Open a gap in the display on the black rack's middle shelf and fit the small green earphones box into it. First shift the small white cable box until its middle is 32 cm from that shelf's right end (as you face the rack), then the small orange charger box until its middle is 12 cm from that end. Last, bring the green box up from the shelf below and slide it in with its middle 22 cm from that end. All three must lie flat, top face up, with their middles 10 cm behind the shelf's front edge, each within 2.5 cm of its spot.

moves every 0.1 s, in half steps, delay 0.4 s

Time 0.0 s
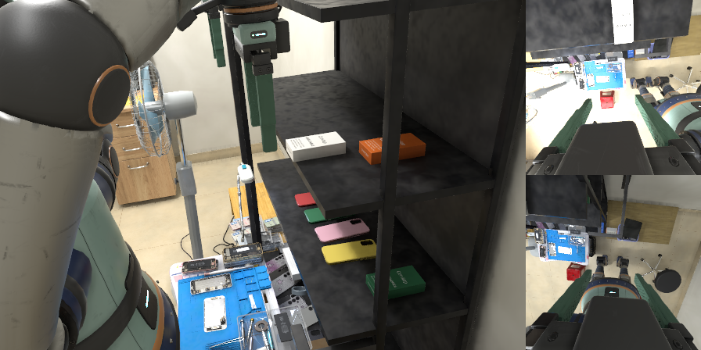C529 R495553375500600500519500402080e465511312 L470550478499600500519500402080e407518460

hold
L506506498499500498500
L514516498501500496500e499514517
L528528495503500491500e496522526
L542542493503500484500e491520524
L556556493504500474500e480522523
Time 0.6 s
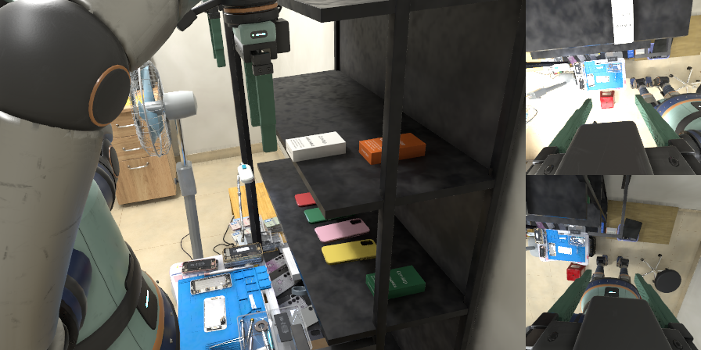C529 R495553375500600500519500402080e465511312 L470551478500600499519499402080e407518460

L568568491506500465500
L577574491508500458500
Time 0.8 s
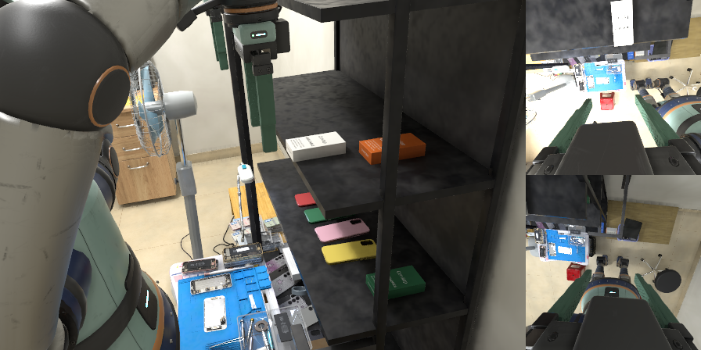C529 R495553375500600500519500402080e465511312 L473554478503600501519500402080e407521463

L582576489510500451500
L582574489510500451500
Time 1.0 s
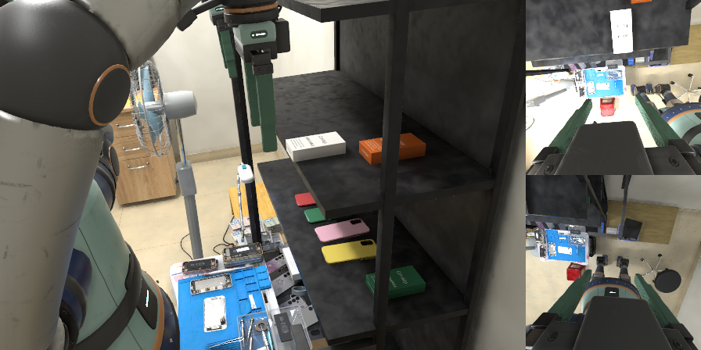C529 R495553375500600500519500402080e465511312 L477558477509600502519500402080e406521464

L578570488507500456500
L569564487505502463500
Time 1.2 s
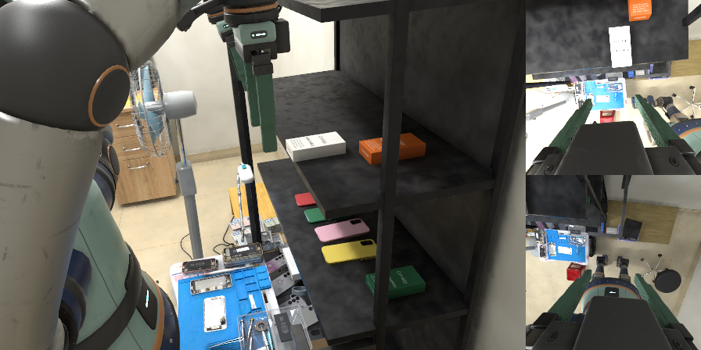C529 R495553375500600500519500402080e465511312 L485566476523597505519500402080e404525467

L555552489504502474500
L542540493503500482500
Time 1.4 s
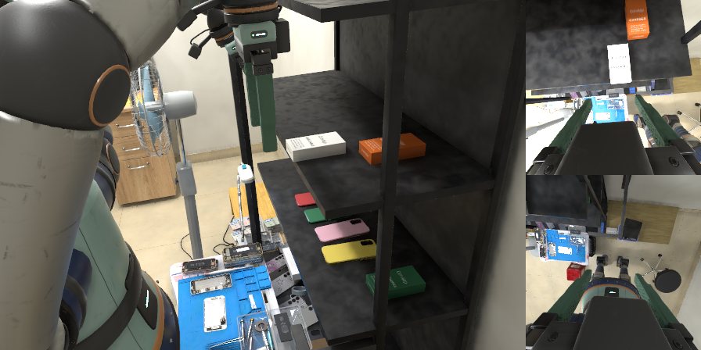C529 R495553375500600500519500402080e465511312 L494574475540591508519501402080e400529471

L529528497503500489500
L515516500
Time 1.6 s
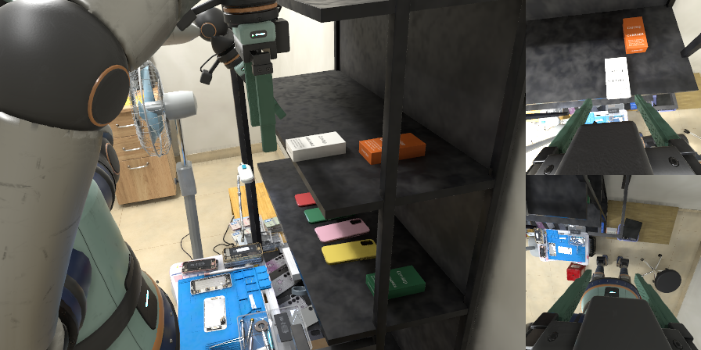C529 R495553375500600500519500402080e465511312 L502582474553584511519500402080e399534474

L504506501
hold
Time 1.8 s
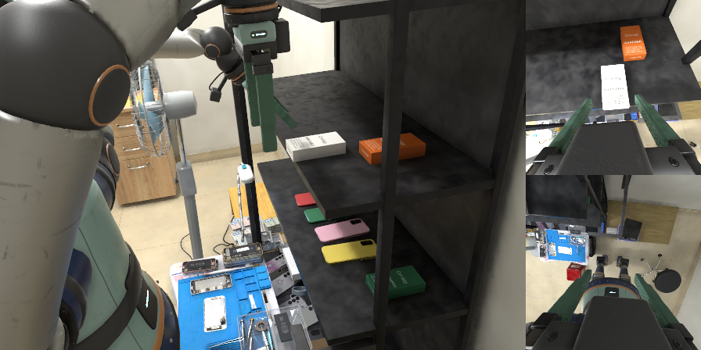C529 R495553375500600500519500402080e465511312 L508587472560579511518500402080e400536475

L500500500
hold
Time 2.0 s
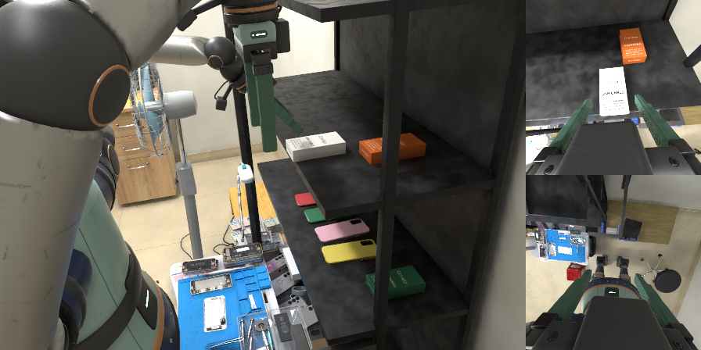C529 R495553375500600500519500402080e465511312 L510589472563577512518500402080e402536476

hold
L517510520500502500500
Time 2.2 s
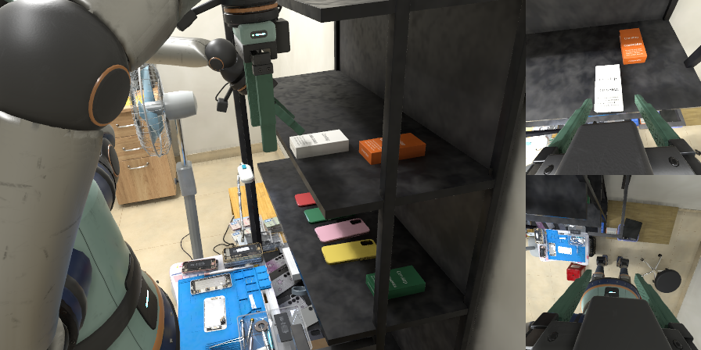C529 R495553375500600500519500402080e465511312 L511590472563577512519500402080e403536476

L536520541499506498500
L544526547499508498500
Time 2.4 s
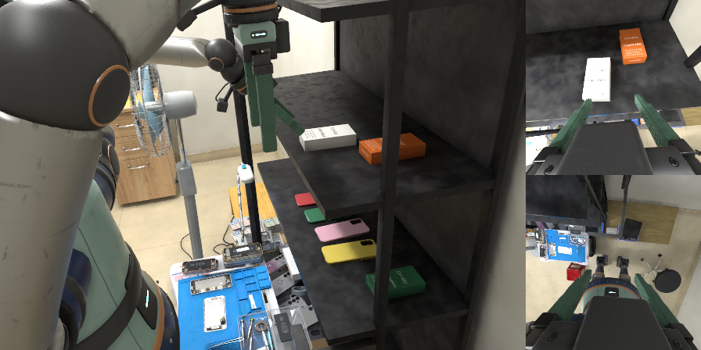C529 R495553375500600500519500402080e465511312 L511590472563577512518500402080e403536476

L542524539500506500500
L544524532500504500500
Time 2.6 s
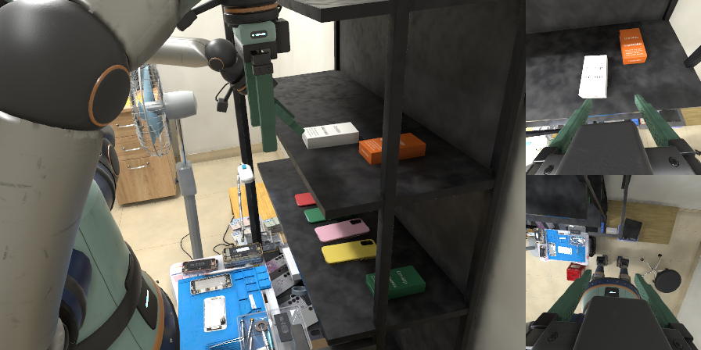C529 R495553375500600500519500402080e465511312 L511590472563577512518500402080e403536476

L543524524500504500500
L537530518
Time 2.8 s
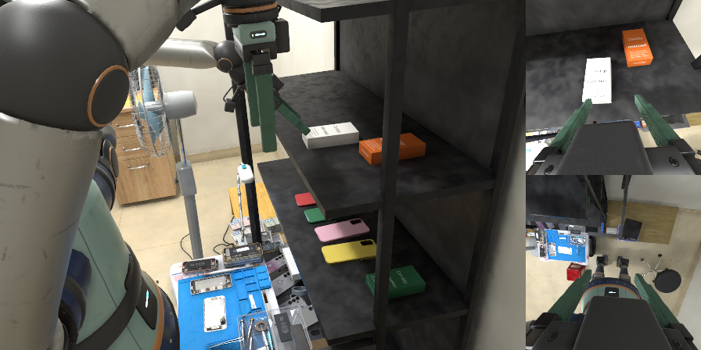C529 R495553375500600500519500402080e465511312 L515593478564577510516500401080e406538478

L530534507
L523532501499500498500
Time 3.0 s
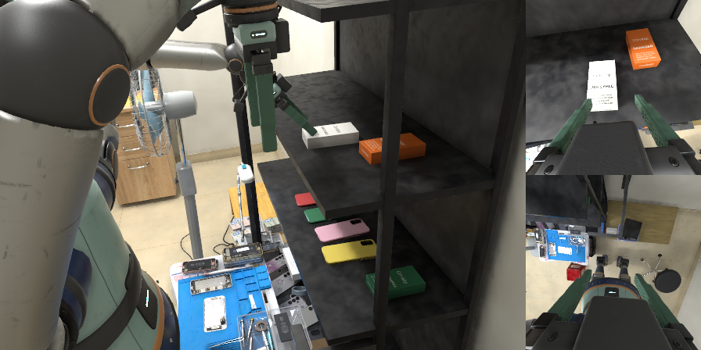C529 R495553375500600500519500402080e465511312 L520595482563577509514500401080e410540479

L517534501
L513540502
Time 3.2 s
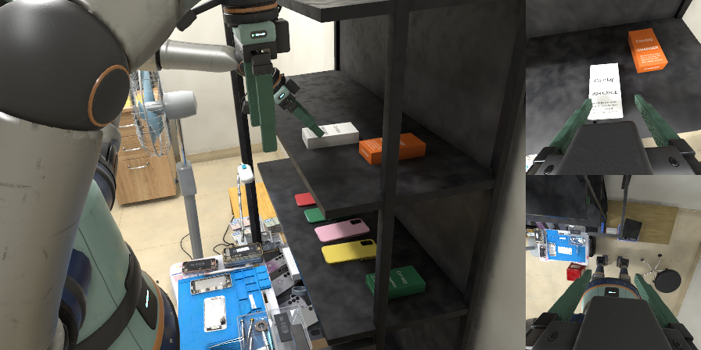C529 R495553375500600500519500402080e465511312 L525598484563577508512500401080e415541479

L509542503
hold
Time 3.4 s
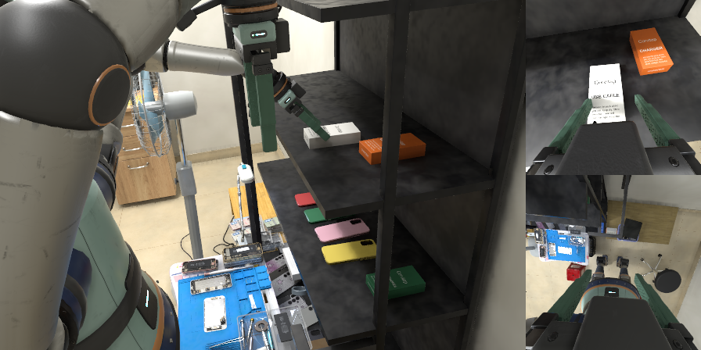C529 R495553374500600500519500402080e465511312 L528600485564576508512500401080e418542479

hold
hold
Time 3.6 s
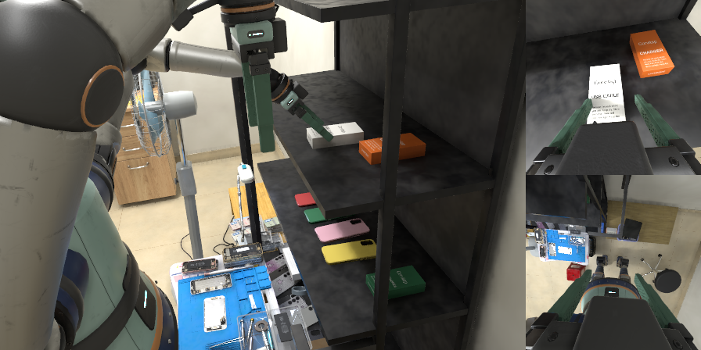C529 R494552374500600500519500402080e465511312 L530601485566575510512502401080e421541479

L496510501495500504500
L492482500498500501500e482492497
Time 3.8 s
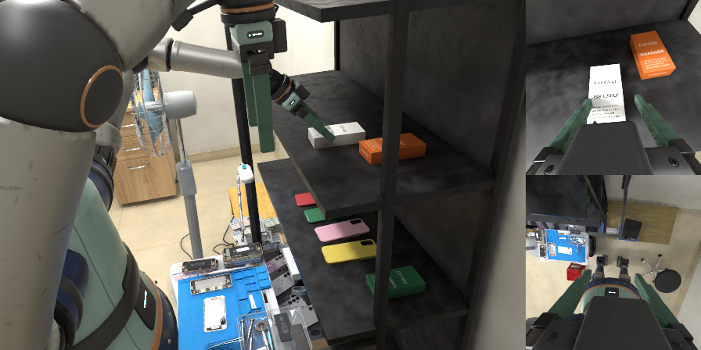C529 R494552374500600500519500402080e465511312 L530601485566574511513503401080e421541478

L489464505
L488454508494502502500
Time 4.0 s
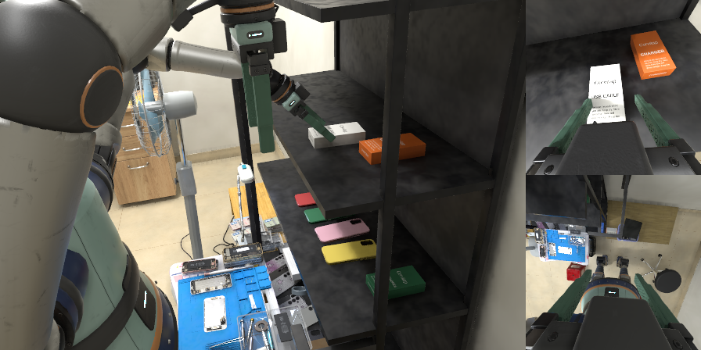C529 R494552374500600500519500402080e465511312 L530601485566574511513503401080e422541478

L494474514493502504500
L503494518495502504500
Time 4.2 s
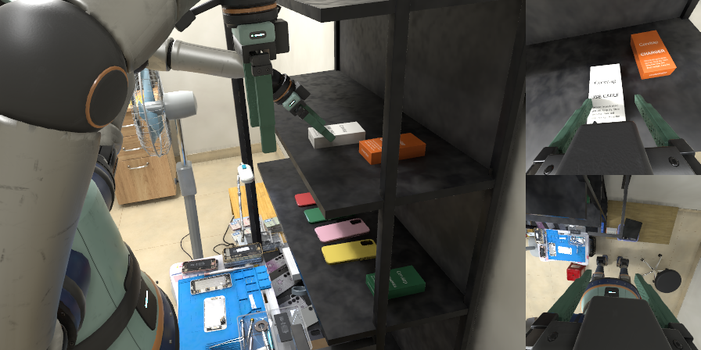C529 R495553374500600500519500402080e465511312 L530601485565575511513504401080e421540478

L504502513
L501500504498500501500
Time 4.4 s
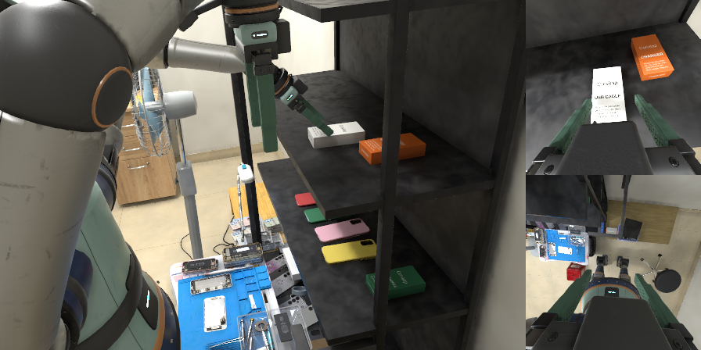C529 R495553375500600500519500402080e465512312 L529596486566575511513503401080e419539478

hold
L500500500
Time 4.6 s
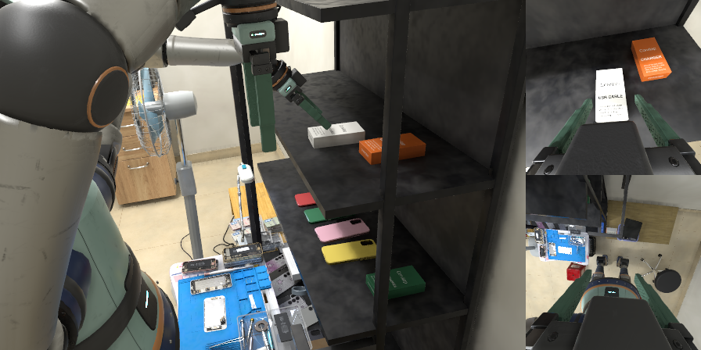C529 R495553375500600500519500402080e465511312 L529594488564576508512500401080e419541479

L501502502
L509512501
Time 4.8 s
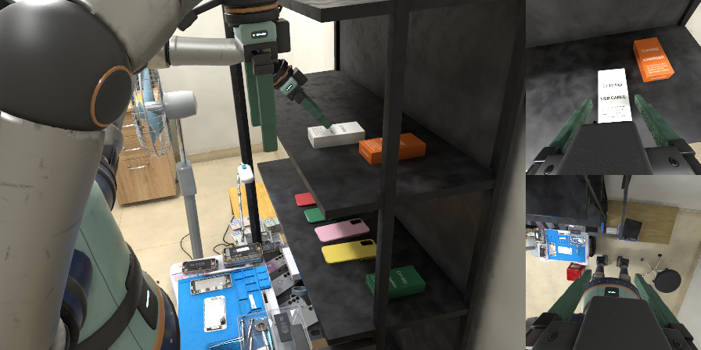C529 R495553375500600500519500402080e465511312 L529594489564576507511500401080e419541479

L518526503502500499500
L524536503
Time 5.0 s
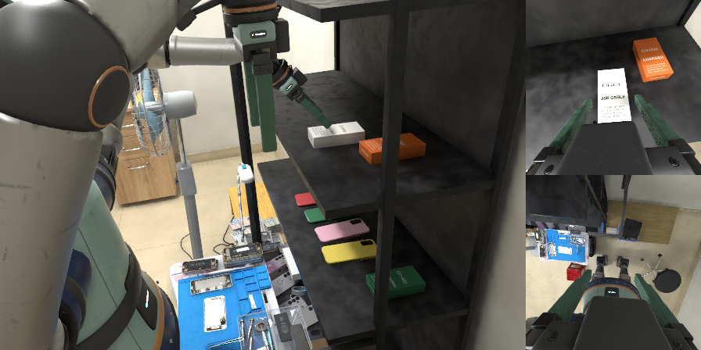C529 R495553375500600500519500402080e465511312 L529594489564577507511499401080e419541479

L526538502
L523532501
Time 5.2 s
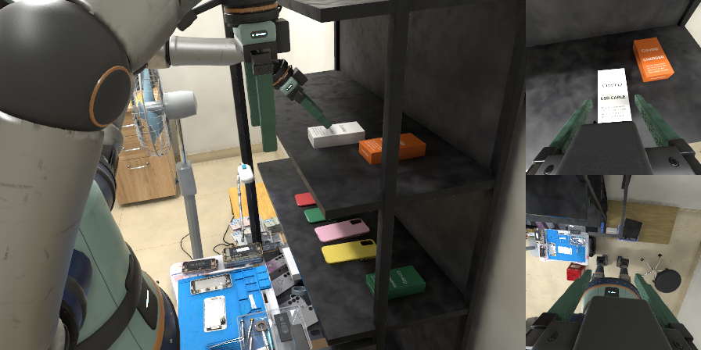C529 R495553375500600500519500402080e465511312 L529594489564576507512499401080e419541479

L520526502
L515520502
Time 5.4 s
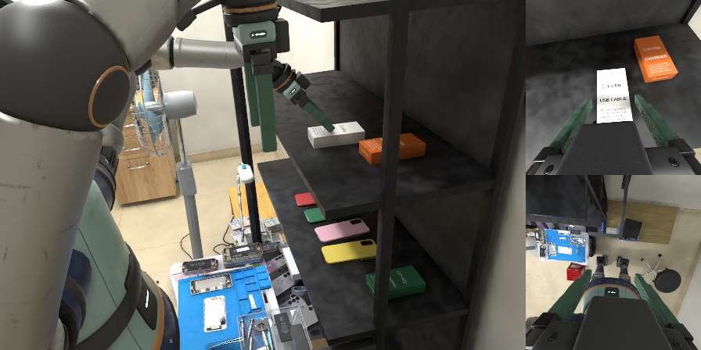C529 R495553375500600500519500402080e465511312 L531598489564576508511500401080e421542479

L509514501
L504506501
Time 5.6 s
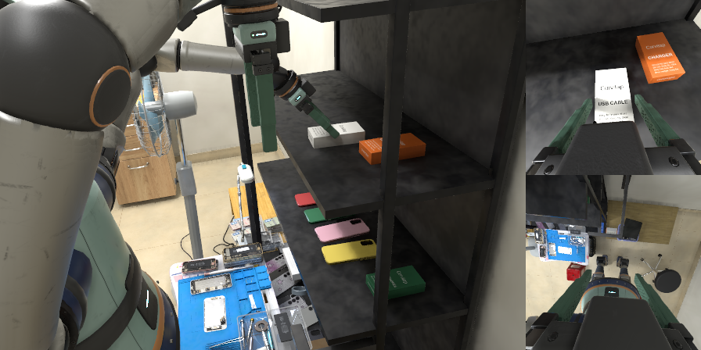C529 R495553375500600500519500402080e465511312 L534602489564577508512500401080e425542479

hold
hold
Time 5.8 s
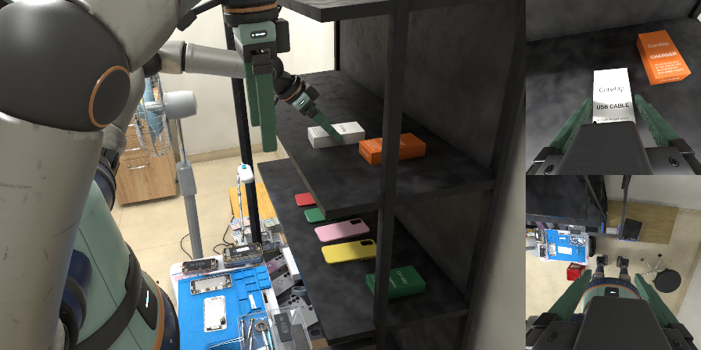C529 R495553375500600500519500402080e465511312 L536605490564577508512500401080e427543478

hold
L500500500501500502494
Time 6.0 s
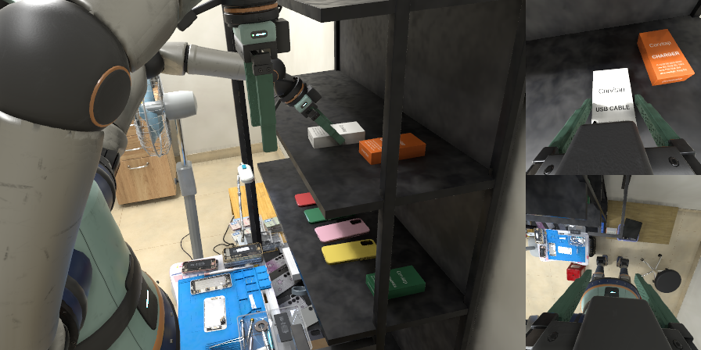C529 R495553375500600500519500402080e465511312 L536606490564576508512500401080e429544478

hold
L500500500500500500494
L498500501500500500494
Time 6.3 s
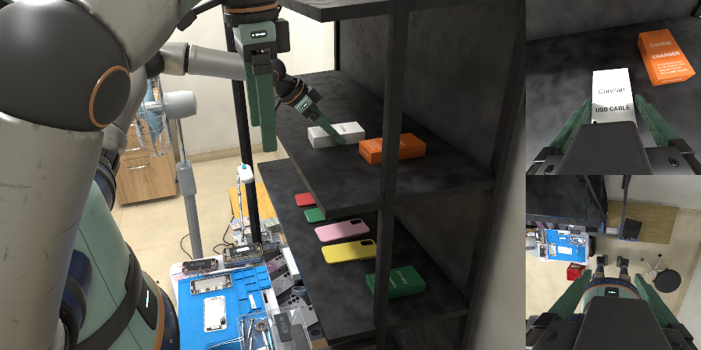C529 R495553375500600500519500402080e465511312 L537606490564576508512500401080e429544478

L498500501500500500494
hold
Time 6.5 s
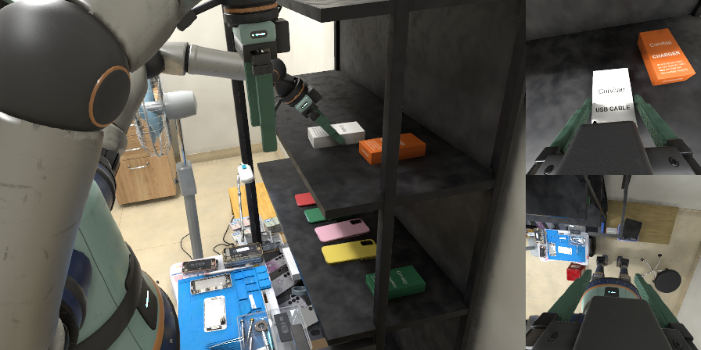C529 R495553375500600500519500402080e465511312 L537606490564577508512501401074e429544478

L500500500500500500494
L500500500500500500494
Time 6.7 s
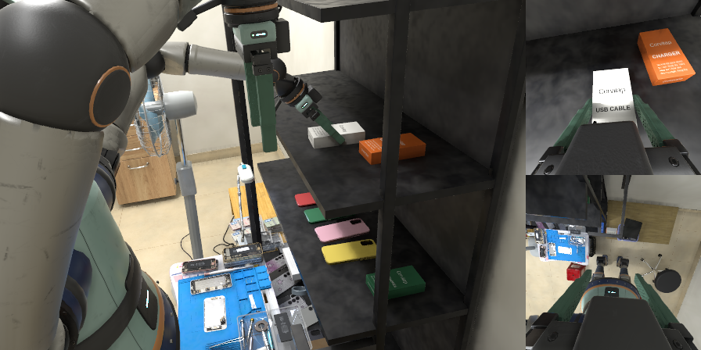C529 R495553375500600500519500402080e465511312 L537606490564577508512501401069e429544478

hold
hold
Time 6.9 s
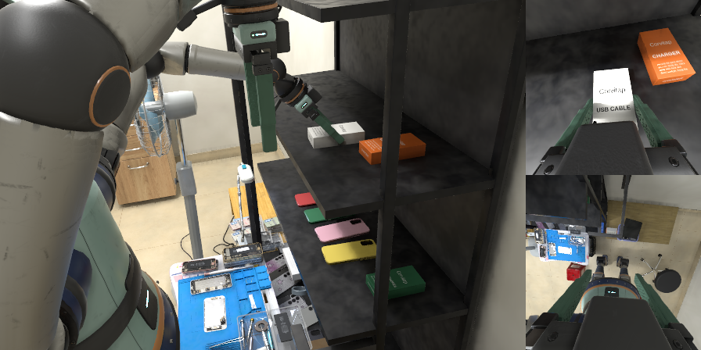C529 R495553375500600500519500402080e465511312 L536606490564577508512501401069e429544478

L496494501
L489488504500498500500
L478488509499494498500
L472492511497492499500
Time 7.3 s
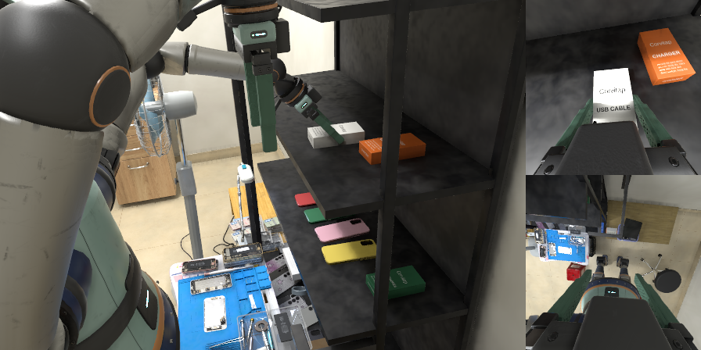C529 R495553375500600500519500402080e465511312 L536606490564577508512501401068e429544478

L472500511498492501500
L480506508500494500500
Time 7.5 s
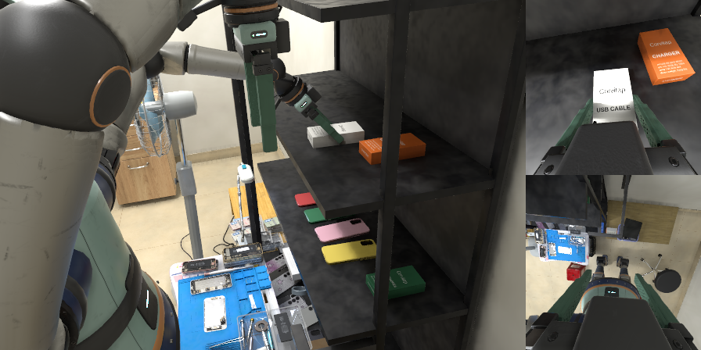C529 R495553375500600500519500402080e465511312 L536605490564577508512501401068e429544478

L487510506500496500500
L490512503
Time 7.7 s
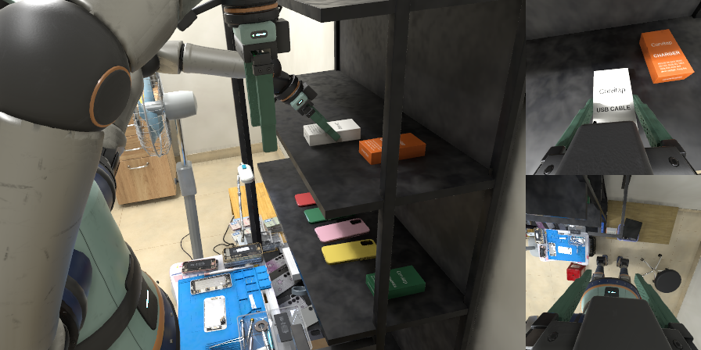C529 R495553375500600500519500402080e465511312 L533604491564576509514500401068e426543479

L494508502
hold
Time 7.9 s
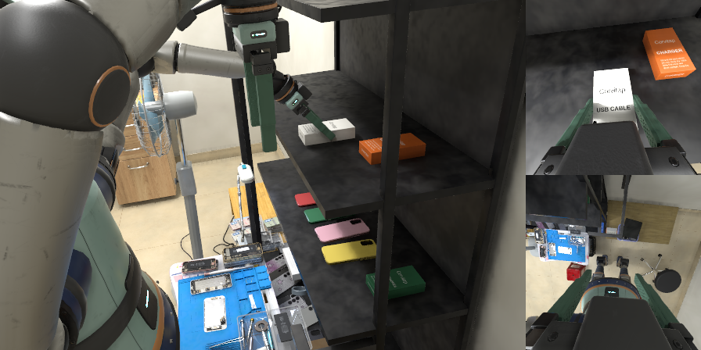C529 R495553375500600500519500402080e465511312 L530604492564576511517500401068e423543479

hold
hold
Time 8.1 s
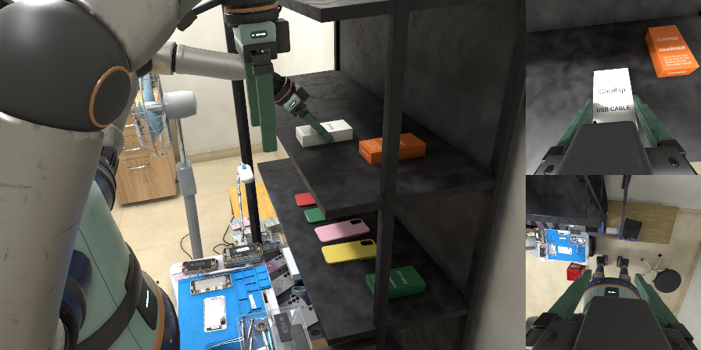C529 R495553375500600500519500402080e465511312 L529605493563576511518500402068e422543479

L501502502500498500512
hold
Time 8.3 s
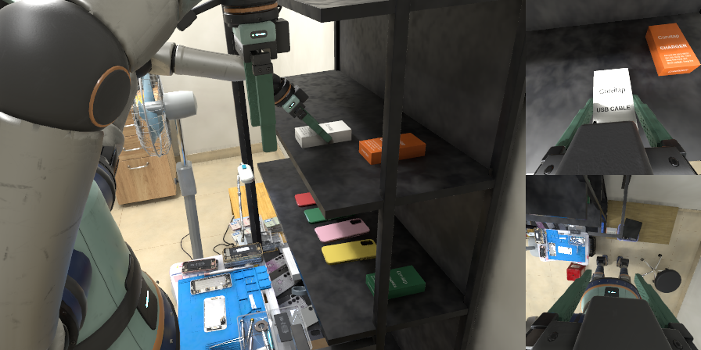C529 R495553375500600500519500402080e465511312 L529606493563576512518500402068e421543480

hold
hold
hold
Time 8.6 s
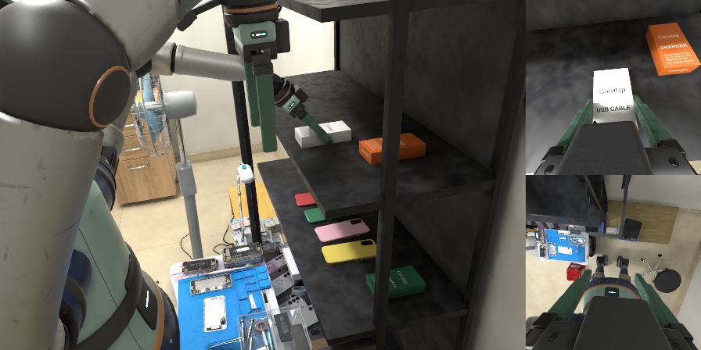C529 R495553375500600500519500402080e465511312 L529606493563577512518500402068e421543480

hold
L500482500
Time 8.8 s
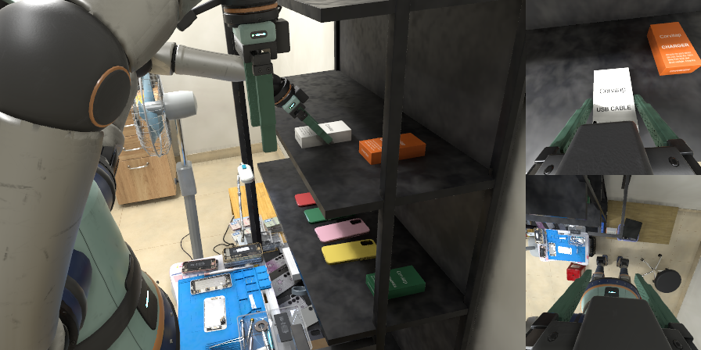C529 R495553375500600500519500402080e465511312 L529606493563577512519500402080e422543479

L501464497
L510444486
L523438472e518466478
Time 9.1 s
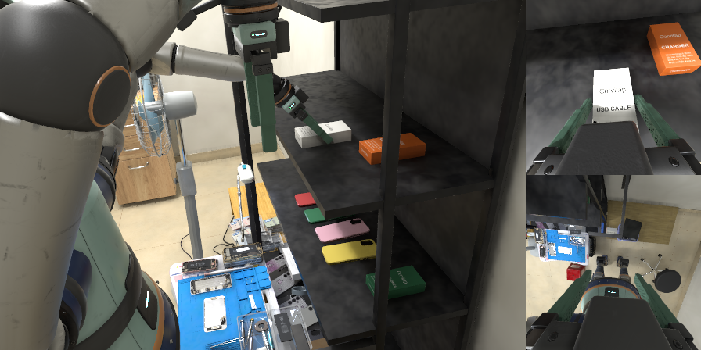C529 R495553375500600500519500402080e465511312 L529606493563577512519500402080e422543479

L545458448e542460468
L563486428e565464459
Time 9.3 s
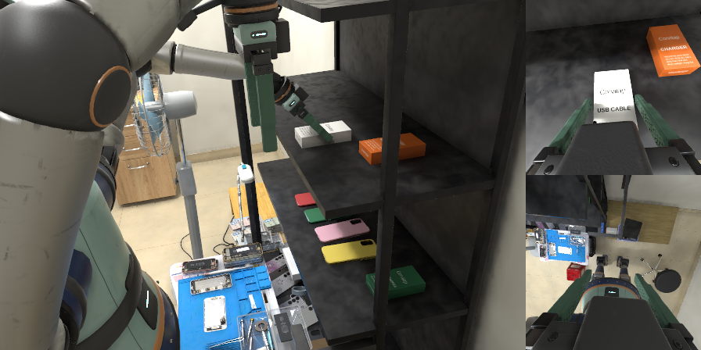C529 R495553375500600500519500402080e465511312 L529602493563576512519500402080e421542479

L571502419500502500500e573480460
L572502417e572498469
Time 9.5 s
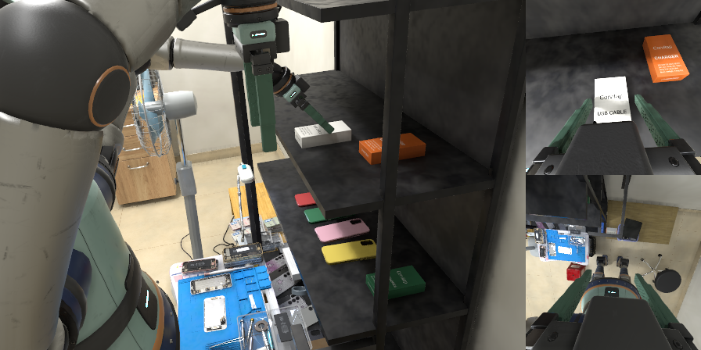C529 R495553375500600500519500402080e465511312 L531595490563576512519500402080e423539477

L566502423e566514477
L560500431e561522481
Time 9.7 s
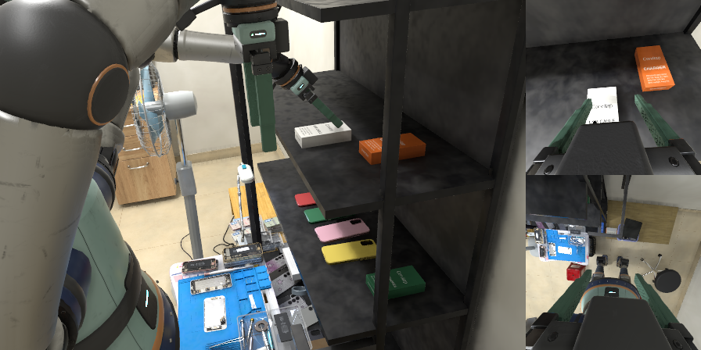C529 R495553375500600500519500402080e465511312 L536593485563577512519500402080e426537475

L545500448e546522488
L530500468
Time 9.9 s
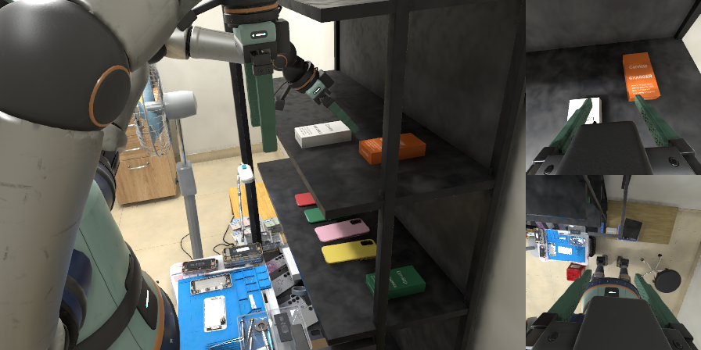C529 R495553375500600500519500402080e465511312 L546594474563577512518500402080e438534469

L514500485
hold
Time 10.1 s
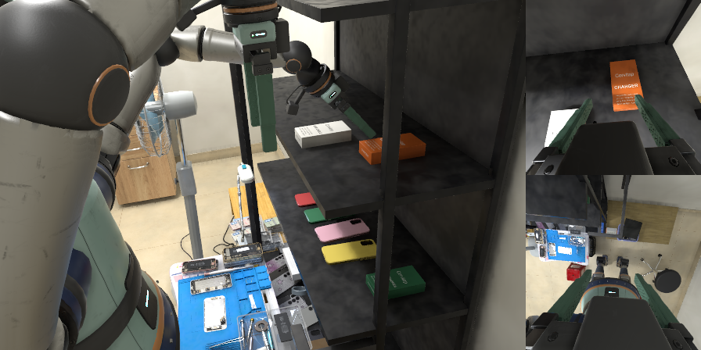C529 R495553375500600500519500402080e465511312 L552594466563577512518500402080e445537467

hold
hold
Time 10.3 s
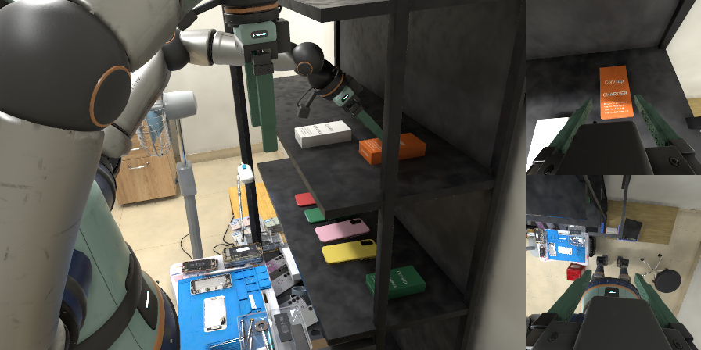C529 R495553375500600500519500402080e465511312 L555594463563577512519500402080e447538466

hold
L504506505
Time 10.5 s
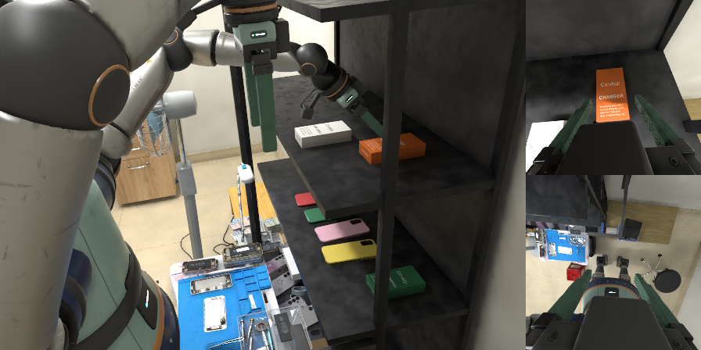C529 R495553375500600500519500402080e465511312 L556594462563576512519500402080e449538465

L509514510
L514518510498498501500
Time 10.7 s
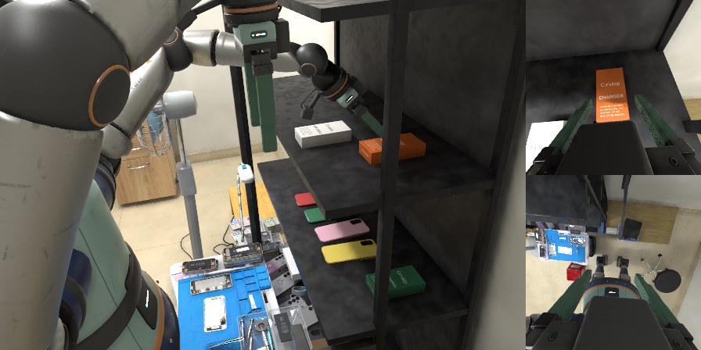C529 R495553375500600500519500402080e465511312 L556594462563576512518500402080e449538465

L515518508
L518524505
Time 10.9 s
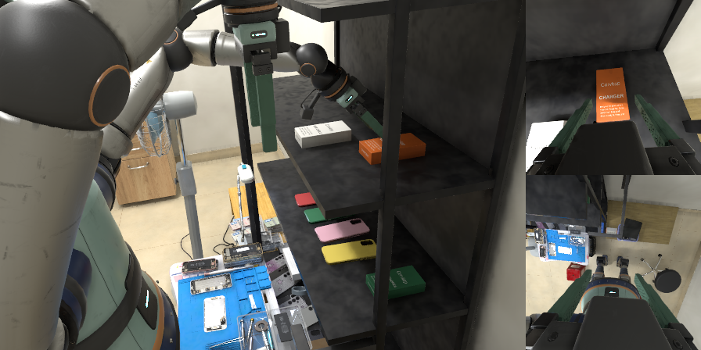C529 R495553375500600500519500402080e465511312 L556594462564576512518500402080e449538465

L522532504
L524534503
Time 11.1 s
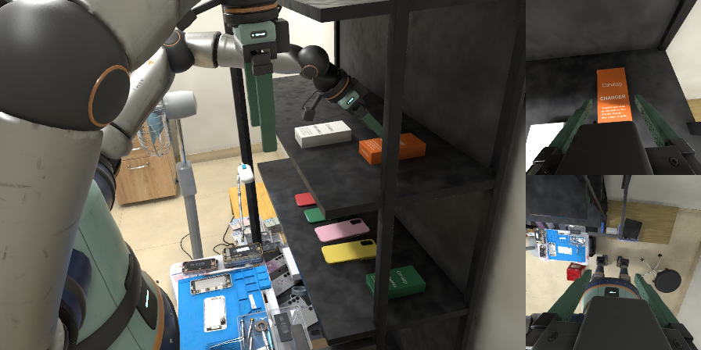C529 R495553375500600500519500402080e465511312 L558596463563576512519500402080e449539465

L520530504
L513520502
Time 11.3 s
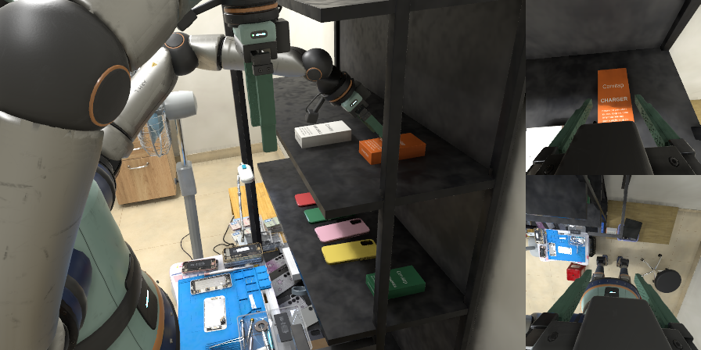C529 R495553375500600500519500402080e465511312 L559598464563577512519499402080e451540465

L509512501
hold
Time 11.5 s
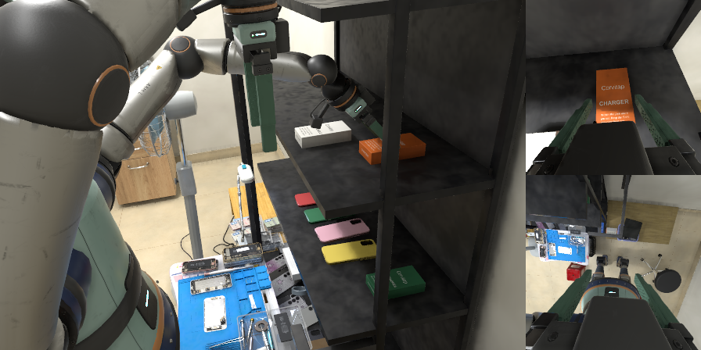C529 R495553375500600500519500402080e465511312 L563602464563577512519500402080e455543464

hold
L500500500
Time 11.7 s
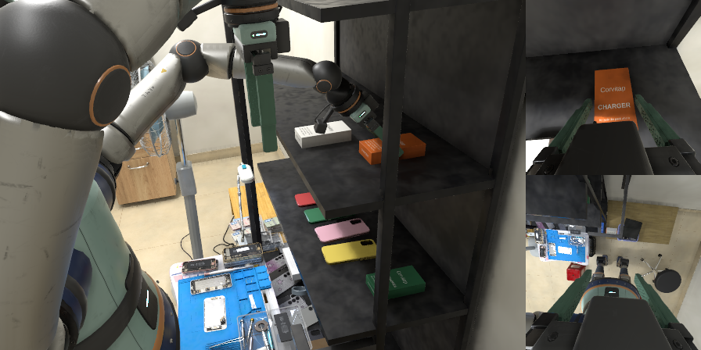C529 R495553375500600500519500402080e465511312 L564605465563577512519500402080e456544463

hold
L500500500500500500494
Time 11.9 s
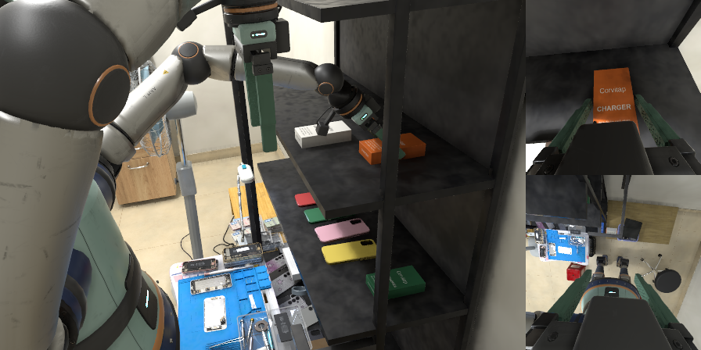C529 R495553375500600500519500402080e465511312 L565606465563577512519500402080e457545463

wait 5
L500500500500500500494
L500500500500500500494
L500500500500500500494
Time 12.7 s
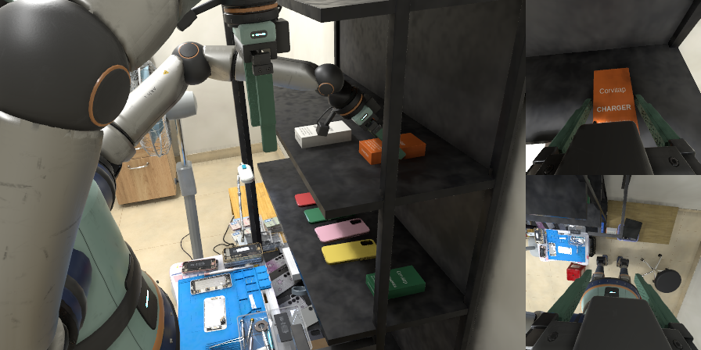C529 R495553375500600500519500402080e465511312 L565605465563577512519500402080e457545463

hold
L500500500500500500494
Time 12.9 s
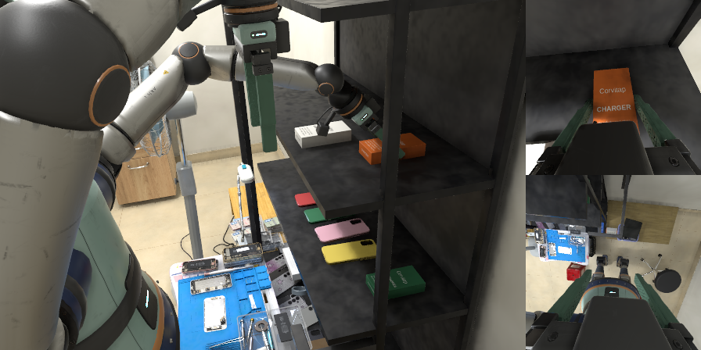C529 R495553375500600500519500402080e465511312 L565605465563577512519500402074e457545463

hold
hold
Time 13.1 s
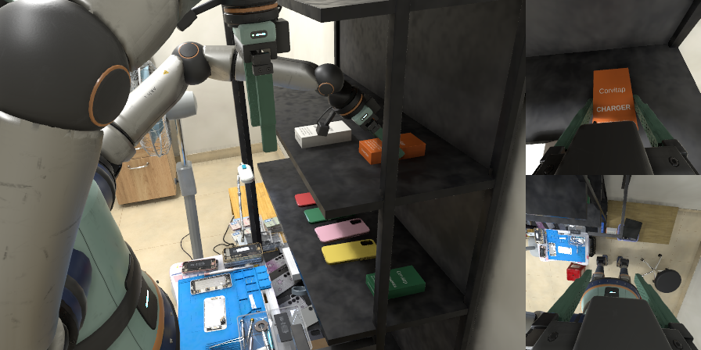C529 R495553375500600500519500402080e465511312 L565605465563577512519500402069e457545463

L494494495
L487486492
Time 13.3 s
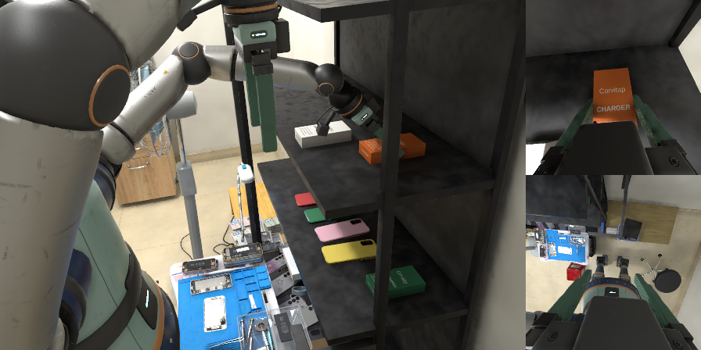C529 R495553375500600500519500402080e465511312 L565605465563577512519500402068e457545463

L479486486
L470494478e478488511
L456498466e468488518
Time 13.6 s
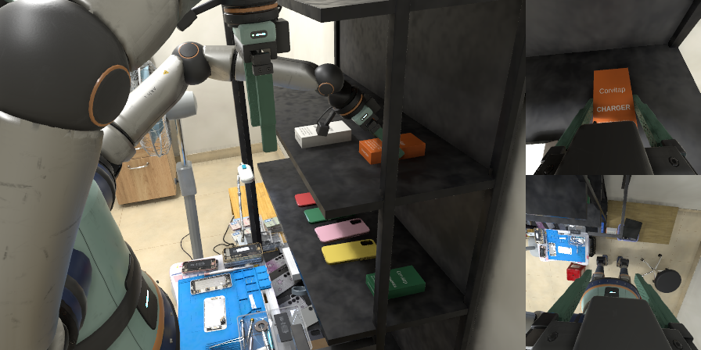C529 R495553375500600500519500402080e465511312 L565605465563577512519500402068e457545463

L442500455e462480518
L434500449501500502500e460484519
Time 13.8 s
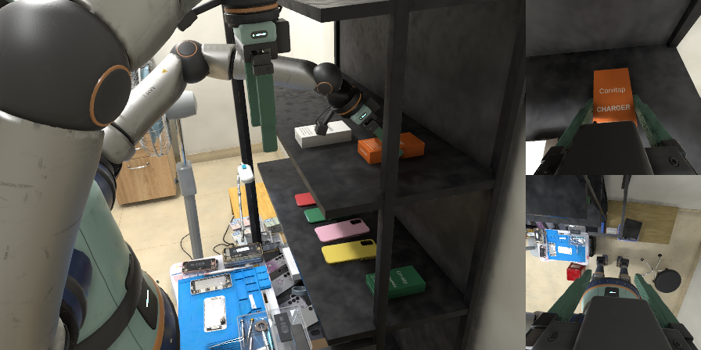C529 R495553375500600500519500402080e465511312 L563604464563577512519500402068e456544463

L434502449e462492520
L442502455
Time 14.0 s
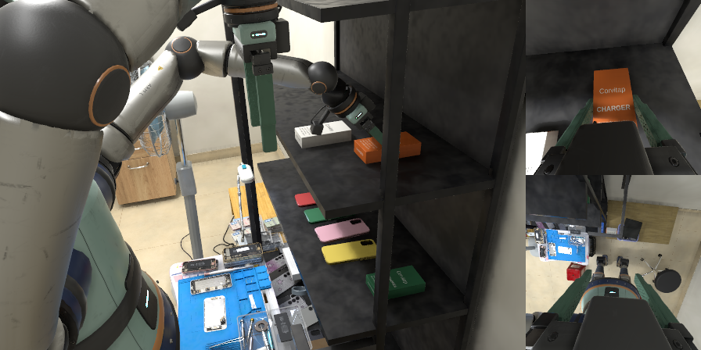C529 R495553375500600500519500402080e465511312 L560603462563576512519500402068e453542464

L451502463
L464504473
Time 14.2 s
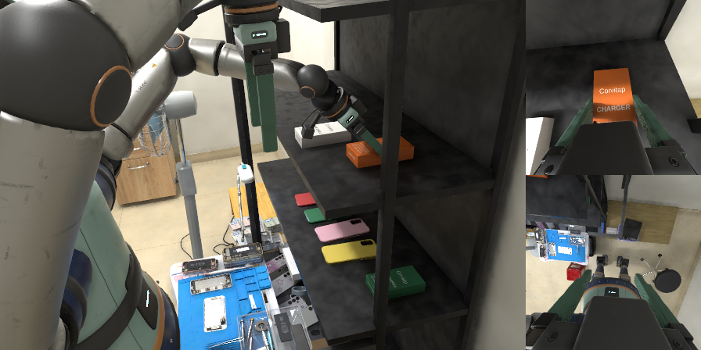C529 R495553375500600500519500402080e465511312 L554603457564576512519500402068e449540466

L478506484
L487510492
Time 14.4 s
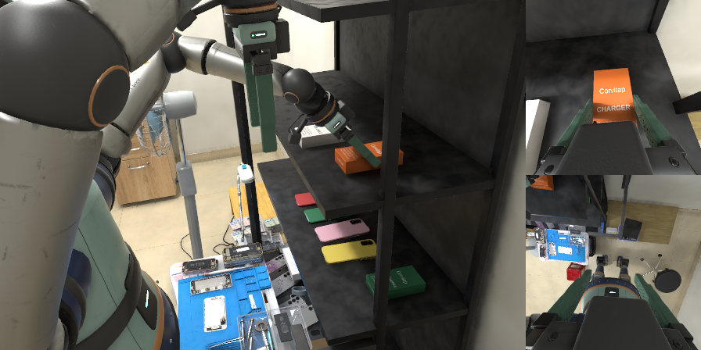C529 R495553375500600500519500402080e465511312 L547603451563576512519500402068e445539468

L492512494
L496508495
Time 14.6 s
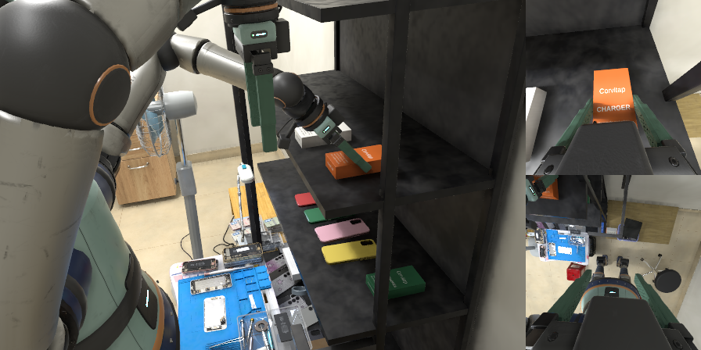C529 R495553375500600500519500402080e465511312 L542603447563577512519500402068e442538469

hold
hold
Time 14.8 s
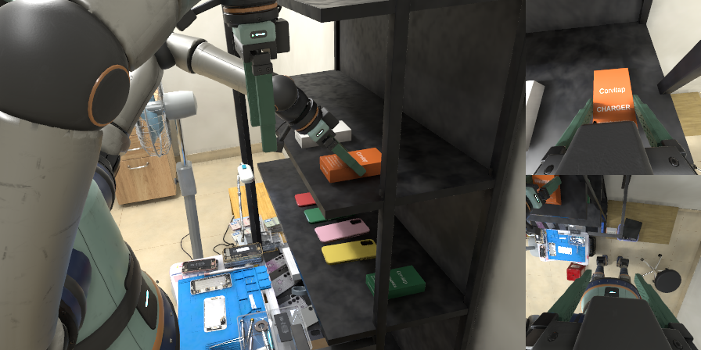C529 R495553375500600500519500402080e465511312 L539604445563577512519500402068e441537469

L500504500501502502512
hold
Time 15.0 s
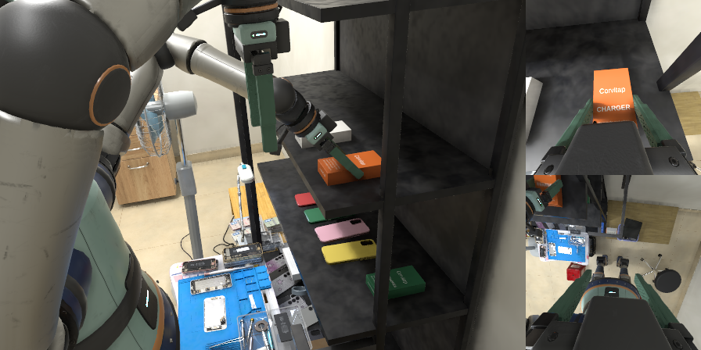C529 R495553375500600500519500402080e465511312 L538605444563577512519500402068e441537470

hold
hold
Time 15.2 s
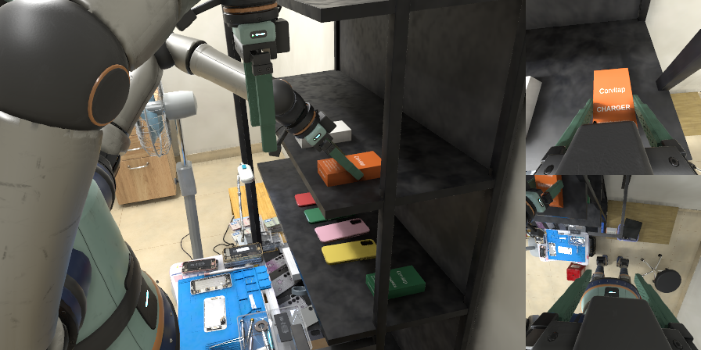C529 R495553375500600500519500402080e465511312 L538605444563576512519500402068e441537470

hold
hold
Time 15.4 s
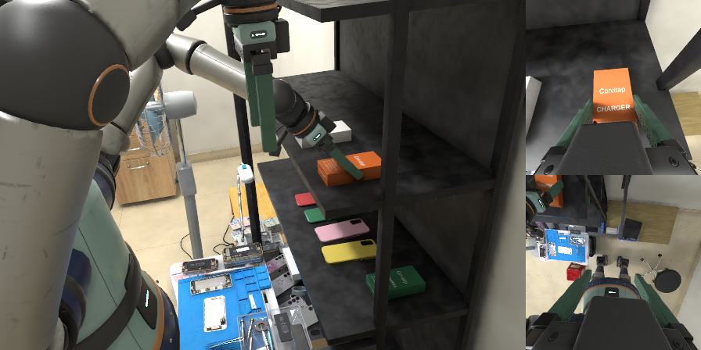C529 R495553375500600500519500402080e465511312 L538605444563577512519500402072e441537470

L484490497
L465478494
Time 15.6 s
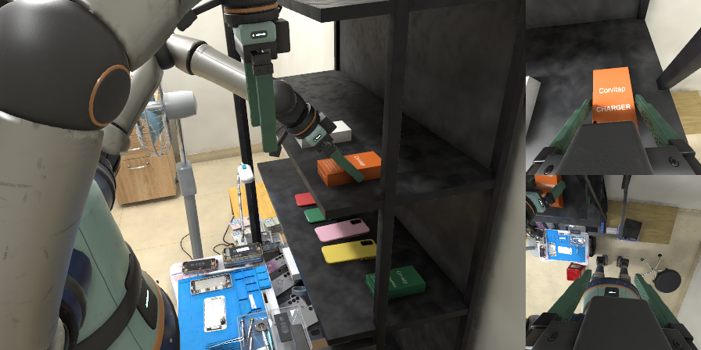C529 R495553375500600500519500402080e465511312 L538606444563577512519500402080e441537470

L441466491501500497500
L420460493
L405468511500506500500
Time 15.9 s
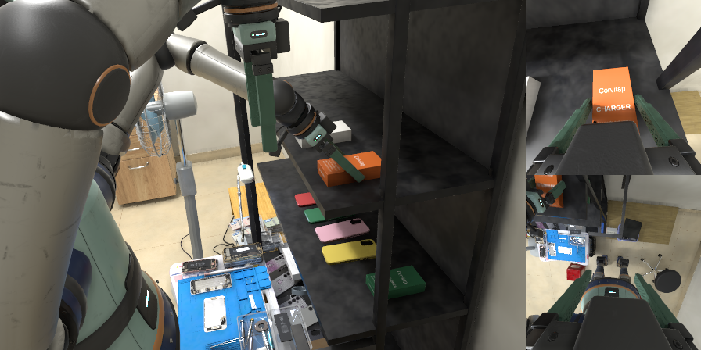C529 R495553375500600500519500402080e465511312 L538606444563577512519500402080e441537470

L400486529500512500500
L406510540501514497500
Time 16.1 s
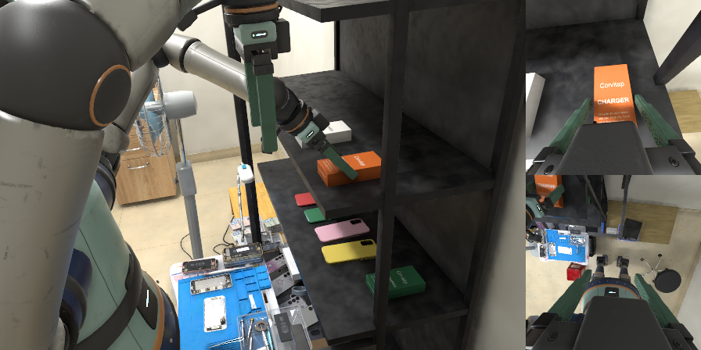C529 R495553375500600500519500402080e465511312 L533603443563577512519500402080e438537471

L413528544501514497500
L434558535500510500500
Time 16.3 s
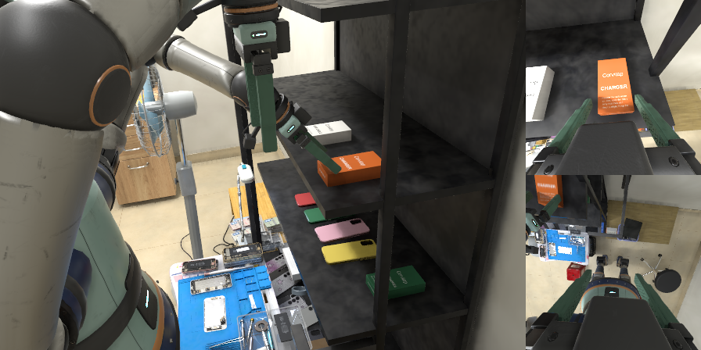C529 R495553374500600500519500402080e466511312 L521597443564576511517500401080e425538476

L451590526
L472608517501498504500
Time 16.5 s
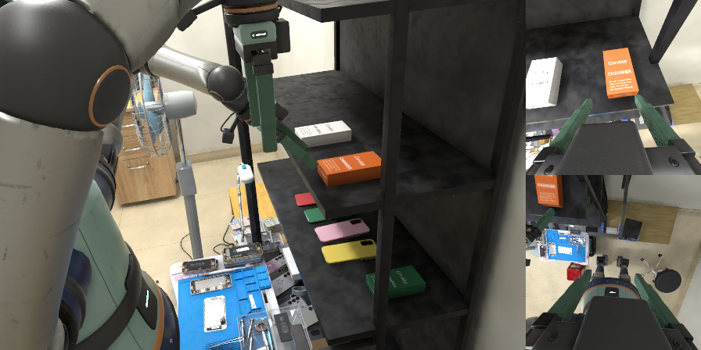C529 R495553375500600500519500402080e466511312 L513597446565575508513500401080e418541479

L487614511501496504500e481588493
L494614508501494504500e489556491
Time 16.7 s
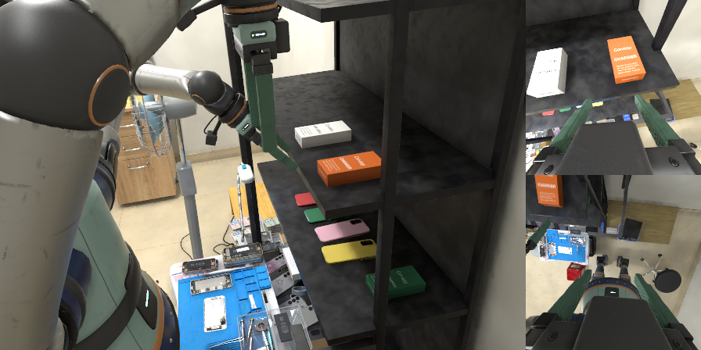C529 R495553375500600500519500402080e466511312 L504601450567574505508500400080e407556485

L494614508501494504500e489540493
L497610509501494502500
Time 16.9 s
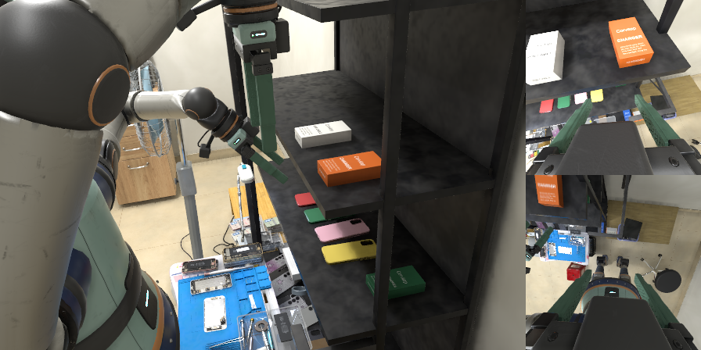C529 R495553375500600500519500402080e465511312 L500611452566575504507499400080e402575488

L497612509499492503500
L502610508499492503500
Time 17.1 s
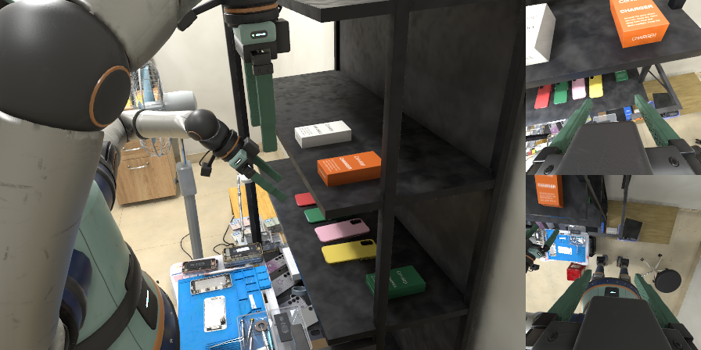C529 R495553375500600500519500402080e465511312 L499624453565576505508500400080e400585487

L510608505501494502500
L532602501501494502500
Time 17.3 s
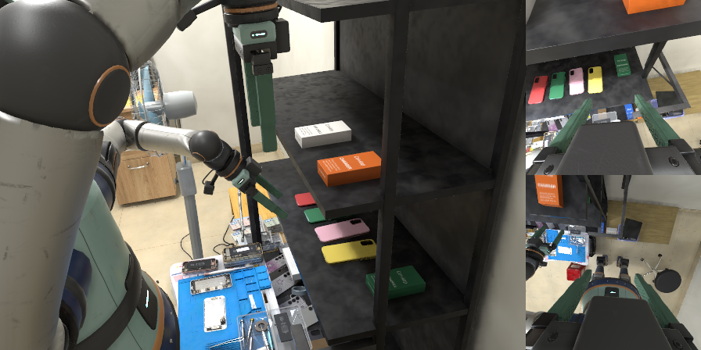C529 R495553375500600500519500402080e465511312 L498636454564576507510501401080e399590486

L556586497
L579566490500498500500
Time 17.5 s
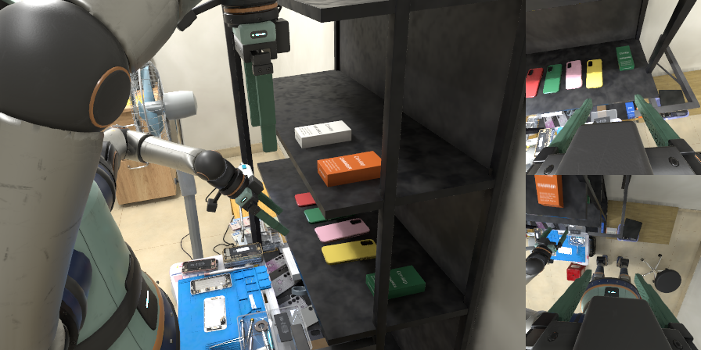C529 R495553375500600500519500402080e465511312 L498651455563577509514500401080e398600484

L596548485499498498500
L605534482
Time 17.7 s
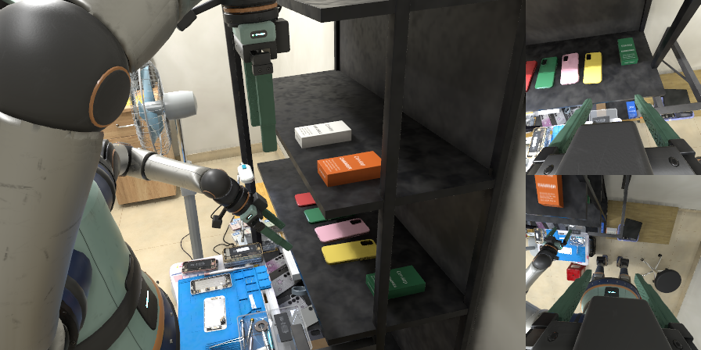C529 R495553375500600500519500402080e465511312 L500660455563577510515500401080e398605481

L606526484500498500500
L606524484
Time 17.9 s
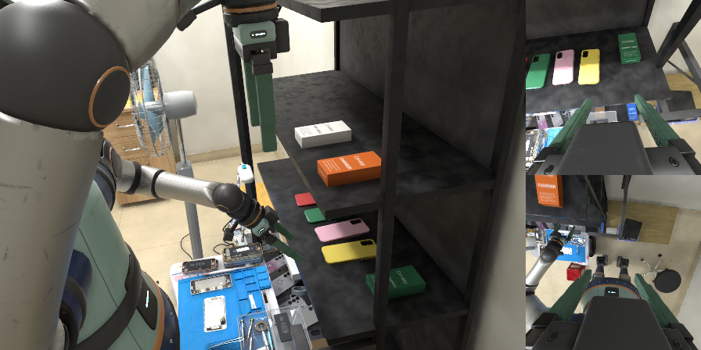C529 R495553375500600500519500402080e465511312 L507669454562578511516500401080e402616476

L608526483499498498500
L602526485
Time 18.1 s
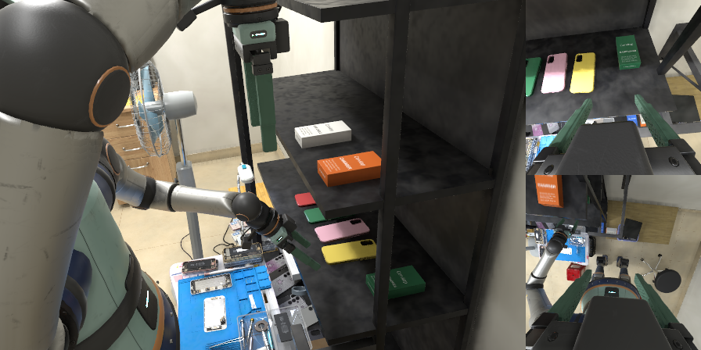C529 R495553375500600500519500402080e465511312 L518674452563577511517500401080e411625471

L594524485499498498500
L572518490
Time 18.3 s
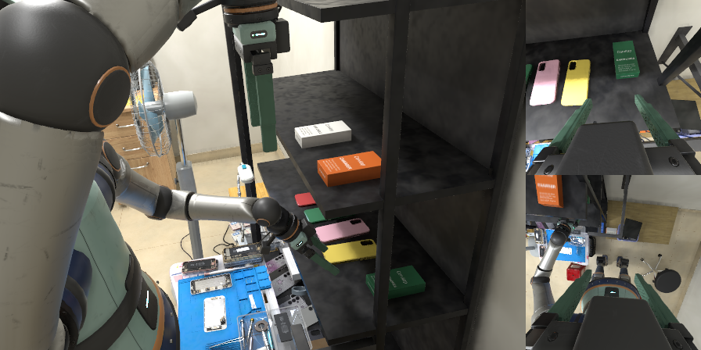C529 R495553375500600500519500402080e465511312 L533677449562577511517500402080e426631462

L550512493499498498500
L525506500
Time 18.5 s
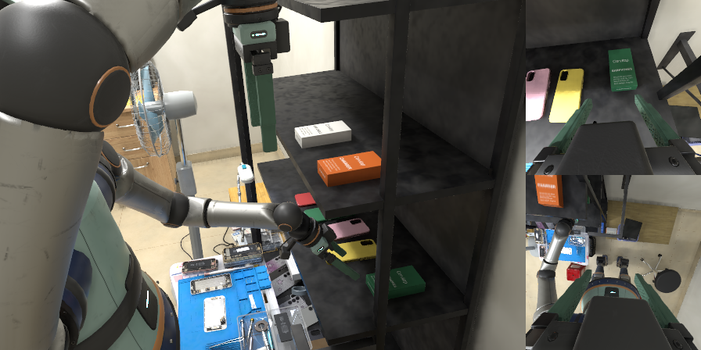C529 R495553375500600500519500402080e465511312 L541680448563577511518500402080e432632459

hold
L501500502
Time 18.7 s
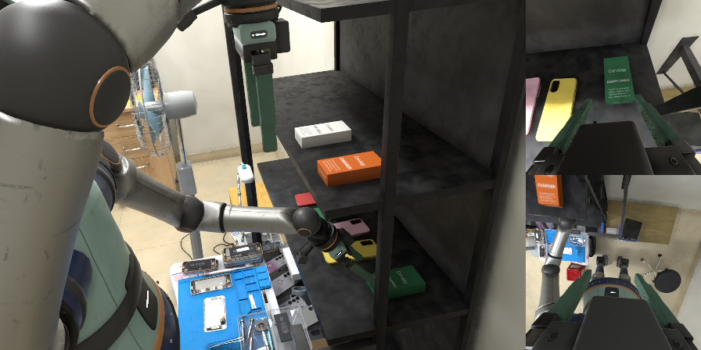C529 R495553375500600500519500402080e465511312 L551682446563577512518500402080e441632453

hold
hold
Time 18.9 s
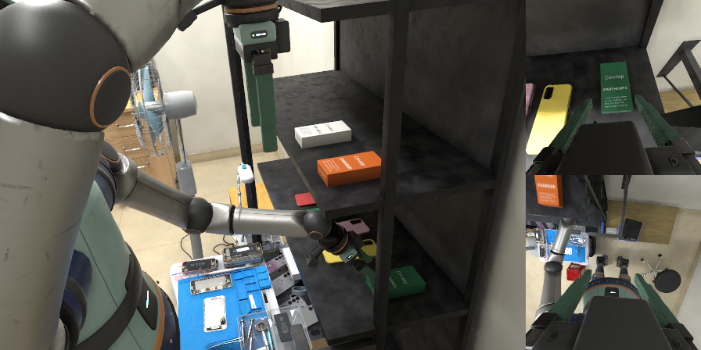C529 R495553375500600500519500402080e465511312 L556684445563576512518500402080e447631449

hold
hold
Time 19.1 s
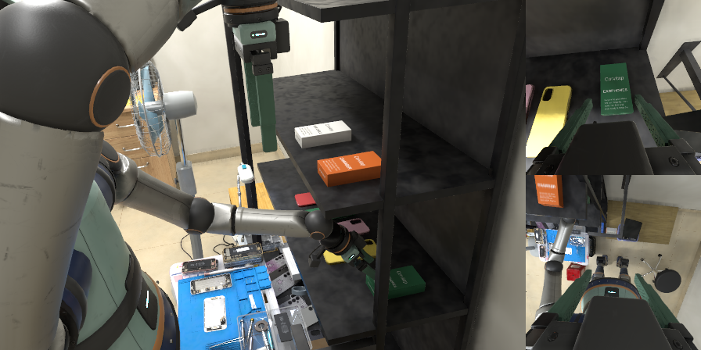C529 R495553375500600500519500402080e465511312 L556684445564576512518500402080e448631448

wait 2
L506506498
L511514496
L513516496
L514516498
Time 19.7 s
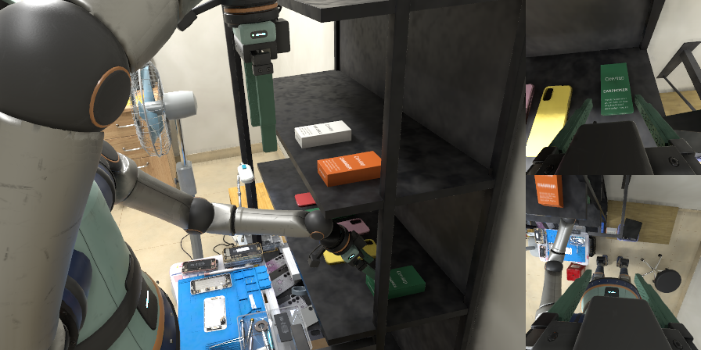C529 R495553375500600500519500402080e465511312 L556684446564576512519500402080e448631449

L517524501500502500500
L518534505
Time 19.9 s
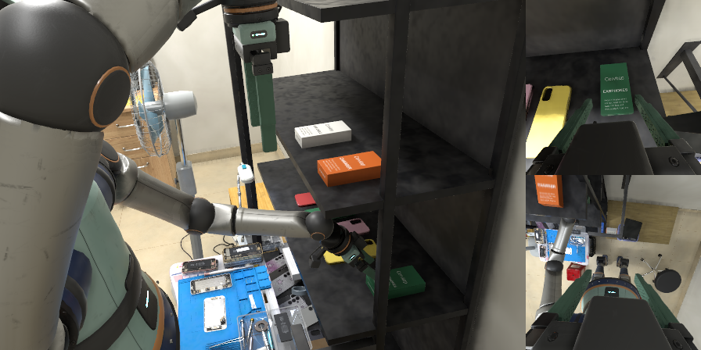C529 R495553375500600500519500402080e465511312 L557685445563576512519500402080e448631448

L518534503
L515528502
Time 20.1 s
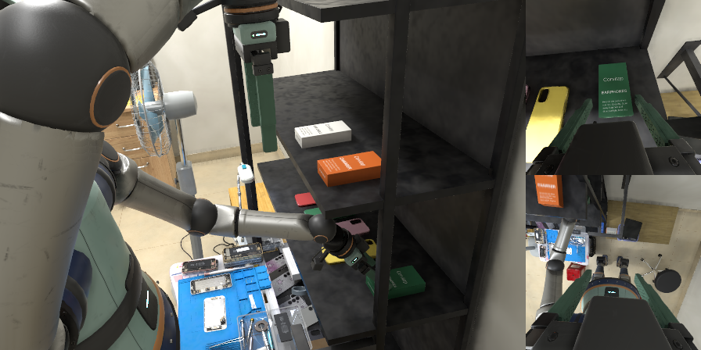C529 R495553375500600500519500402080e465511312 L558686445563576512519500402080e449631447

L511520501
L507512502
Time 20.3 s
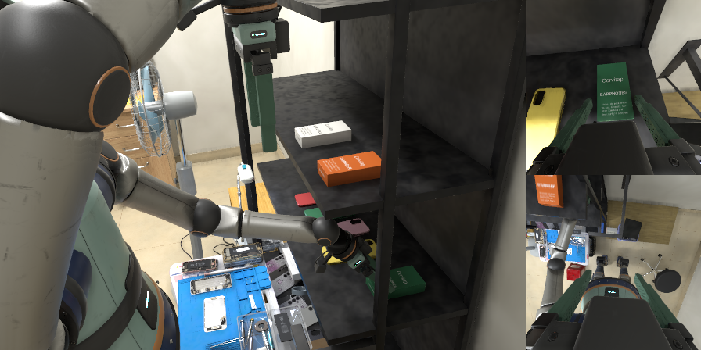C529 R495553375500600500519500402080e465511312 L561690445563576511518500402080e453630444

hold
L503500501
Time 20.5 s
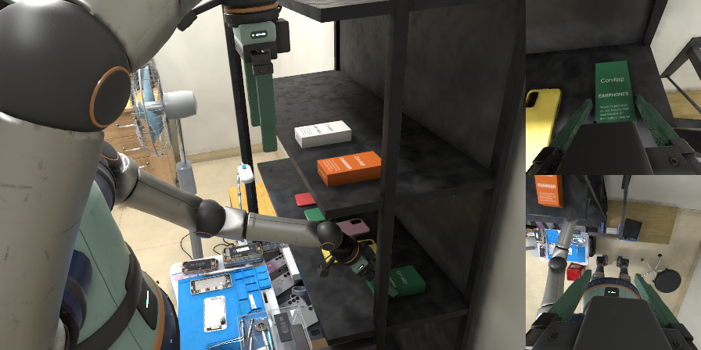C529 R495553375500600500519500402080e465511312 L563694445563576511518500402080e456629442

hold
L500500500
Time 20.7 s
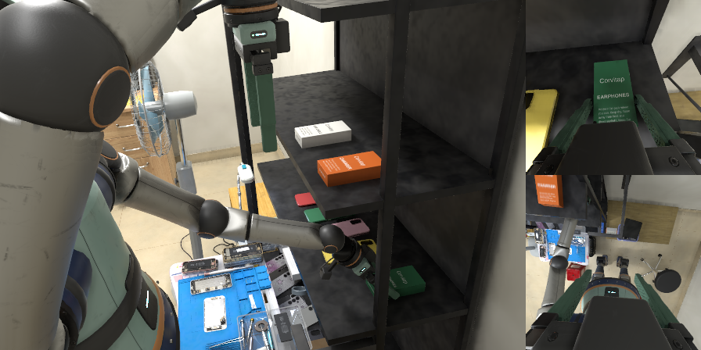C529 R495553375500600500519500402080e465511312 L563695445563576511517500402080e456629441

L500500500500498500494
hold
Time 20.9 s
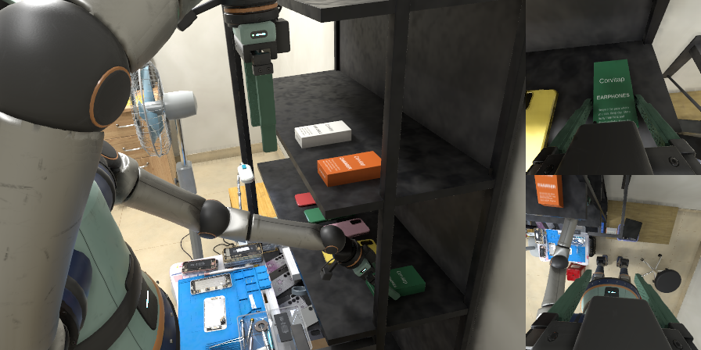C529 R495553375500600500519500402080e465511312 L563695446563576511517500402080e457628440

L500500500500500500494
L500500500500500500494
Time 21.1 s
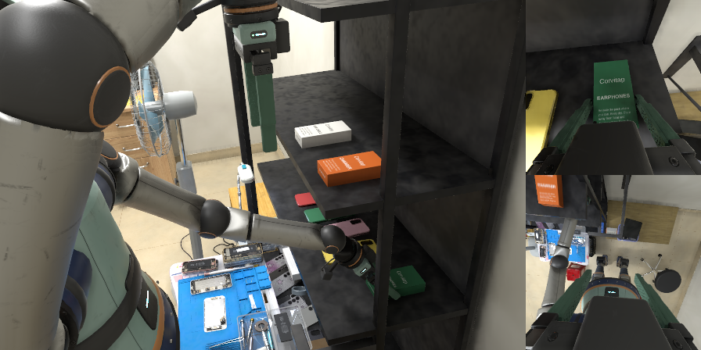C529 R495553375500600500519500402080e465511312 L564695446564576511518500402080e457628440

L498500501500500500494
hold
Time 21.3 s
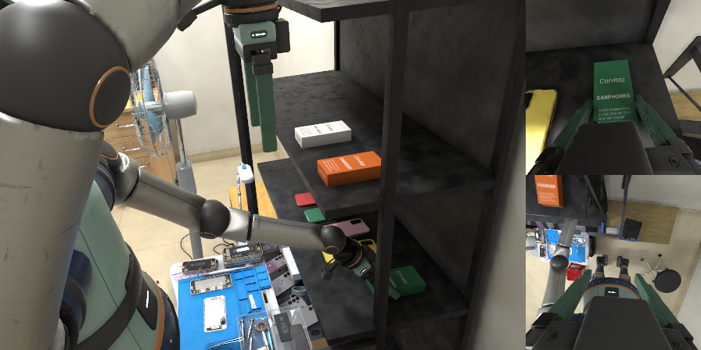C529 R495553375500600500519500402080e465511312 L564695446563576512518500402074e457628440

L500500500500500500494
hold
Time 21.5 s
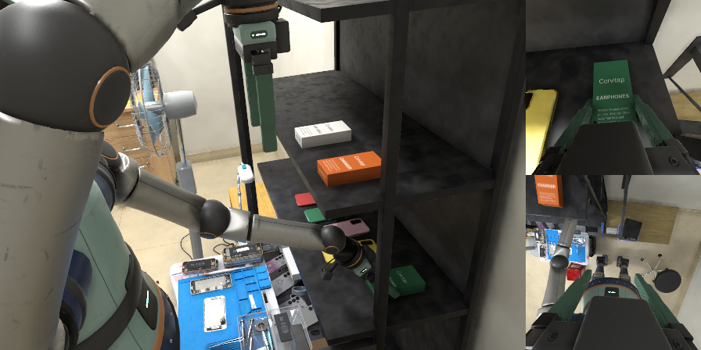C529 R495553375500600500519500402080e465511312 L564695446563576512518500402070e457628440

hold
hold
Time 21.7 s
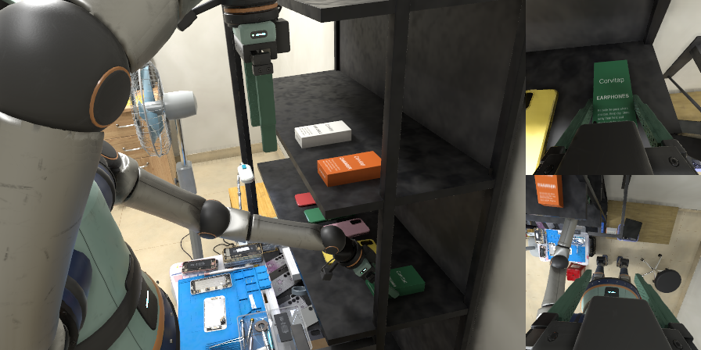C529 R495553375500600500519500402080e465511312 L563695446563576512518500402069e457628440

hold
L501500497
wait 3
L500490500
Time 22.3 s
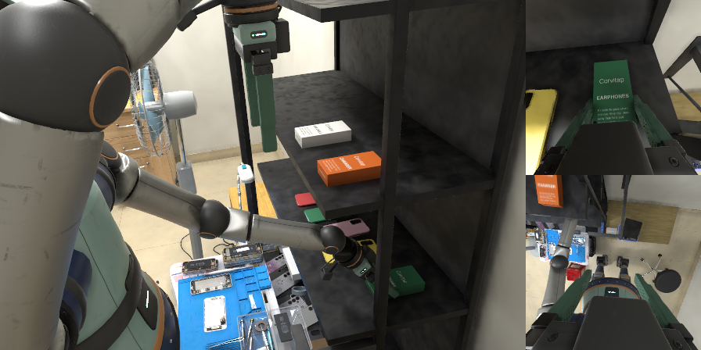C529 R495553375500600500519500402080e465511312 L563695446563576512518500402068e457628440

L498478501
L498466501
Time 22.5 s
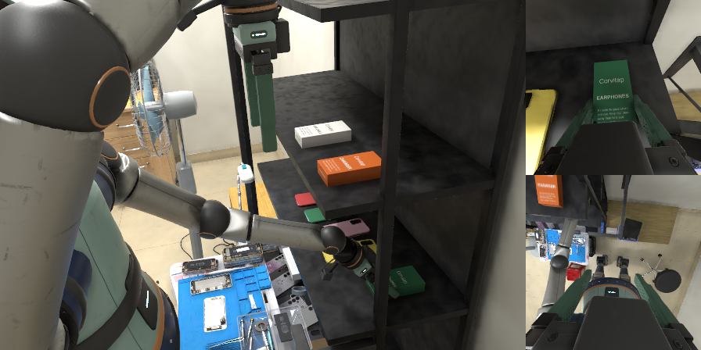C529 R495553375500600500519500402080e465511312 L564695445563576512518500402068e457628440

L497460499
L497464499
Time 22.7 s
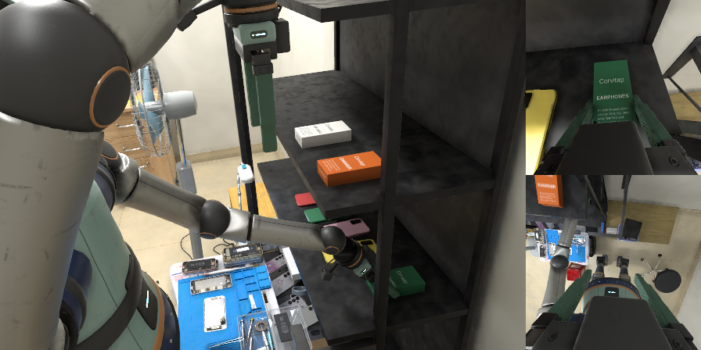C529 R495553375500600500519500402080e465511312 L564695445563576512518500402068e457628440

L498474501
L498488501
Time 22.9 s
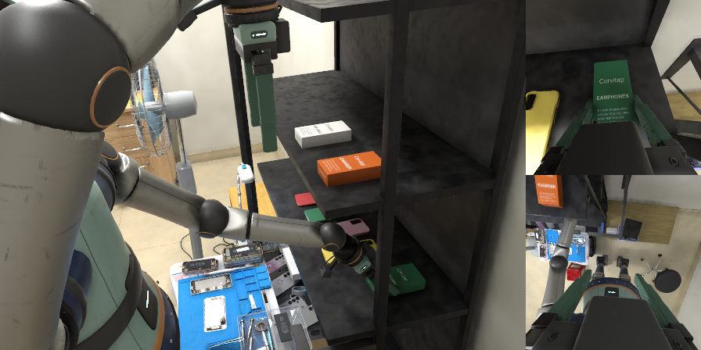C529 R495553375500600500519500402080e465511312 L563692446563576512518500402068e456628441

L499496498
hold
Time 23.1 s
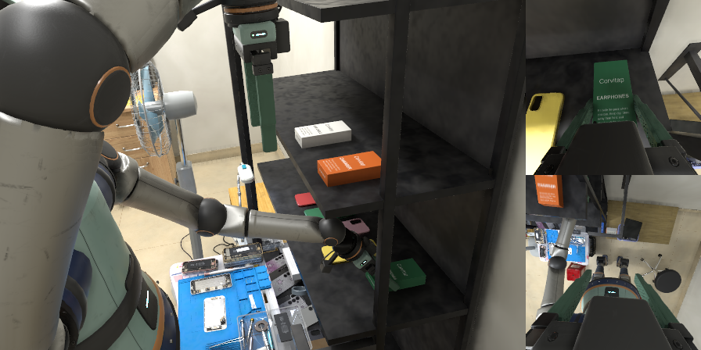C529 R495553375500600500519500402080e465511312 L563687445563576512518500402068e455629443

hold
L483498499
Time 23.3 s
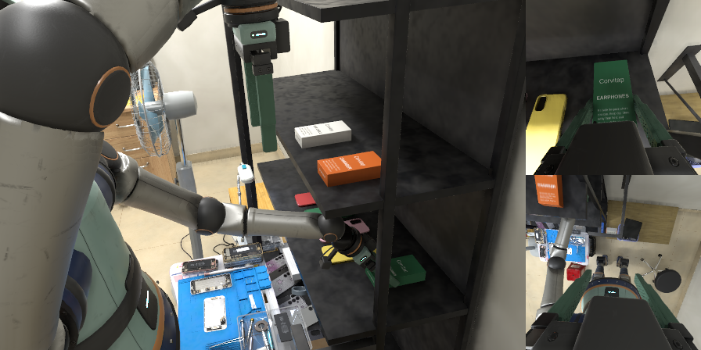C529 R495553375500600500519500402080e465511312 L563685445563576512518500402068e455628444

L464494499
L437490499e440518538
L415488495
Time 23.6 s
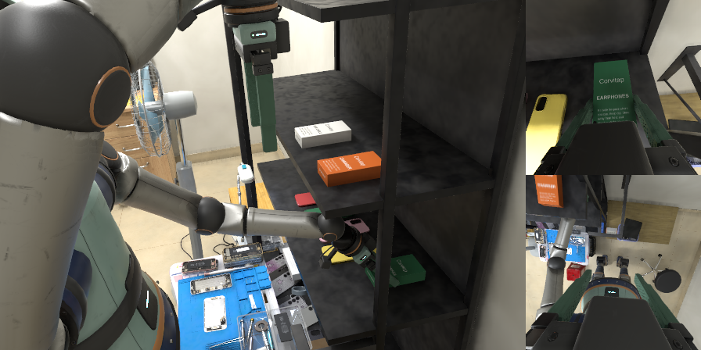C529 R495553375500600500519500402080e465511312 L563685445563576512518500402068e454629444

L400488494
L395486493
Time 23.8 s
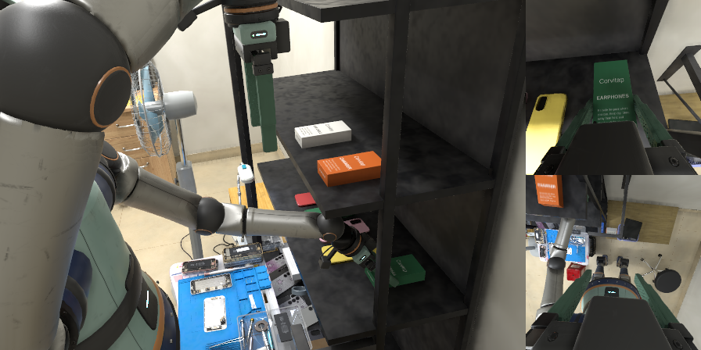C529 R495553375500600500519500402080e465511312 L562685445563576512518500402068e453629445

L394482496501500502500
L394480497
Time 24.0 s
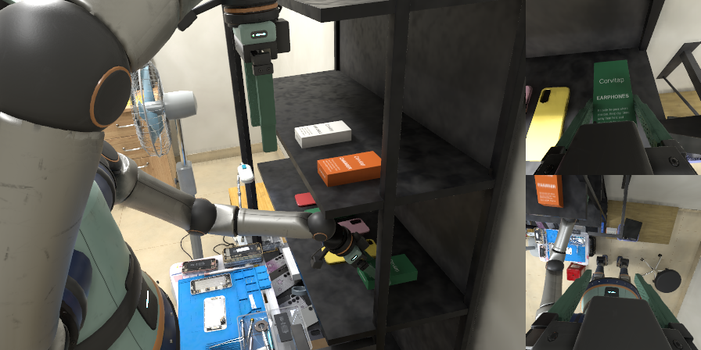C529 R495553375500600500519500402080e465511312 L555684445563576512519500402068e447631449

L397472507
L401464518e416462554
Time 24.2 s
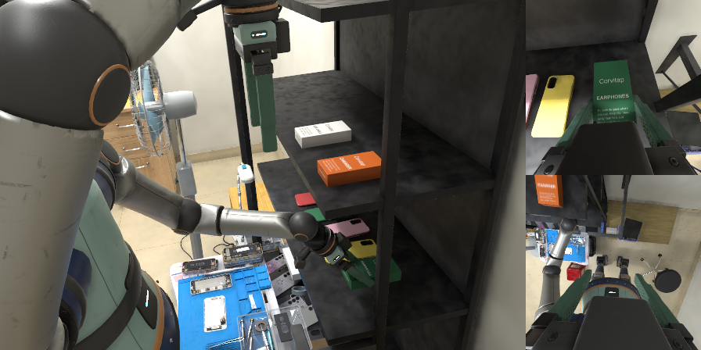C529 R495553375500600500519500402080e466511312 L542682444564576512519500402068e432634456

L411454532
L421444543
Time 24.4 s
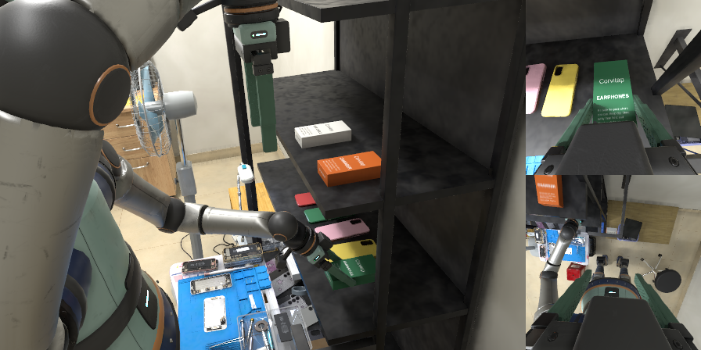C529 R495553375500600500519500402080e466511312 L533681444563576512518500402068e427634458

L428438550
L434438550
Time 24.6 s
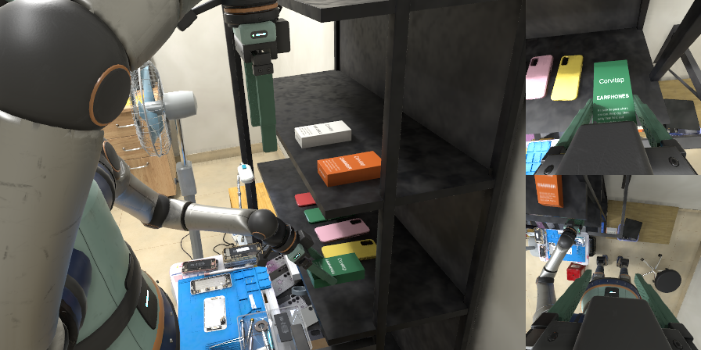C529 R495553375500600500519500402080e466511312 L522678444563577512519500402068e417633462

L447446544
L461460531
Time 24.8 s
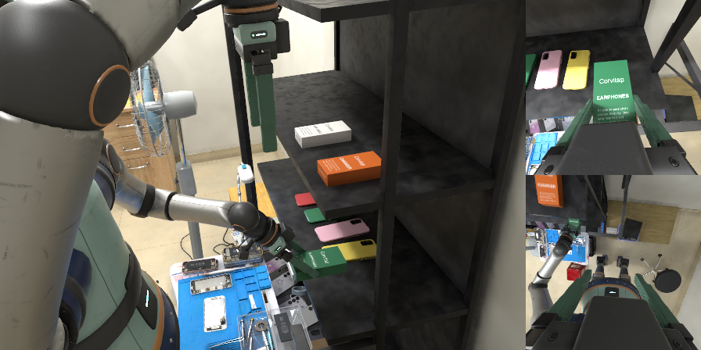C529 R495553375500600500519500402080e466511312 L512673447563577512519500402068e408627469

L469466527e471428520
L468464525500502500500e453468498
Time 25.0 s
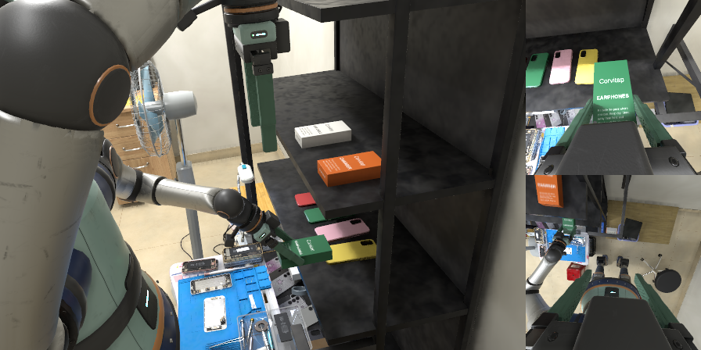C529 R495553375500600500519500402080e466511312 L502665454563577512519500402068e398611479

L461456529e431510473
L454450535e421536456
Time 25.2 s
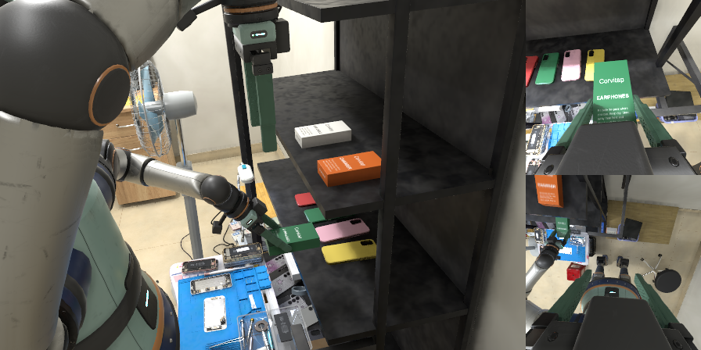C529 R495553375500600500519500402080e466511312 L497660458563577512519500402068e396605481

L454438540e428540451
L454422535502502499500e445538452
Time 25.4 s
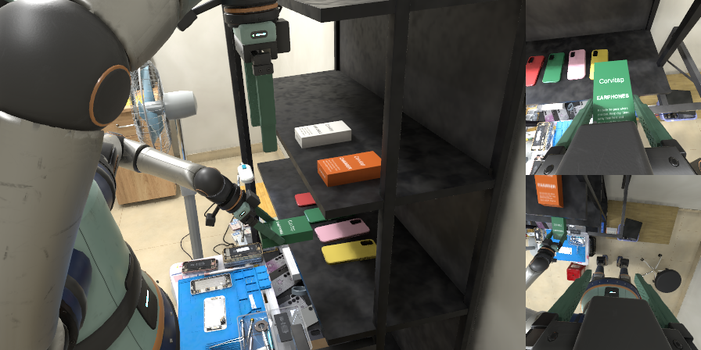C529 R495553375500600500519500402080e466511312 L494657460563577512519500402068e393597483

L462408527502506499500e467526468
L473398515500508500500
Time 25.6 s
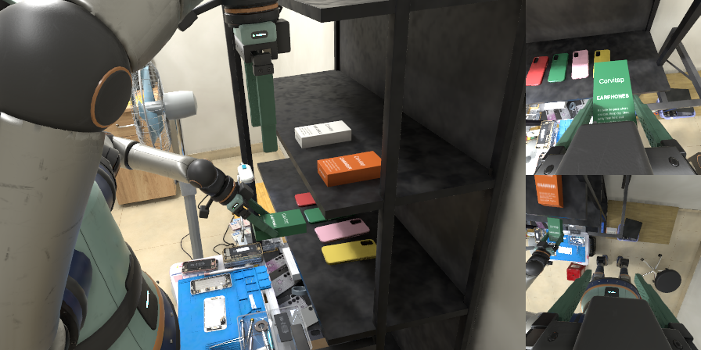C529 R495553375500600500519500402080e465511312 L490652463563577511518500402068e385598481

L484392503500510500500
L496394495500512500500
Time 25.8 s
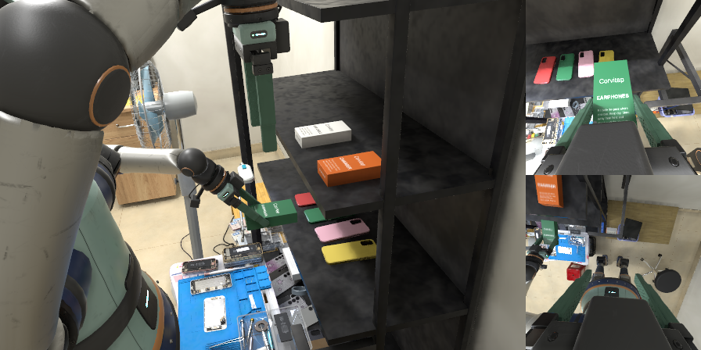C529 R495553375500600500519500402080e466511312 L484646467563577511518500402068e377602475

L505394488500510500500
L513394481500508500500
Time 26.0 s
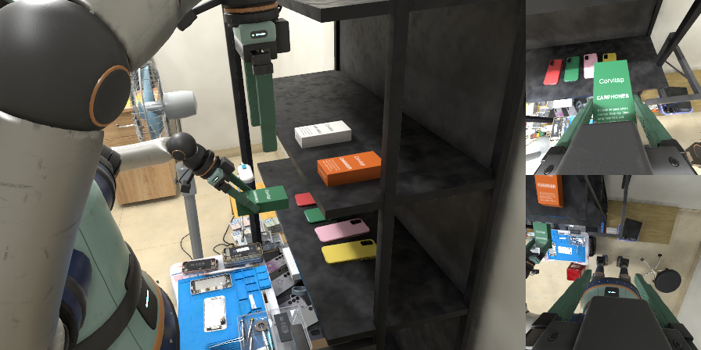C529 R495553375500600500519500402080e465511312 L480636470563577511516500401068e373605471

L527414473500500500500
L551456463499488498500
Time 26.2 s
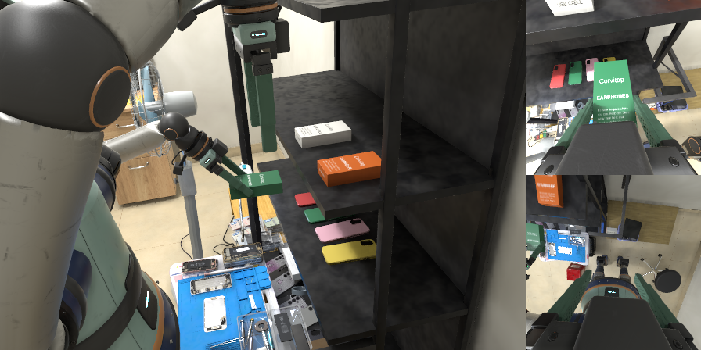C529 R495553375500600500519500402080e465511312 L478624471563577508512500401068e374604472

L561490460499482498500
L551502467499486498500
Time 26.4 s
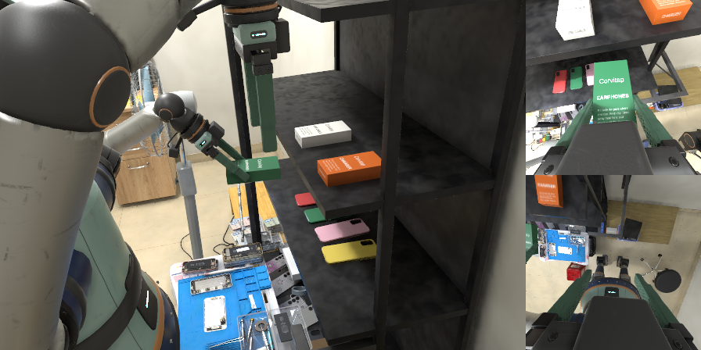C529 R495553375500600500519500402080e465511312 L479610469564577505508500400068e382599479

L530502482499492498500
hold
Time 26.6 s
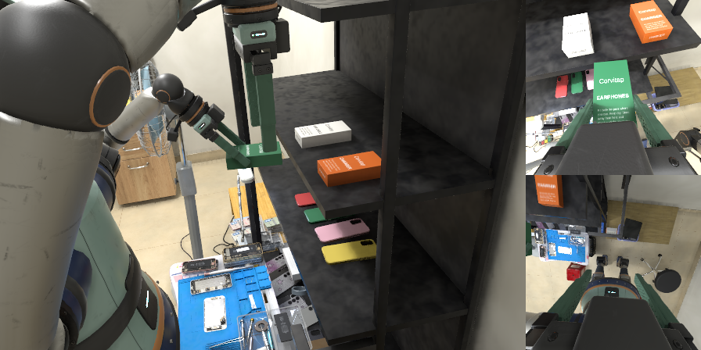C529 R495553375500600500519500402080e465511312 L481603467563577505508500400068e385595481

L502500499500498500500
hold
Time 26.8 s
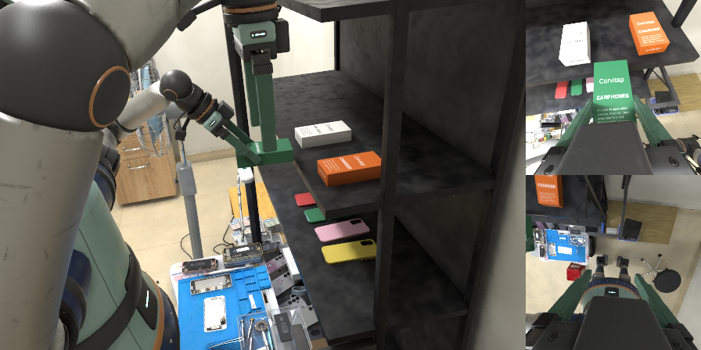C529 R495553375500600500519500402080e465511312 L488602463563577510515500401068e392586485

hold
L513502502
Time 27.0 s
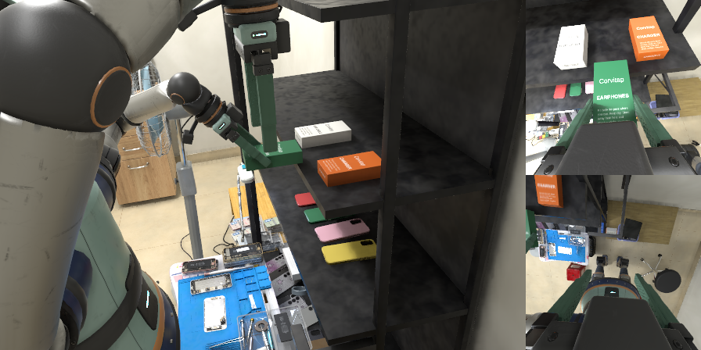C529 R495553375500600500519500402080e465511312 L491602460563577512518500402068e396581487

L529506506
L547508508
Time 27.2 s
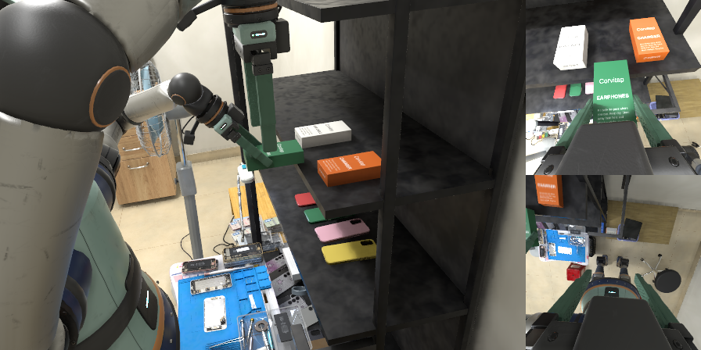C529 R495553375500600500519500402080e465511312 L491602460563577512519500402068e396581487

L558506511
L564506511
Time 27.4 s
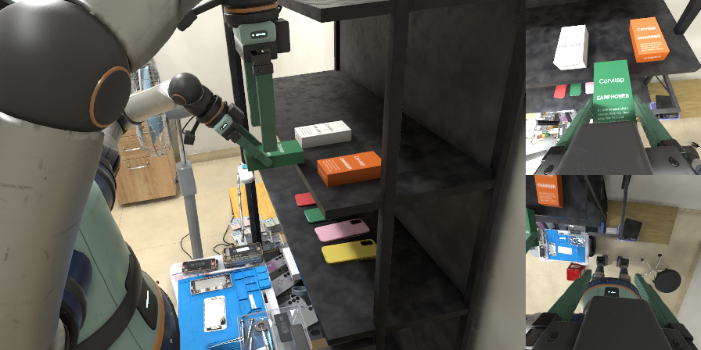C529 R495553375500600500519500402080e465511312 L492602460563577512519500402068e396581487

L567506513499500498500
L569504512
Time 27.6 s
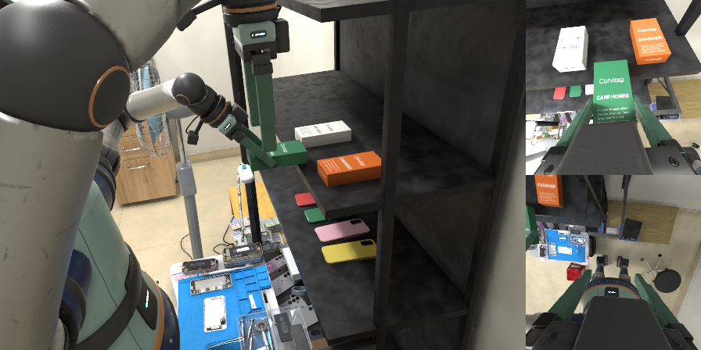C529 R495553375500600500519500402080e465511312 L494603461563577512519500402068e398579487

L566504511
L560502511
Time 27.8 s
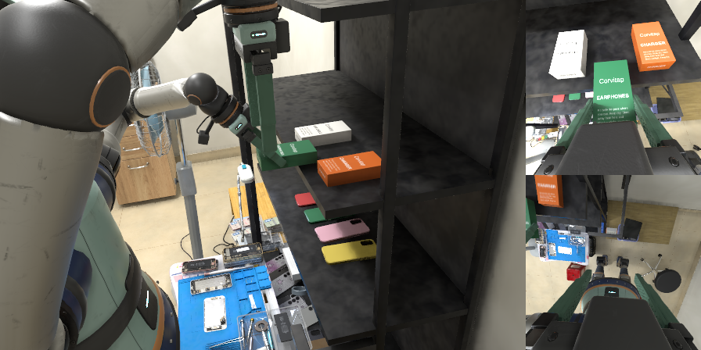C529 R495553375500600500519500402080e465511312 L501604462563577512519500402068e403574488

L549502510
L542500508
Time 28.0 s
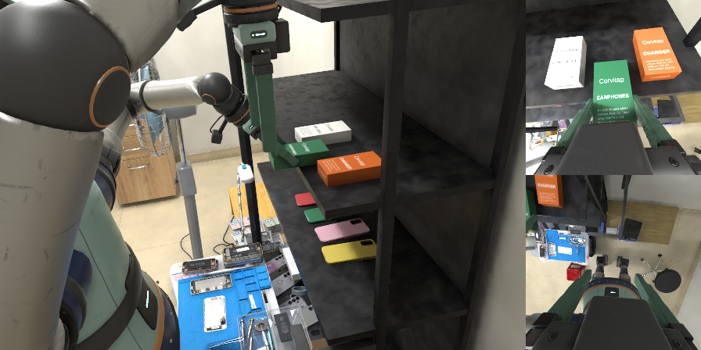C529 R495553375500600500519500402080e465511312 L508605463563577512519500402068e408569488

L537502505
L531502505
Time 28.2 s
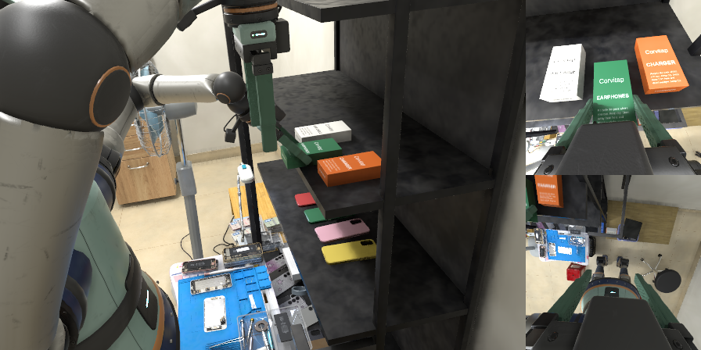C529 R495553375500600500519500402080e465511312 L515605465563577512519500402068e413564487

L520502504
L511502503
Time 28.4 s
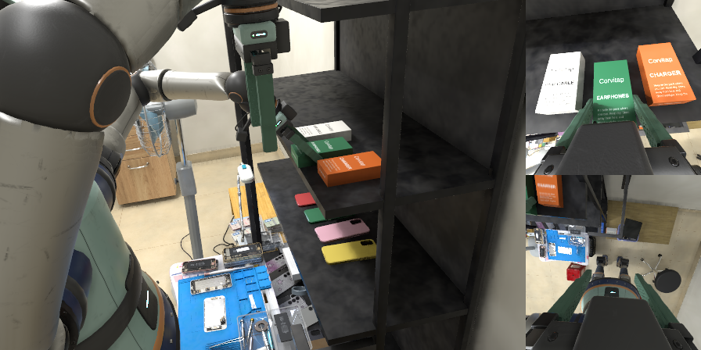C529 R495553375500600500519500402080e465511312 L521606466563577512519500402068e418561487

hold
hold
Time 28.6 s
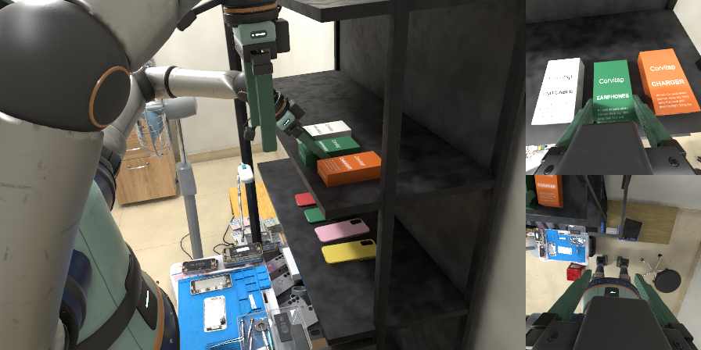C529 R495553375500600500519500402080e465511312 L525606467563577512519500402068e421559486

hold
L500502500500500500512
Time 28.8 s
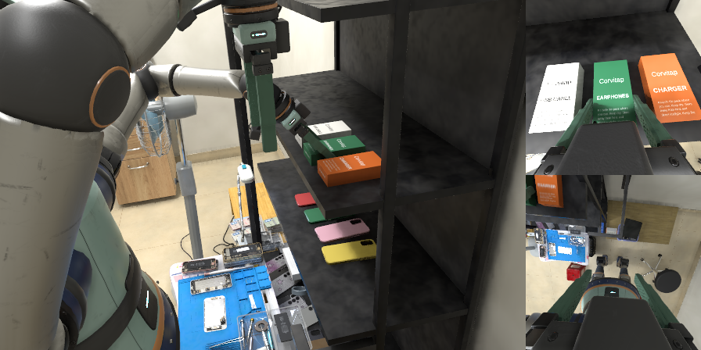C529 R495553375500600500519500402080e465511312 L528606467563577512519500402068e423558485

hold
hold
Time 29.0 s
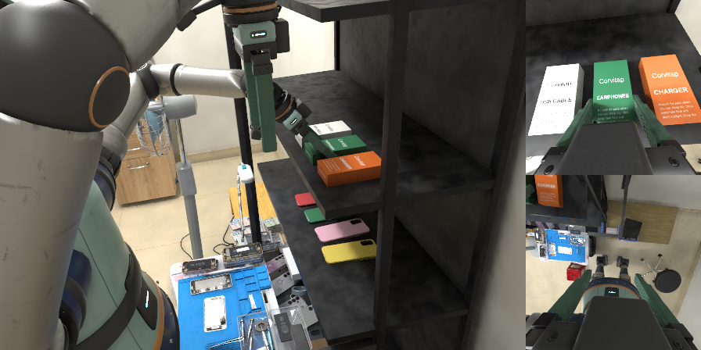C529 R495553375500600500519500402080e465511312 L528606467563577512519500402068e424558485

hold
hold
hold
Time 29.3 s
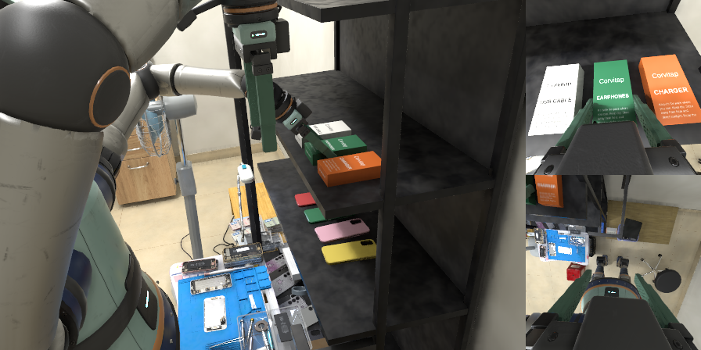C529 R495553375500600500519500402080e465511312 L528606467563577512519500402071e424558485

L491488499
L480476496
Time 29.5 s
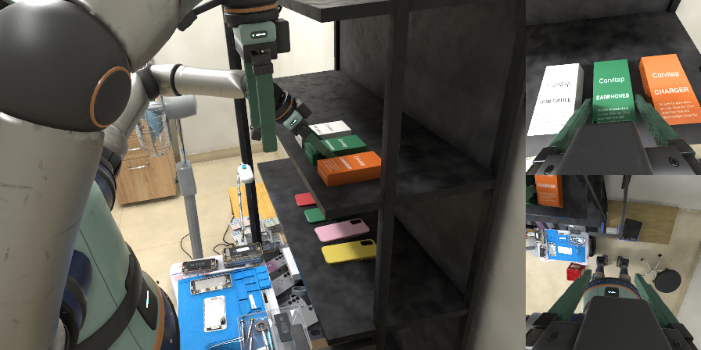C529 R495553375500600500519500402080e465511312 L528606467563577512519500402080e424558485

L465462494
L450452493
L434452489
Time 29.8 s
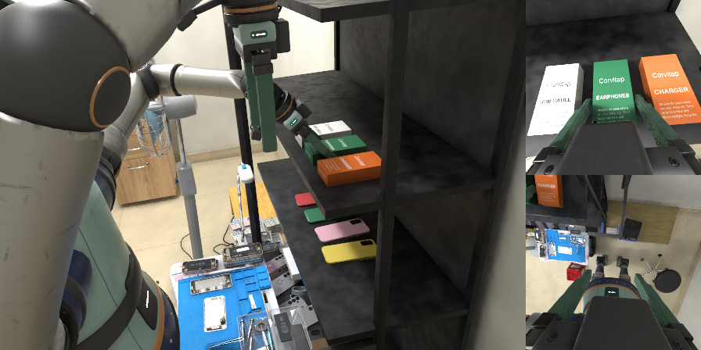C529 R495553375500600500519500402080e465511312 L528606467563577512519500402080e424558485

L422456487
L424464486
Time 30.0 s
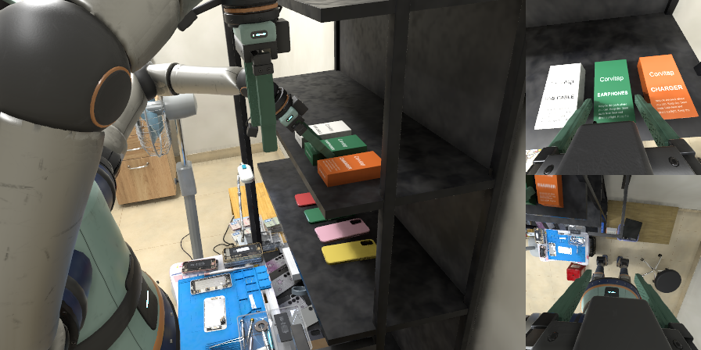C529 R495553375500600500519500402080e465511312 L525603467563577512519500402080e422558485

L433472487
L449482491
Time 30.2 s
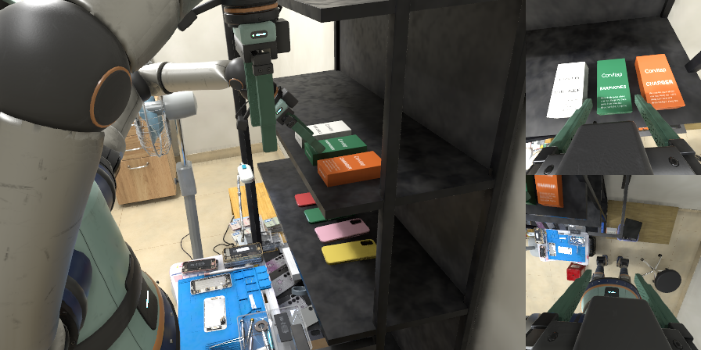C529 R495553375500600500519500402080e465511312 L519597466564576512519500402080e418559486

L467488494
L484494497
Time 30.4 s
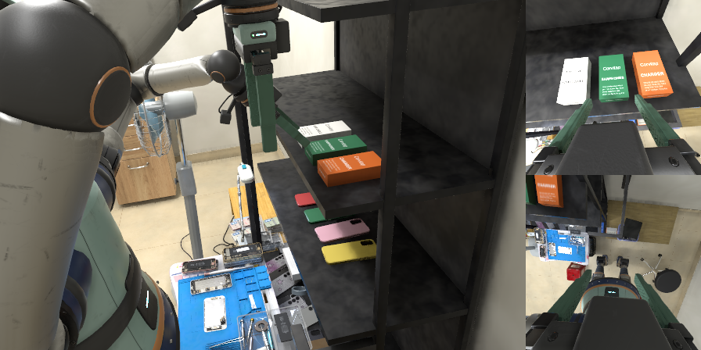C529 R495553375500600500519500402080e466511312 L511592464564576512519500402080e412562487

hold
hold
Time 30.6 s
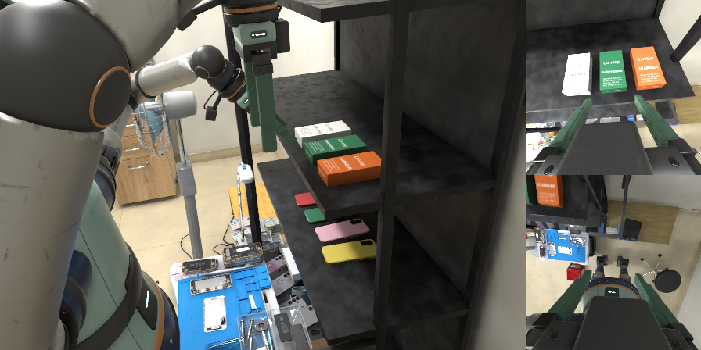C529 R495553375500600500519500402080e466511312 L504590463564576512519500402080e407566488

hold
hold
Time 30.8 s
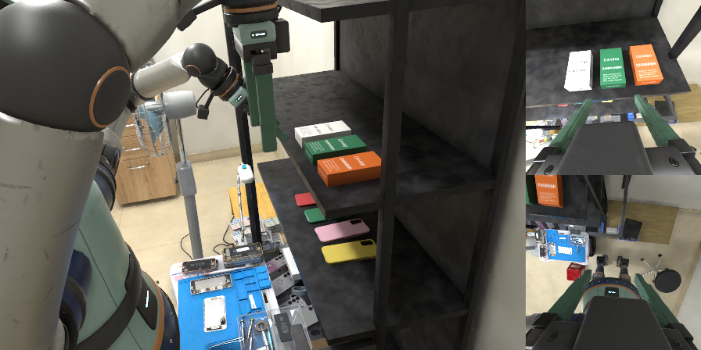C529 R495553375500600500519500402080e465511312 L501588462564576512519500402080e405568488

hold
hold
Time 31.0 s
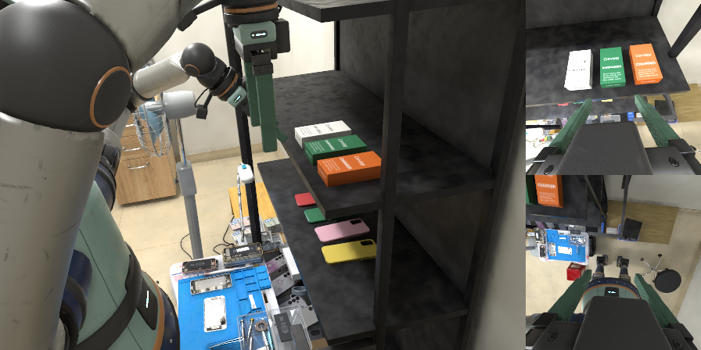C529 R495553375500600500519500402080e465511312 L501589462563576512519500402080e405568488

hold
hold
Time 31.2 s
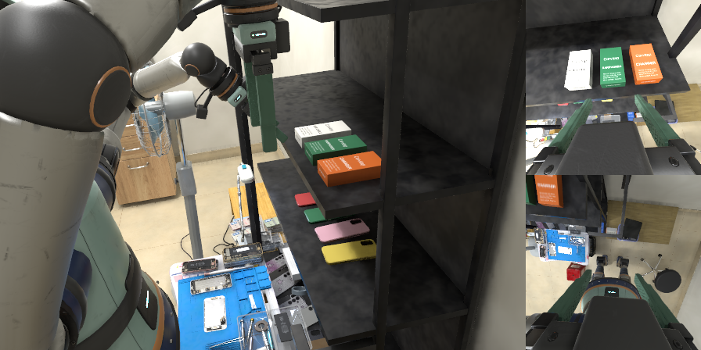C529 R495553375500600500519500402080e465511312 L501589462563576512519500402080e405568488

hold
hold
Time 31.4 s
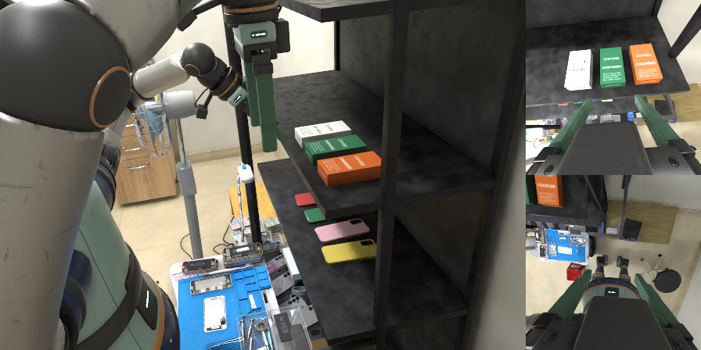C529 R495553375500600500519500402080e465511312 L501589462563576512519500402080e405568488

hold
hold
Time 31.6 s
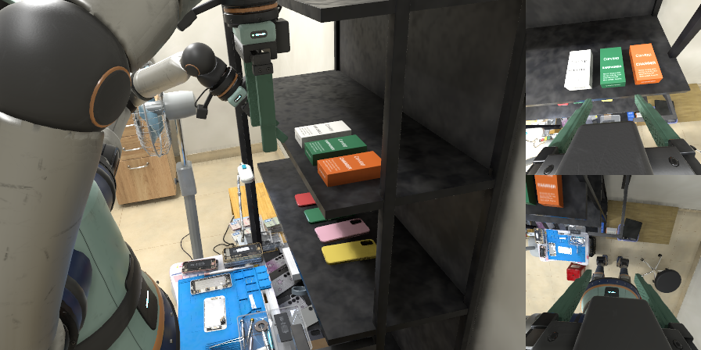C529 R495553375500600500519500402080e465511312 L501589462563576512519500402080e405568488

done
